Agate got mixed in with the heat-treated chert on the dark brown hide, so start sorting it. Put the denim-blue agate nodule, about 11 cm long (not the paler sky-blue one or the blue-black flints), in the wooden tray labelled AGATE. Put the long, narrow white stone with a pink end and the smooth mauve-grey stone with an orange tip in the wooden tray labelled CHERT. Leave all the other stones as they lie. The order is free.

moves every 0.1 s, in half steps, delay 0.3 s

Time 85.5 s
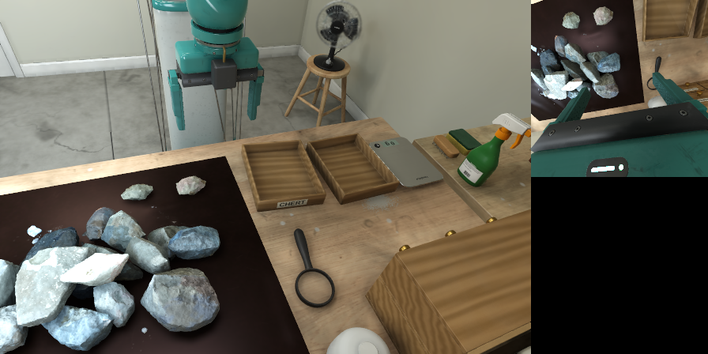C546 R490586360500600500594500535110e455516403

R502498503
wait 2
R506498501499496498500
R510498501500494496500
R512500500500494493500
R515500498499492491500
R517500497499490491500
R519500497498488489500
R520502494498486489500
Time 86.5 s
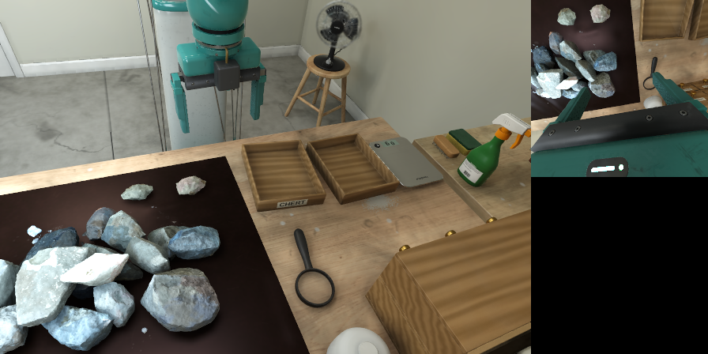C546 R492587359504600500592496539110e455517402

R520504494499484487500
R520504494498484485500
R518506491495482484500
R517506489495482484500
R519508488495482484500
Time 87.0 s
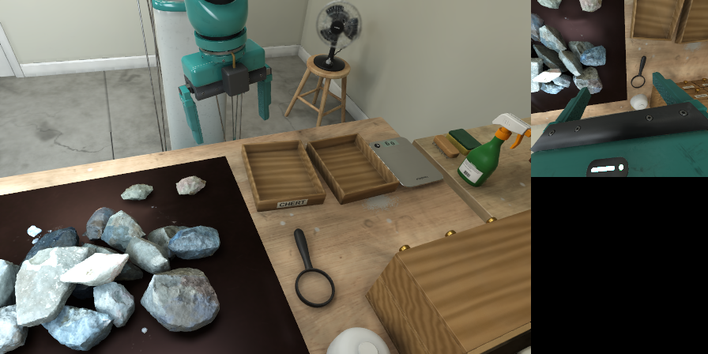C546 R497587357515599500585487551110e454521401

R516510488492482484500e498562497
R513514487489480483500e497570499
R507522489489480483500e491562501
R503524486490480485500e491552501
R499526487489482486500e490554504
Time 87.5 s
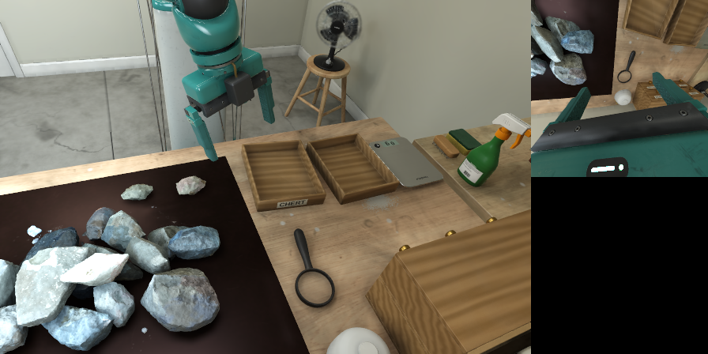C546 R501590354529596499573479565110e452530400

R493532488487482487500e488560507
R490536492484482486500e487566513
R483542492482482490500e487564513
R481546496481482493500e490564518
R476550499482482495500e488566519
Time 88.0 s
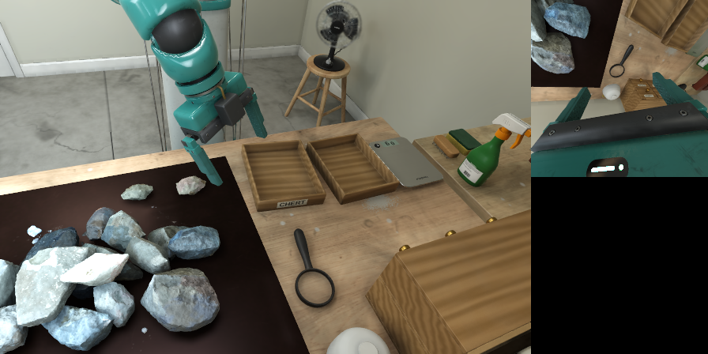C546 R501597349542590495556478580110e449546401

R471554502481482496500e486568523
R465556505480482498500e487568527
R451558505478482502500
R426554495472484508500
R395548484467486516500
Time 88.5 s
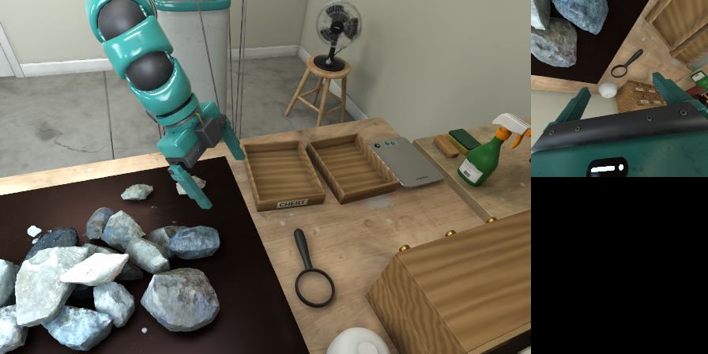C546 R494611348549586489540489591110e446564407

R377542485465486522500
R373534493463486528500
R374532506466484533500e463554550
R376522514469480536500e464546551
R382516523471478540500e465542553
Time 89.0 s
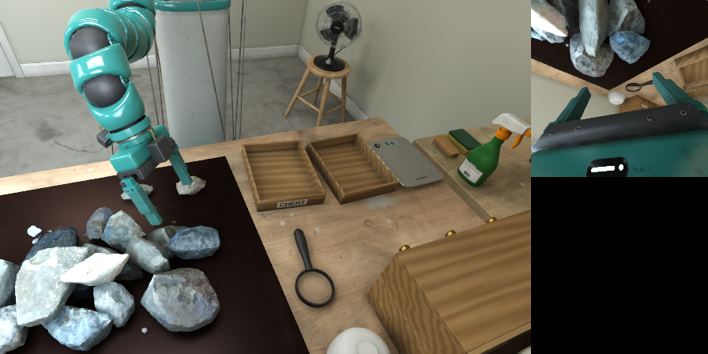C546 R468625346541587471526520595110e438581416

R391508529473478543500e466538555
R404506535477476546500e471536556
R422504542481472548500e479532556
R438500544483470548500e484530557
R450492544486468549500e484524553
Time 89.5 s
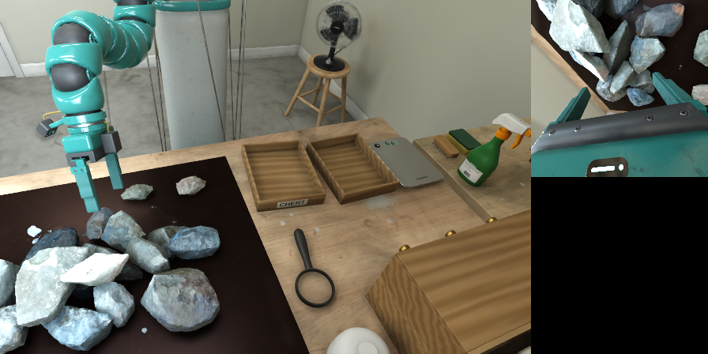C546 R436630351517586452495549587110e428594431

R458488543488468548500e484520550
R470480538489468547500e488516548
R477482538493470545500e488514545
R486476535492470543500e489510542
R495478534494470539500e489508542
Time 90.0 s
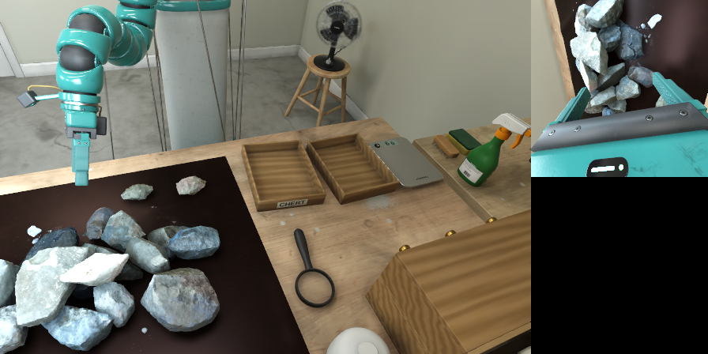C546 R421628362495581442448548571110e423601447

R501478532495472536500e490506537
R508476528494474535500e493504533
R510480527496476531500e493504530
R511480524497478528500e494502528
R511480521496480524500e493502523
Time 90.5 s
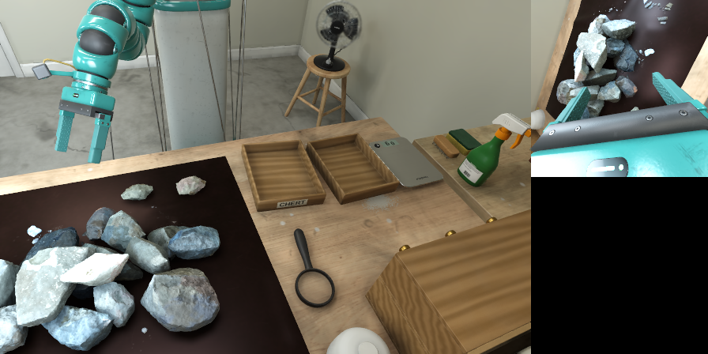C546 R419622370484573434417526549110e420604458

R513482518497482521500e494502520
R512488516497484518500e496502517
R509490514498488515500e497500514
R507490512499492510500
R507492507499494506500
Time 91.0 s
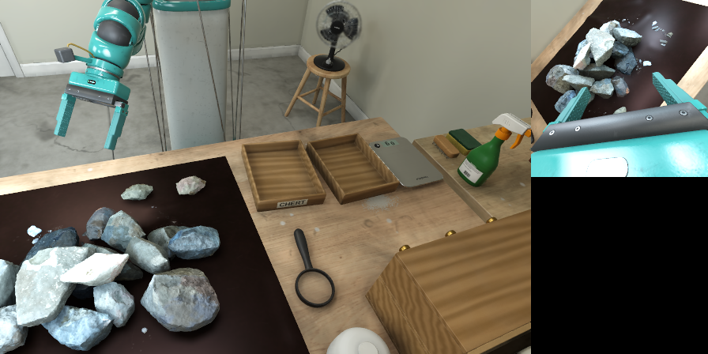C546 R422617376480566428405506531110e418604465

hold
hold
R501496502
hold
hold
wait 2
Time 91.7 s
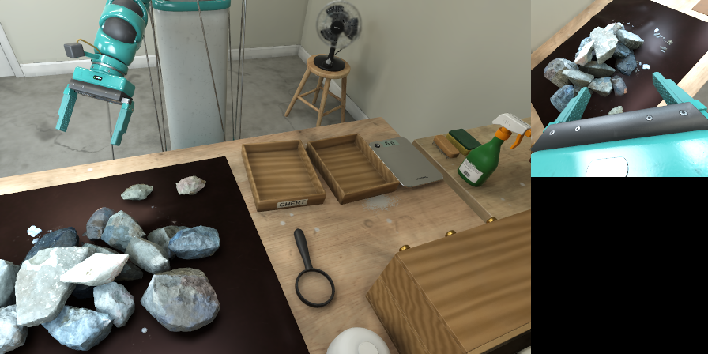C546 R423616377480564426403500526110e418604468

R503496505
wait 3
R502520499500496500460
R503546493500490500460
R504568491500486500460e489530524
R504580491500484500500e474528523
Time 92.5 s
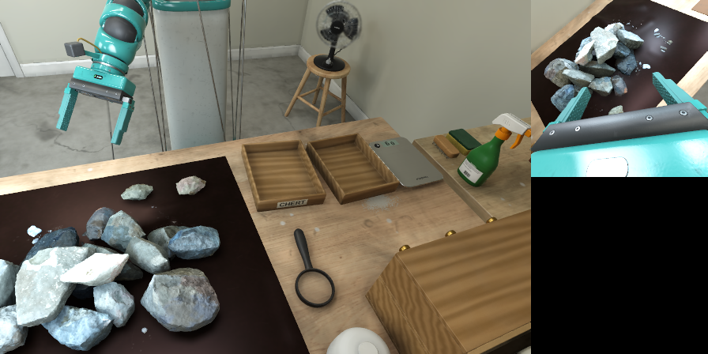C546 R423616378481564426403500525110e418604468

R504586491500484500464e460522518
R504590491500484500500e451516512
R504588491500482500500e452512507
R501582494500484500500e464514504
R501566494500486500500e479514504
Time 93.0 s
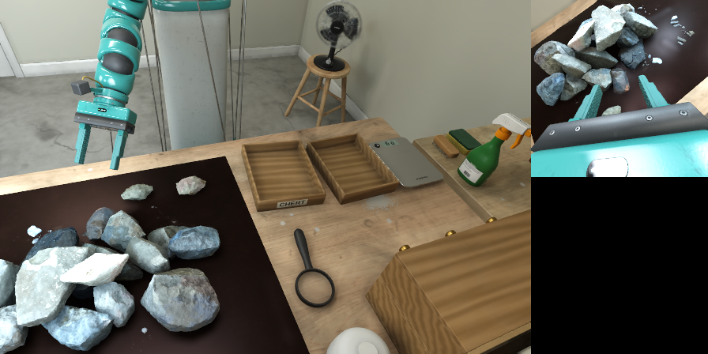C546 R424636374490565424401500513066e412610472

R502554496500490500500
R502530499500494500500
hold
hold
R501500502
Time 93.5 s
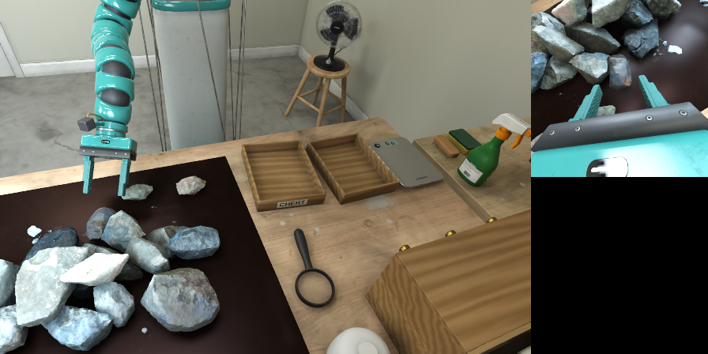C546 R425654371499564424400500501066e405614472

R500504500
R502506499
R501508497
R501508497e493498493
R501510497e487494491
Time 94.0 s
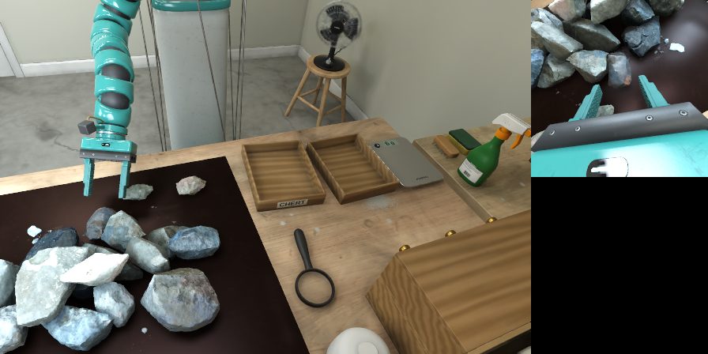C546 R425655371500564424400500500066e405614472

R499510498e490496492
R499508498e495498496
R501506497
R502506496
R503508498498498501500
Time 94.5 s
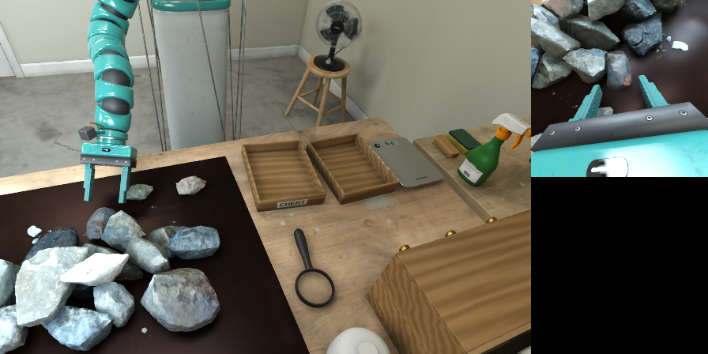C546 R424658370500564424400500500066e404614471

R501508497
R501508497
R501508497
R501508497
R501508497
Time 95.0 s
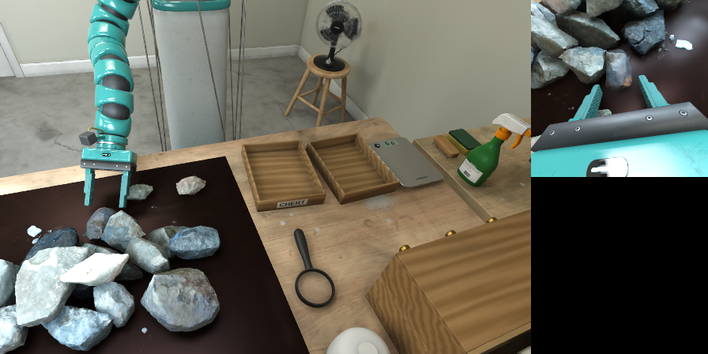C546 R425660368500564423400500499066e404615470

R501508497
R501506497
R503504498
R501498502
hold
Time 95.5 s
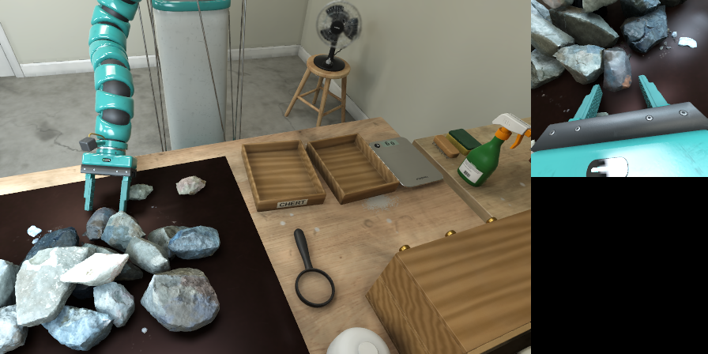C546 R424663367500564423400500499065e405615468

hold
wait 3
R503498493
R502496489
R501496490
hold
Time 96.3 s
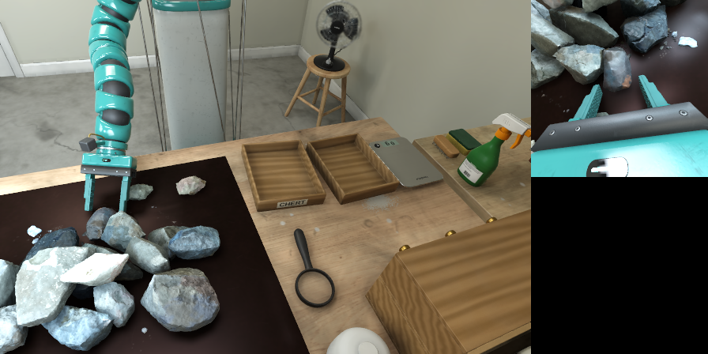C546 R424663367500564423400500499066e405615468

hold
hold
R501498502500500500476
hold
hold
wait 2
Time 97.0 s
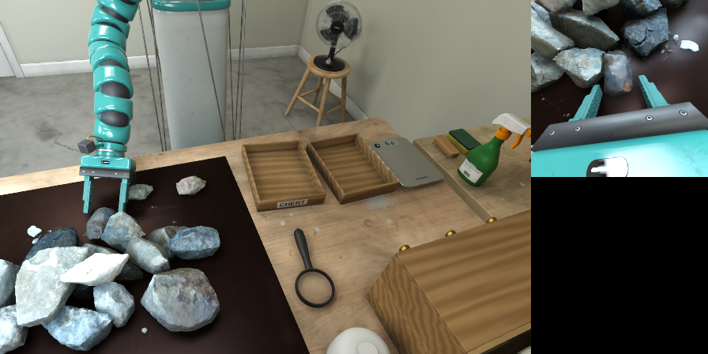C546 R424663365500564423400500499066e405615466

hold
R499498506
R496498512
R490498518
R484498524
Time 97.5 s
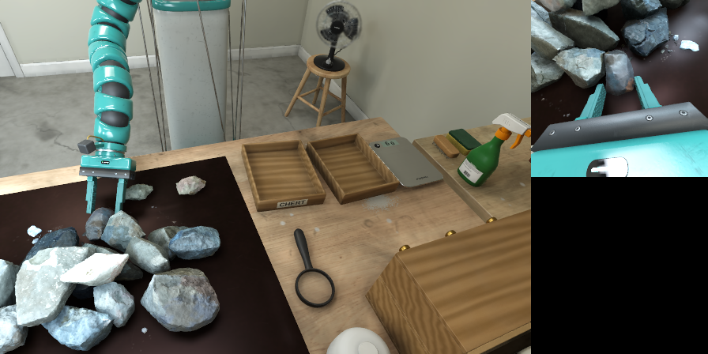C546 R424663365500564423400500499051e405615466

R484498527
R487498525
R492498517
R495498508
hold
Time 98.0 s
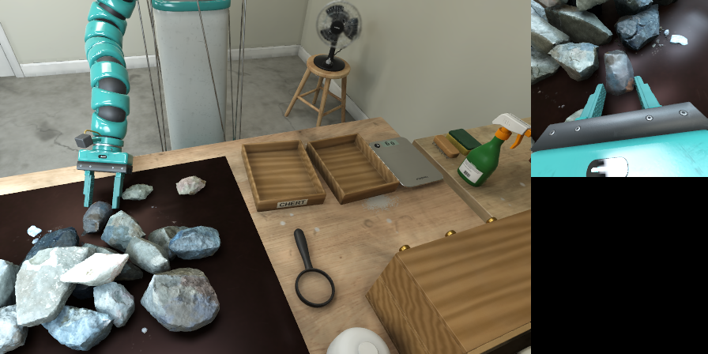C546 R421663370500564423400500499051e401615471

hold
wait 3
R498498501
hold
hold
hold
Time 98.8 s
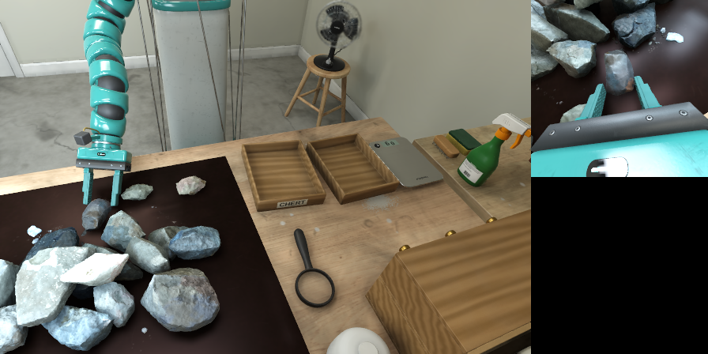C546 R420663371500564423400500499051e400614472

R501498502500502500517
hold
hold
hold
hold
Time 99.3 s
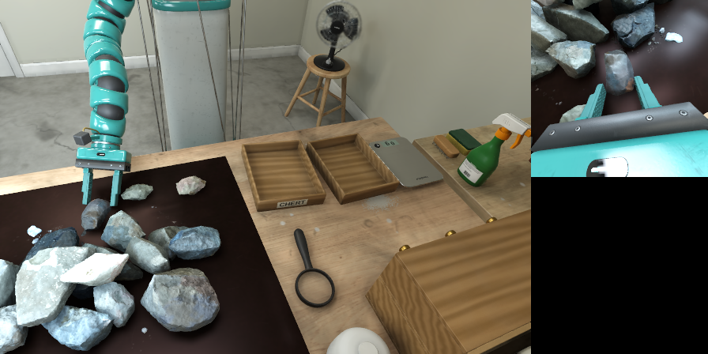C546 R420663371500564423400500500051e400614472

hold
hold
hold
R501498502
R499498491500504500500
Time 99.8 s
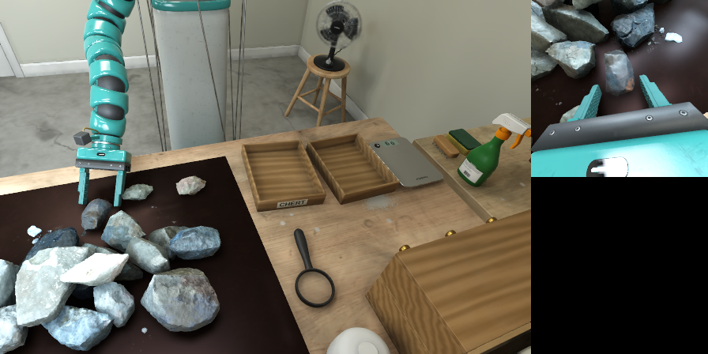C546 R420663371500564423400500500068e400614472

R498496478500508500500
R496496472500510500500
R495498477500510500500
R499498487
R501496494
R503496501498502501500
hold
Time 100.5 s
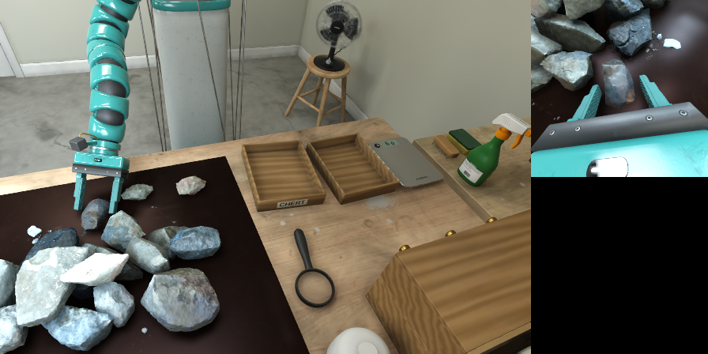C546 R419663366495564424400500507068e404615468

R501498502500500500500
hold
hold
R502498503500500500460
R502498503500500500460
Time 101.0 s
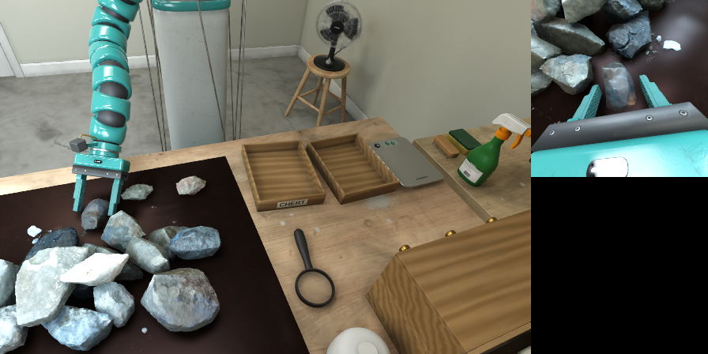C546 R419663365494564423400500508068e405615467

R501498502500500500460
R501498502500500500460
R501498502500500500490
R501498502498500501490
R501498502498500501490
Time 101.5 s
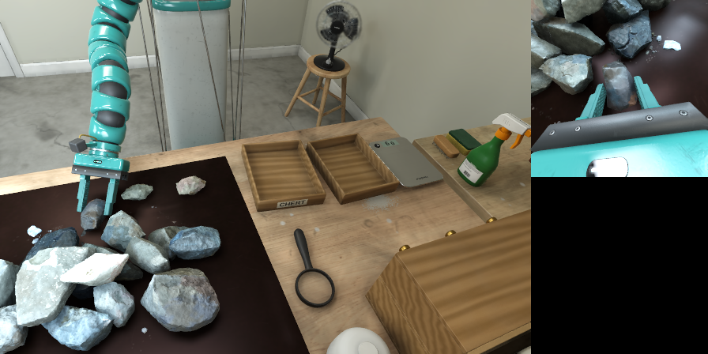C546 R419663365494564424400500508050e405615467

R501498502500500500500
hold
hold
hold
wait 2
R501484513e500500512
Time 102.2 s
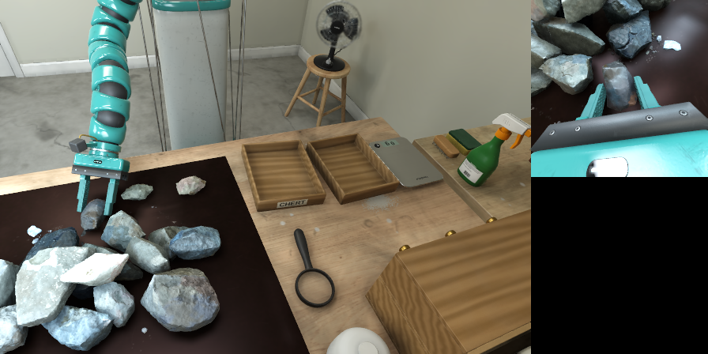C546 R419663365494564424400500508050e405615467

R502468522
R503444524
R509432525500502500500
R537434529500504500500
R567446531498506501500e542498511
R589464529498506501500e565510506
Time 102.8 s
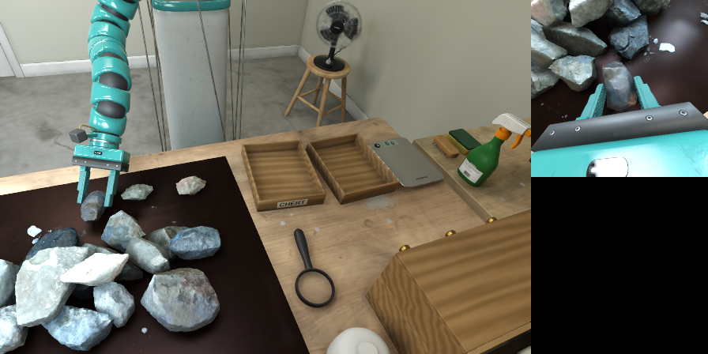C546 R419657368494564424400500508050e403613470

R601480526499504498500e574514501
R604492526500506500500e577512499
R604496526500506500500e579510497
R604496526500506500500e579506497
R604496526500504500500e582506498
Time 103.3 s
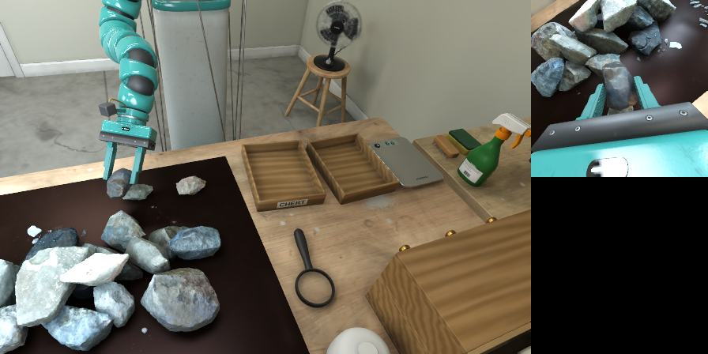C546 R437645376491564424401500512050e415613472

R603496527500504500500e583504500
R604496526500506500500e583498497
R603494525500506500500e589494498
R606496525499504498500
R603498527500504500500
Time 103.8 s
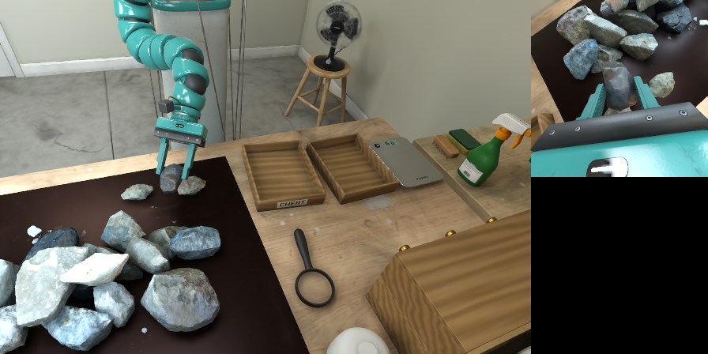C546 R462645381487564425401500517050e437615471

R604494526500506500500
R603496527500506500500
R606494525499504498500
R603498527500504500500
R603498527500504500500
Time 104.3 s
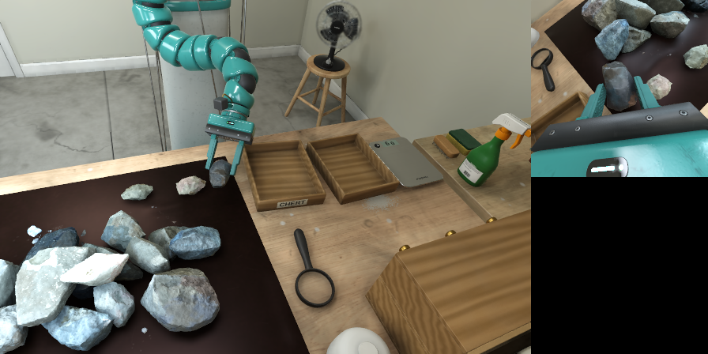C546 R492645388482564426403499523050e461613471

R595510527500504500500
R586520524499504498500
R568526518499502498500
R545530514
R521520508
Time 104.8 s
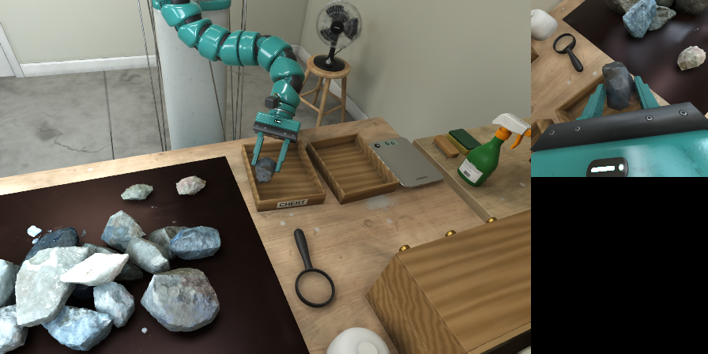C546 R519646395478564426404499528050e487606474

R503508505502502499500
hold
R500498500
R500502500
R498516497
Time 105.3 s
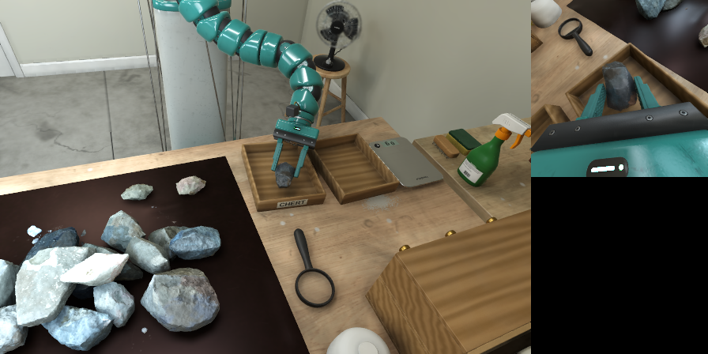C546 R530652398478564427404500529050e498603475

R497532495498498501500
R497536495
R496530498
R497522499
R497518499
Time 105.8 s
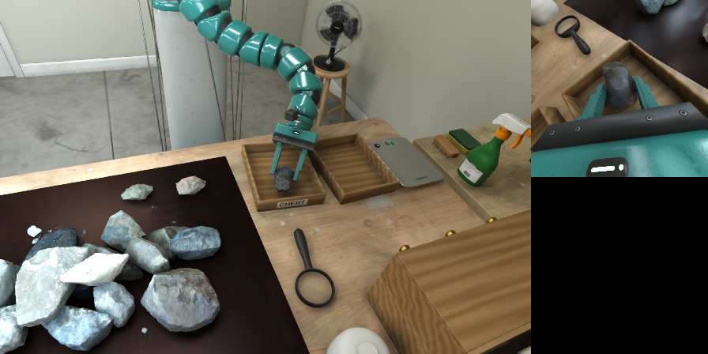C546 R529656397477564427404500529050e498604474

R498510501
R498502501
hold
hold
hold
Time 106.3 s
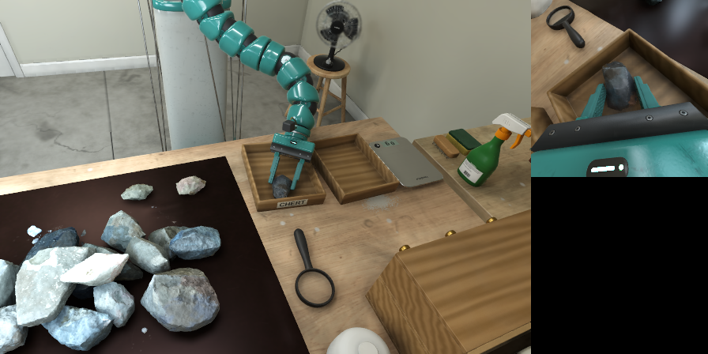C546 R529662396478564426404500529050e499604473

R499498503500500500516
hold
hold
hold
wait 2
R503472512
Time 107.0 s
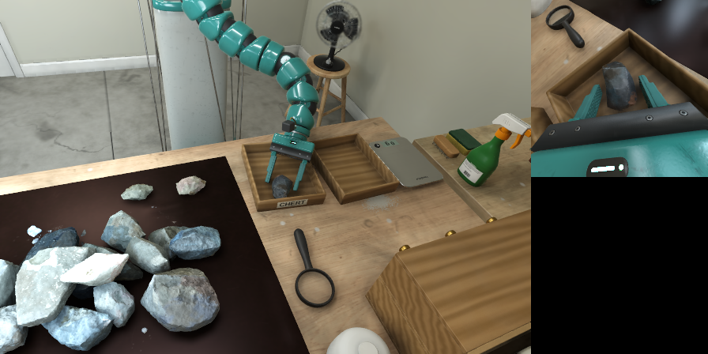C546 R529662396478564427404500529066e499604473

R505442523
R498416520499502498500
R484404508498506501500
R459414481498510501500
R438432454500512500500
R425444438500514500500
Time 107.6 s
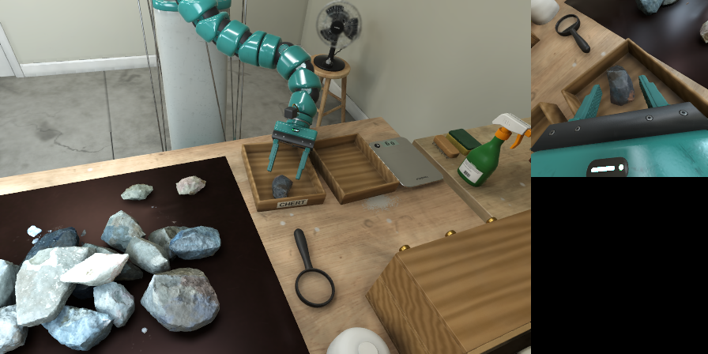C546 R529651399478564427404500529066e497604476

R425446434498514501500
R423448435498516501500e478482450
R423448435498516501500e479480447
R424448437500514500500e476478444
R424450437500514500500
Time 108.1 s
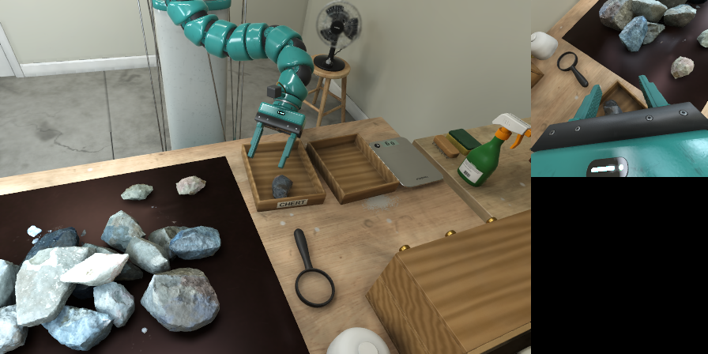C546 R513634387471564429408500539066e489600467

R424450437500514500500
R424450437498514501500
R425450438498514501500
R425450438500516500500
R425450438500514500500
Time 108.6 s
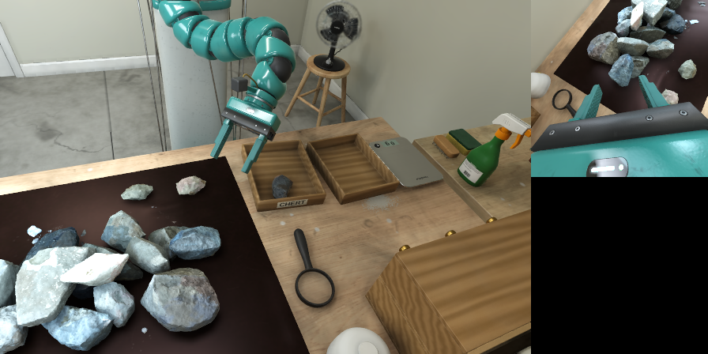C546 R493620369461564434414501551066e483594452

R424448437500514500500
R425454438500514500500
R424456437500514500500
R423458435498512501500
R424466437498510501500
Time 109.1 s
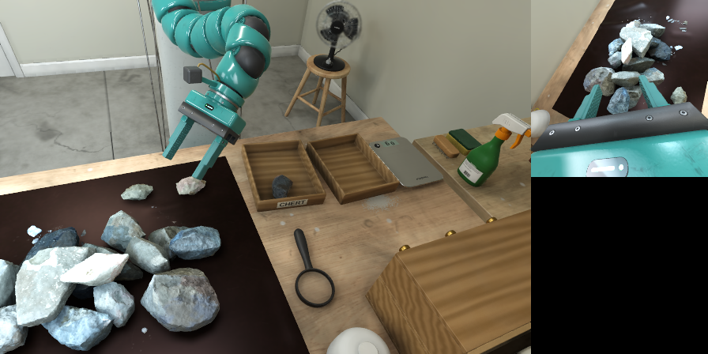C546 R472607352453564440422500562066e476584435

R432474441497508499500
R444482453499506498500
R470492474500504500500
hold
hold
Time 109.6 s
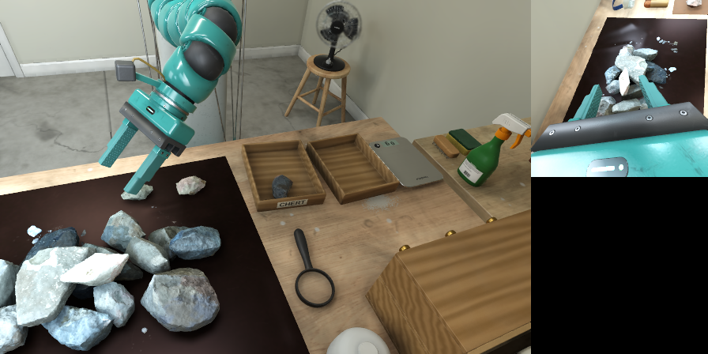C546 R452598334446564446429500571066e469572419

hold
hold
hold
hold
R504498502
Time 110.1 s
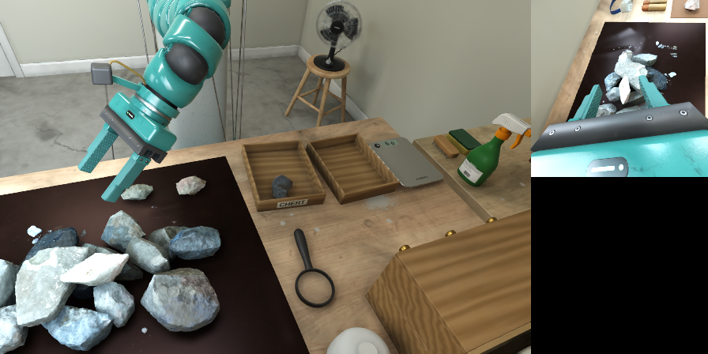C546 R448598330445564447430500572066e468570416

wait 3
R500500504
R502508503e500514500
R501522502e500526500
R501534502e502538499
R499544503e500548500
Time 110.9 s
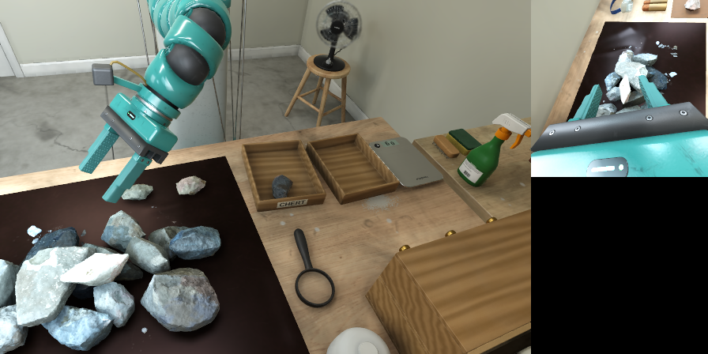C546 R448598330445564447430500572066e468570417

R502552503e501552502
R502556503e501552502
R501550502e500548500
R501546502e500546500
R501540502e500544500
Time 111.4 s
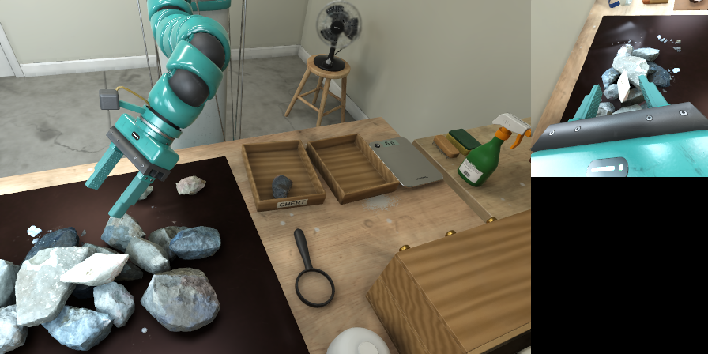C546 R448609330445564447430500572066e468581417

R500542504e500546500
R500544504e500546500
R501544502e500546500
R501542502e502544499
R501540502e502542499
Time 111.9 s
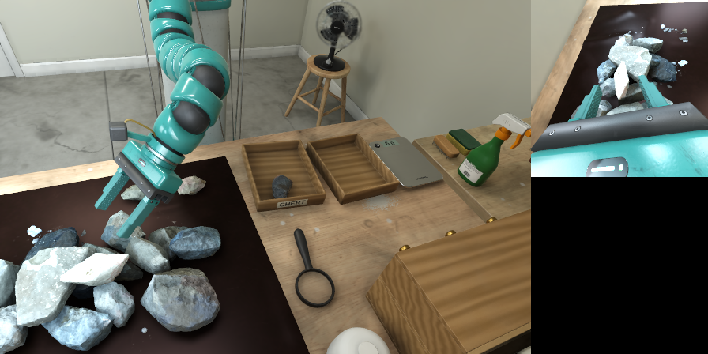C546 R448622331445564447430500572066e468594417

R501540502e500544500
R502534503e502542499
R499524503e501532497
R501510502
hold
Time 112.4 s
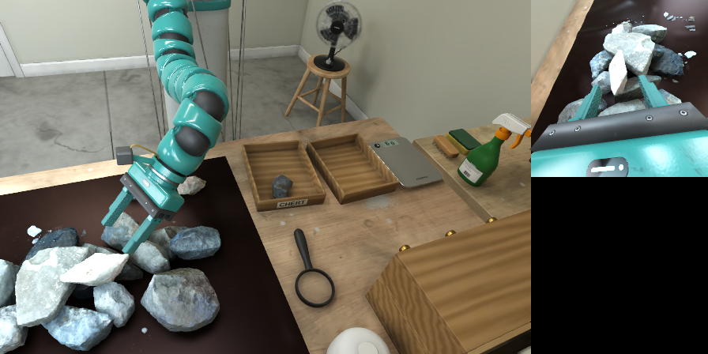C546 R448633330445564447430500572066e468606417

hold
hold
R488512484500504500500
R477524467500508500500
R474528467500508500500
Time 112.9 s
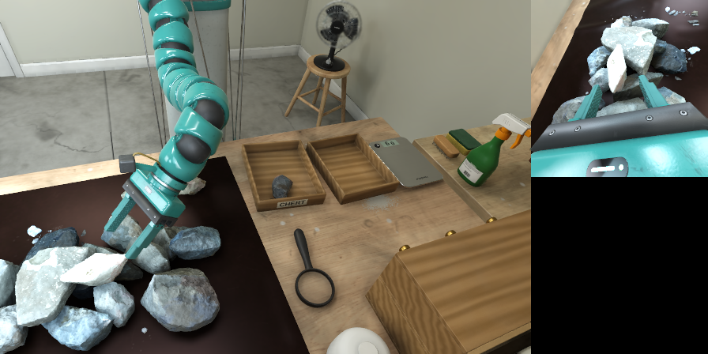C546 R448637330445564447430500572066e468610416

R478526473498504501500
R481524481
R485520488
R496508493499500498500
R502502499
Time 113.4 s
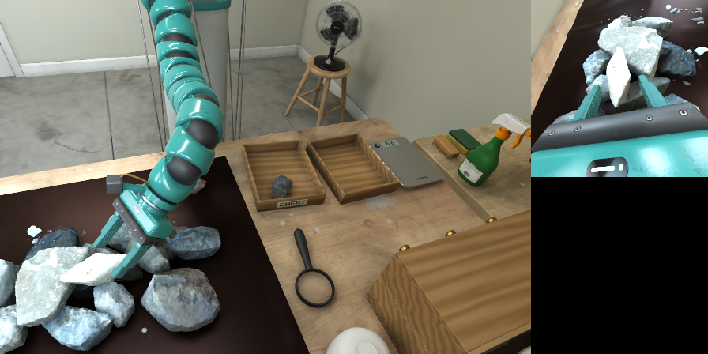C546 R443643324442564450434500575066e469606411

hold
hold
hold
hold
R499498503500500500460
R499498503500500500460
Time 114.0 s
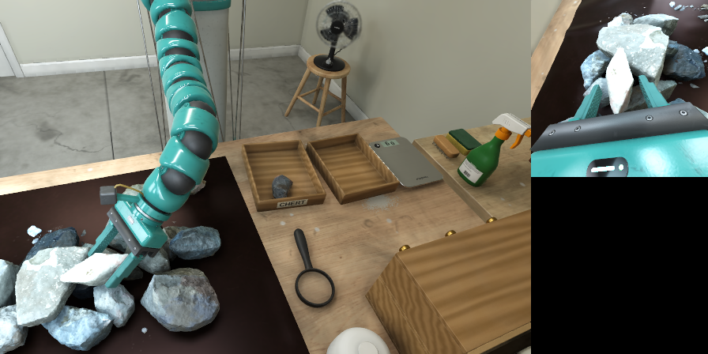C546 R441647321442564450434500575066e469605409

R502498503500500500460
R502498503
hold
R501498502498500501460
R499498503498500501490
R499498503500500500490
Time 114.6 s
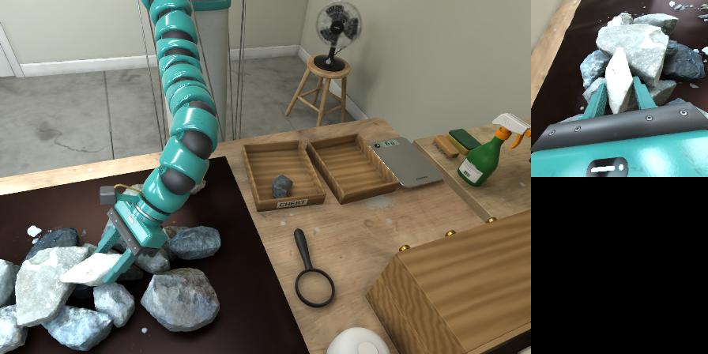C546 R441647321442565450434500575042e469605409

R499498503500500500490
hold
hold
hold
hold
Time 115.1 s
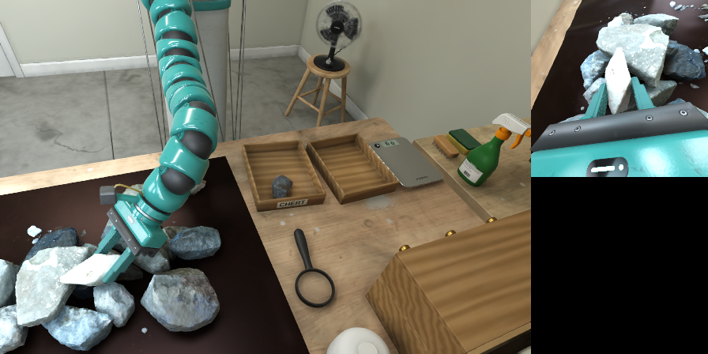C546 R441647321442564449434500575041e468605409

hold
R503480505
R509462511
R523446518
R538438530498496501500
R554450551500494500500
R565468570500492500500
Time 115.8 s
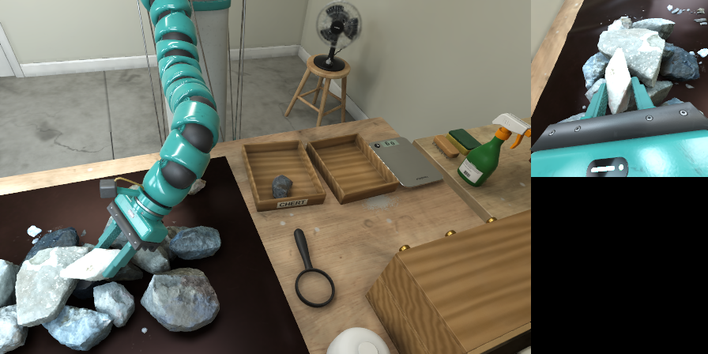C546 R442642323442564450434500575041e468605410

R573484577499492503500
R573496582499492503500
R573500582500492500500
R570504584500490500500
R571504583500490500500
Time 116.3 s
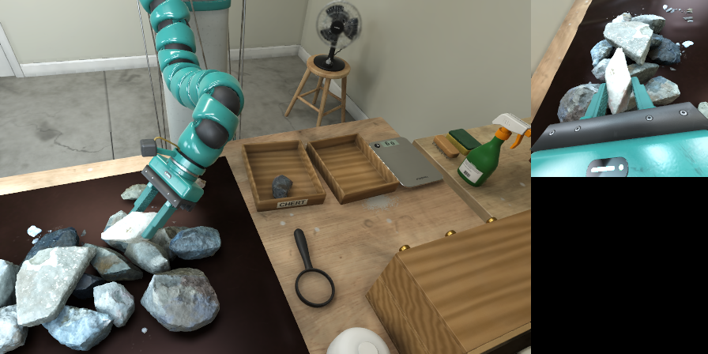C546 R458634339446564446429500571041e473610420

R571508583501492502500
R572506580499492503500e549526566
R570506581500490500500e561526575
R570504581500490500500e563522581
R571504583500492500500e557516582
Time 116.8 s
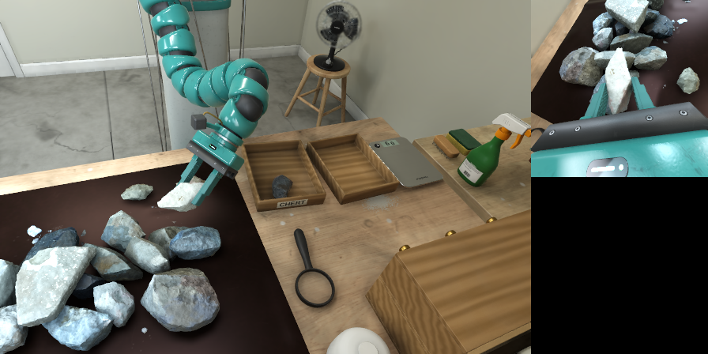C546 R476635360451564441423500564041e479619437

R572506584500492500500e555512586
R572506584500490500500e556506592
R572506584499490503500e557500597
R571506585499490503500e551492600
R570508584500490500500e543486598
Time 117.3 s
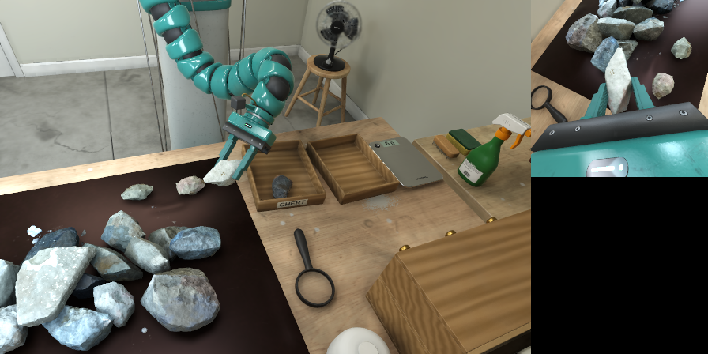C546 R495638382457565437418500557041e494624458

R569508582499490498500e536480594
R565518577500492500500e526478586
R560526569500492500500e514484567
R546534554500494500500
R529536538500496500500
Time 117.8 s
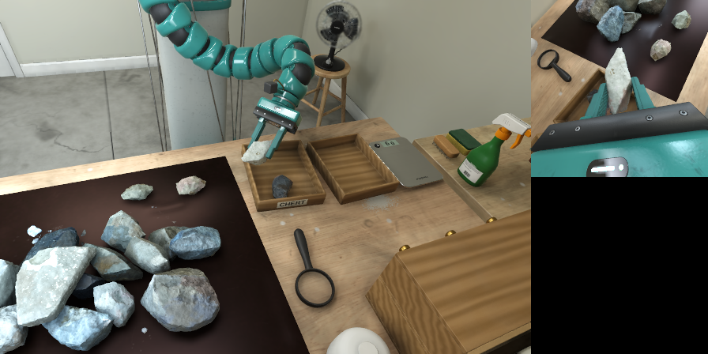C546 R514640404462564433413500549041e507622484

R514524522500498500500
hold
hold
hold
hold
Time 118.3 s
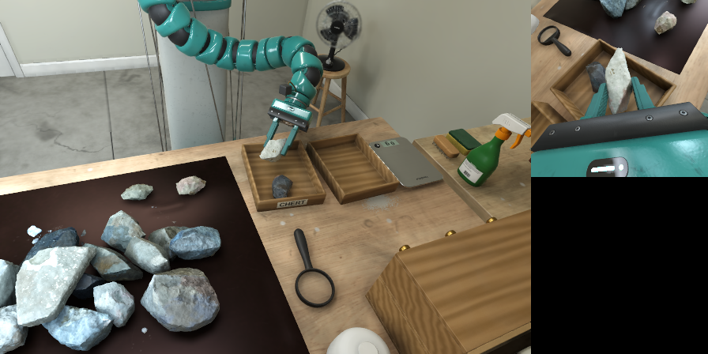C546 R523648415465564432411500545041e508622496

hold
hold
R498498501
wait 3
R499516503
R499534503
R499538503
R499530503499498498500
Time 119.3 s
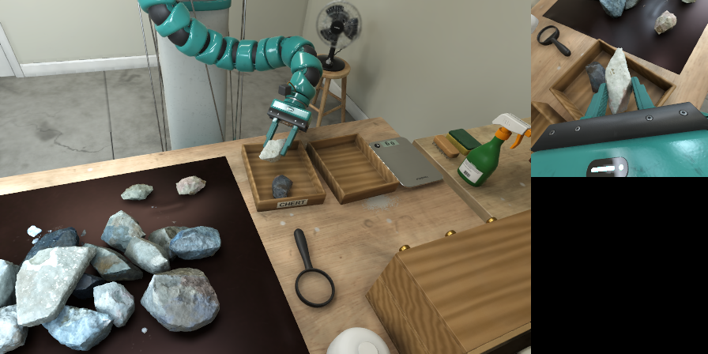C546 R523648414465564432411500545041e508622496

R501522502
R501516502
R501508502
hold
hold
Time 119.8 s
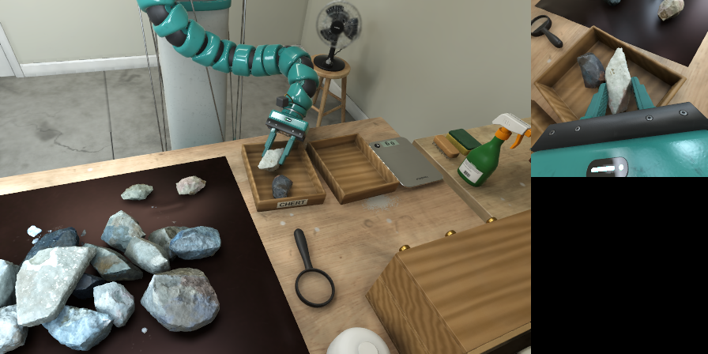C546 R523657415466564432410500545041e506627496

hold
R498498501498500501519
hold
hold
hold
hold
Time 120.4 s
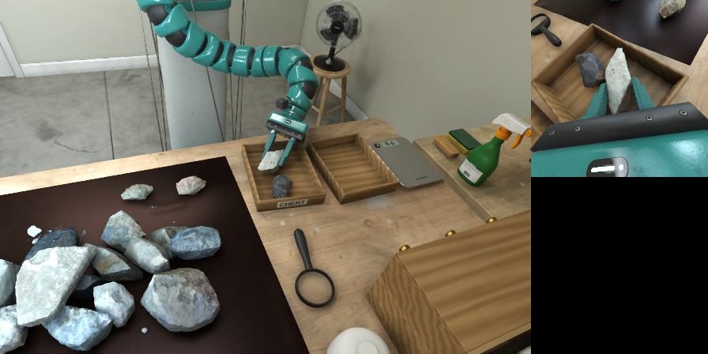C546 R523659414466564431410500545041e505627496

hold
R503486508
R508460516
R512436526
R514422529
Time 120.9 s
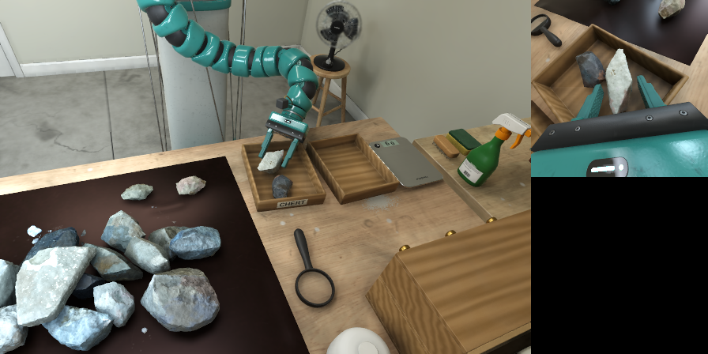C546 R523658415466564431410500545060e505627496

R512436526
R506468513
hold
R498498501
hold
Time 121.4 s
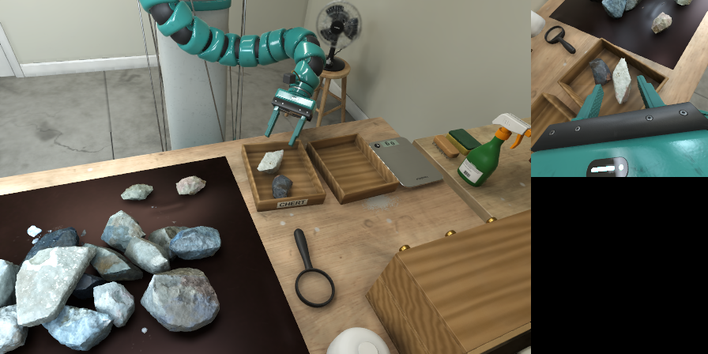C546 R526643420466564431410500544060e510620500

hold
R489496476498506497534
R477494448497514495500
R467494426493518493500
R463494415492520491500
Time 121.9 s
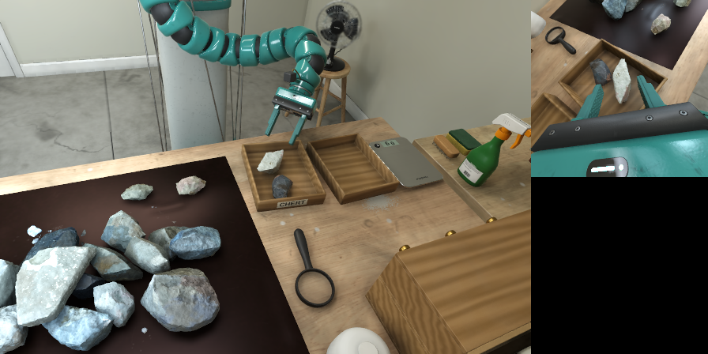C546 R526642420466564431411500545060e510619501

R459494410492522491500
R458492408492522491500
R459490410492522491500
R458490408492522491500
R458492408492522491500
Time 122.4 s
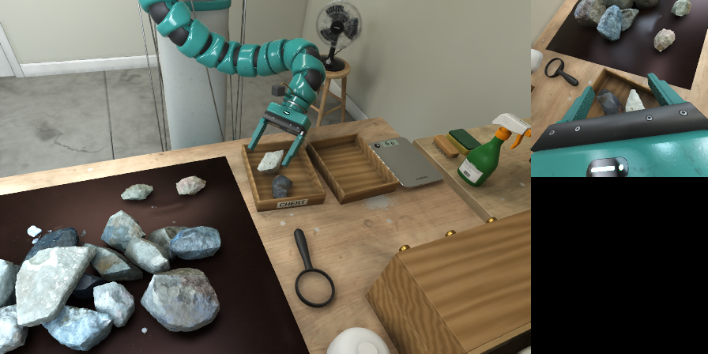C546 R516641398457562435421509560094e510619482

R458494408492522491500
R458494411492520491500
R454498413491520489500
R445508421491522489500
R440520431492520491500
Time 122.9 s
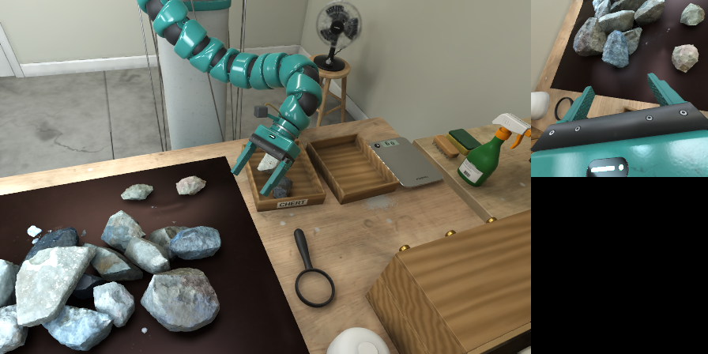C546 R505639373449561440436520575094e507615457

R438530451494516494500
R449534471495510496500
R471520488
R490506499499502498500
hold
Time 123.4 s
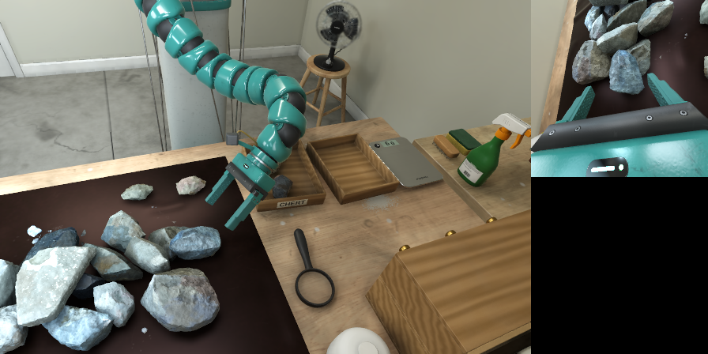C546 R490644354443561446453529583094e499612437

hold
R501498502
hold
R495508496500504500500
R489528486500516500500
R480538480498520501500
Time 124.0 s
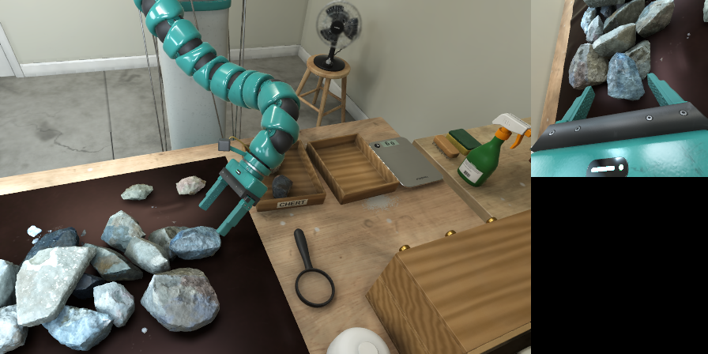C546 R487646353442561446454530584094e497614435

R477536482498516501500
R477534491500510500500
R480524494
R489514498
R496506500
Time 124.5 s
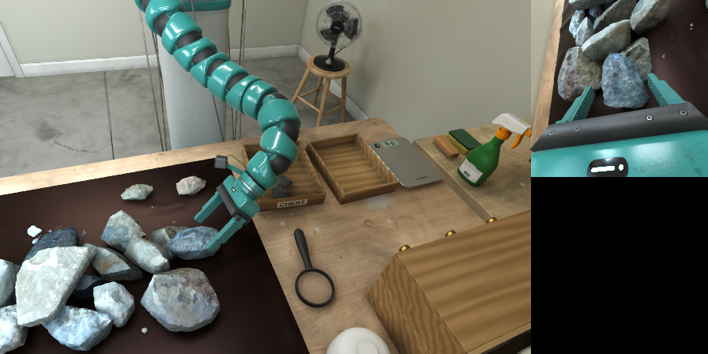C546 R483655349435560454465530589094e496610427

R500498500499500498500
hold
R501498502
R501498502500500500460
R501498502500500500460
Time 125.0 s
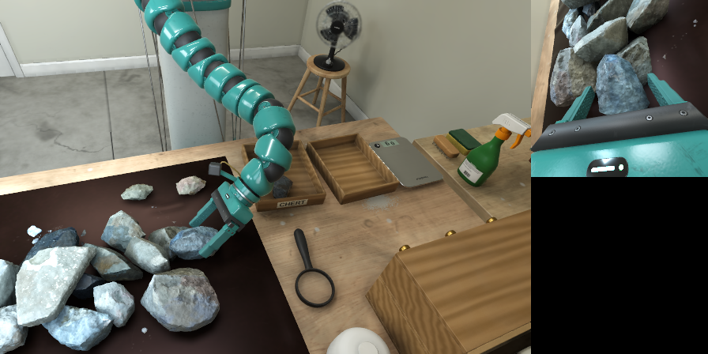C546 R480658348435561454466531589094e494610425

R501496502500500500460
hold
R499498503
R499498503500500500460
R499500503500500500490
R499500503500500500490
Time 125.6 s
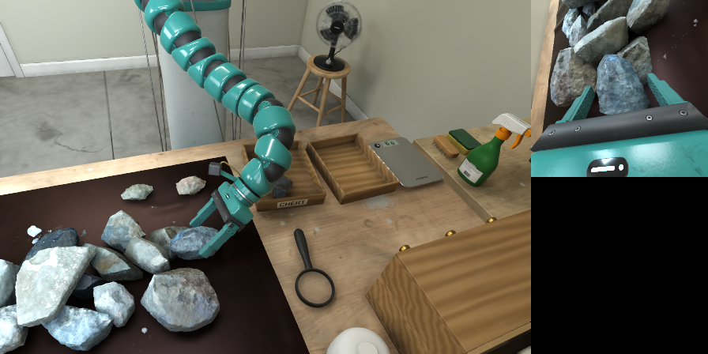C546 R480658348436561454466530589094e494610425

R500498504500500500490
hold
R499500503
hold
hold
hold
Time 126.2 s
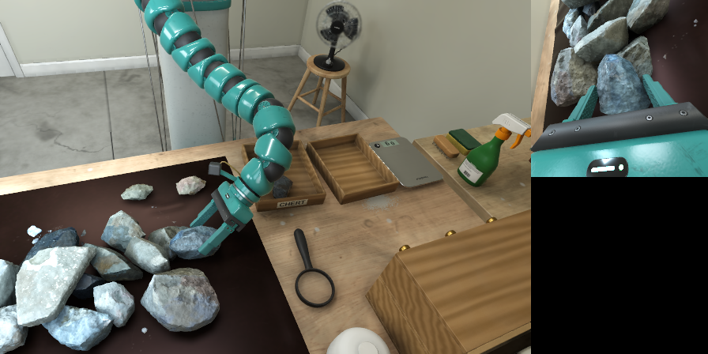C546 R480658348436561454466531589079e494611425

hold
R501486502
R502472503
R507450503498498501500
R517436508498496501500
R538424519498492501500
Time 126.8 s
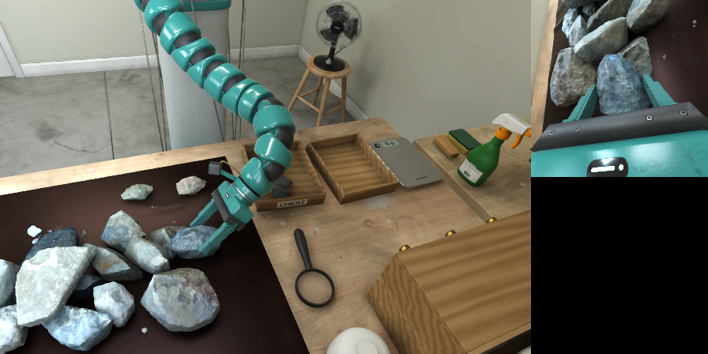C546 R480657348436562455466530589079e494610425

R558420527498488501500
R577438543499480503500
R589462558499474503500
R592482567498472501500
R594492570498472501500
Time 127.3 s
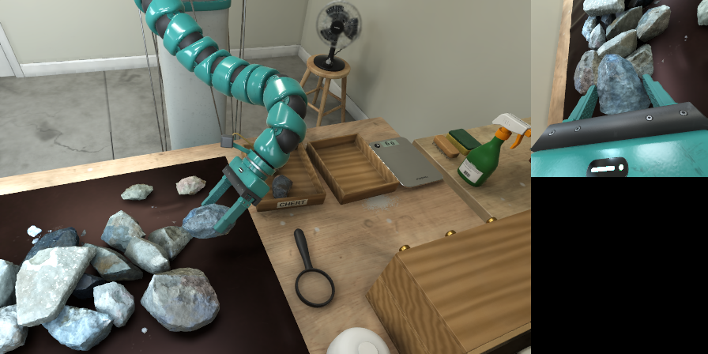C546 R490640352440562450459530586079e499606430

R593494569498472501500
R593498569498472501500
R592498570498472501500
R594496570500472500500
R593496569500472500500
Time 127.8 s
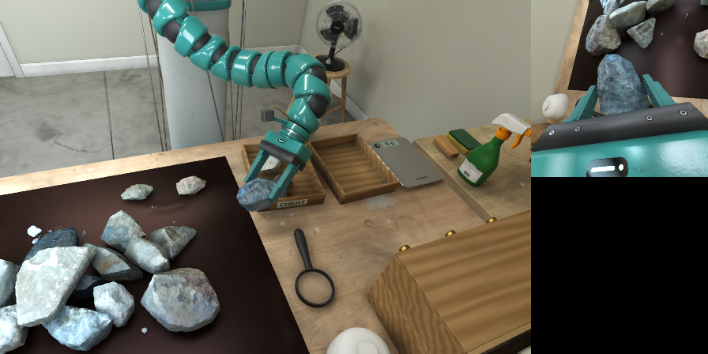C546 R512637368453562437440530574079e508609451

R593496569498470501500e517490560
R593496572498470501500e516490559
R593496572499472498500
R593496572499472498500
R593496572500472500500
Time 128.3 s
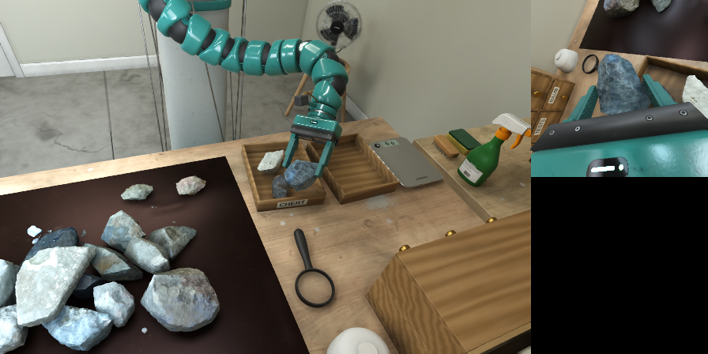C546 R540637388473561426421530553079e515610469

R593498572498472501500
R592502570497472499500
R586516569500472500500
R575528562500476500500
R555536546499482498500
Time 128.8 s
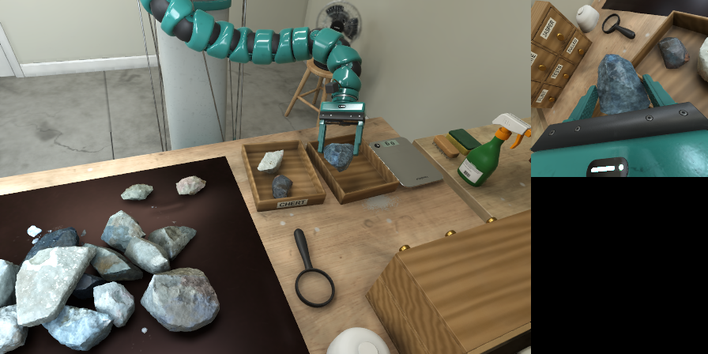C546 R565637406493561421410530531079e520607481

R536540531499488498500
R515524516
R503506505
hold
R497496499500500500500
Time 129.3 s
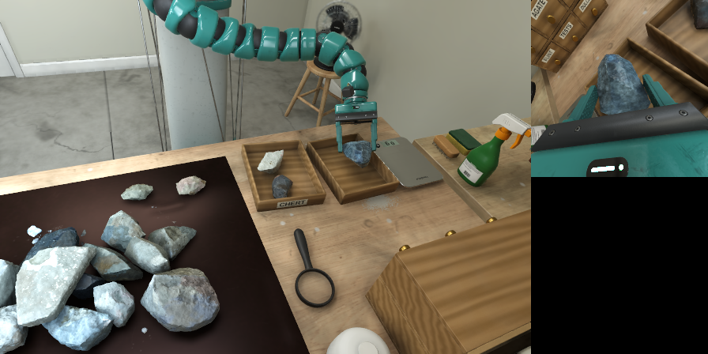C546 R581647419507561421406530515079e523607486

hold
hold
hold
hold
R498512501
R497528502497500499500
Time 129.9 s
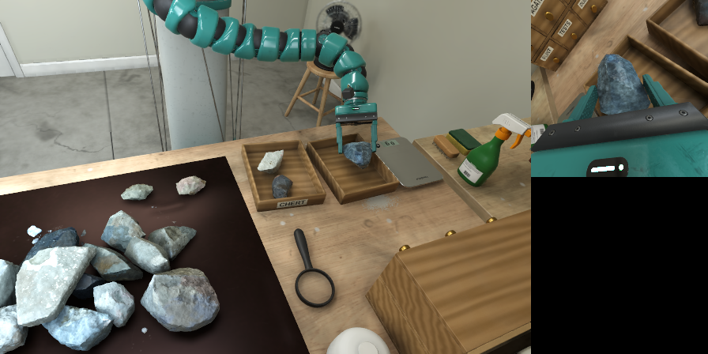C546 R581647419507562422406530515079e523607485

R497532502
R498526504
R498518501499502498500
R498512501
R498504501
R498500504
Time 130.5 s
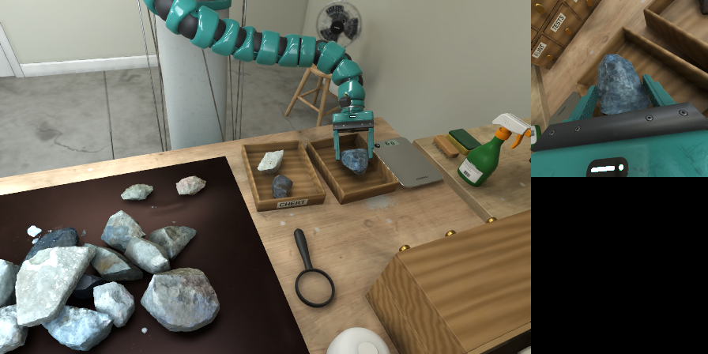C546 R581654419507561421406530515079e523610485

hold
hold
R498498501500500500518
hold
hold
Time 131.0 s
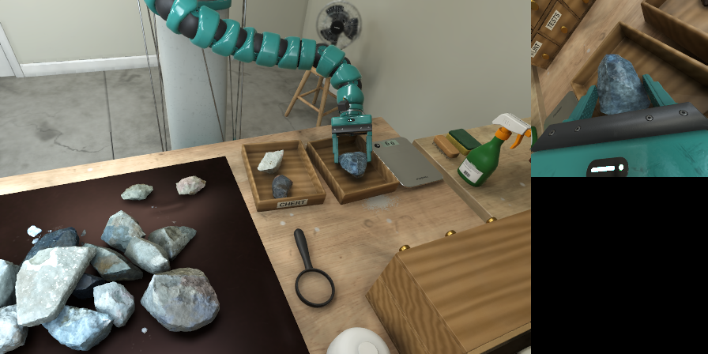C546 R581657419507561421406531515079e523611485

hold
hold
hold
R499496503
R500480512
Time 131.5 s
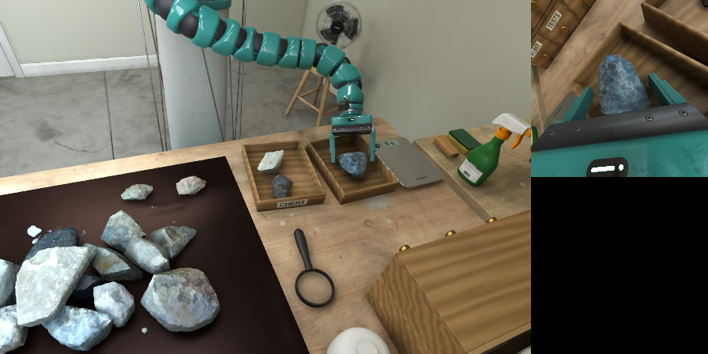C546 R581657419507561421406531515097e523611485

R502462525
R504444536
R507432541
R507426541
R505430542e507468533
R504440536e507472529
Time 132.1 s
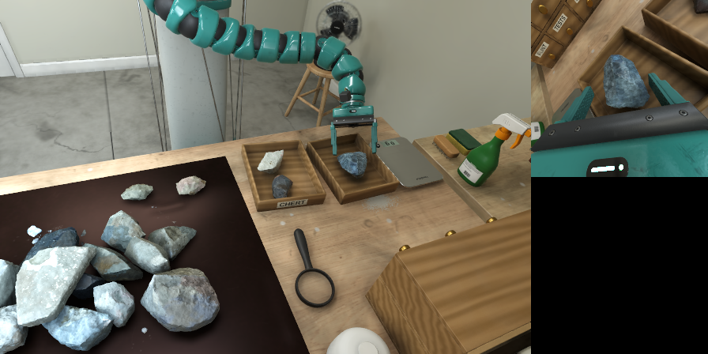C546 R581650424507561421406530515097e523608488

R503452531
R500470519
hold
hold
hold
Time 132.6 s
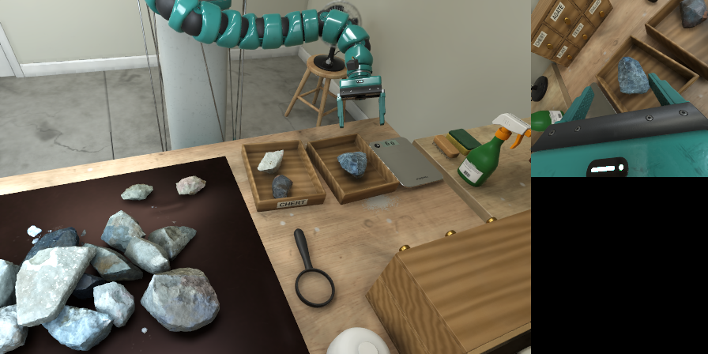C546 R583633433507561421406531515097e525600496

hold
hold
hold
hold
hold
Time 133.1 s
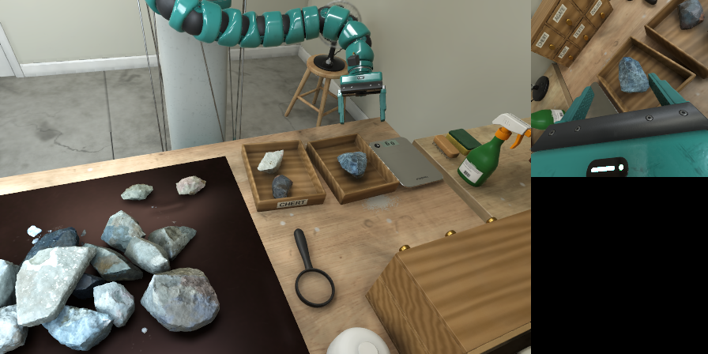C546 R583632434507561421406531515097e525599496

hold
hold
hold
hold
hold
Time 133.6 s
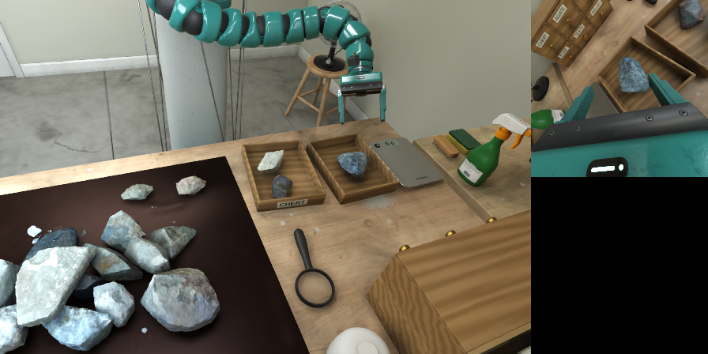C546 R583632434507561421406531515097e525599496

done
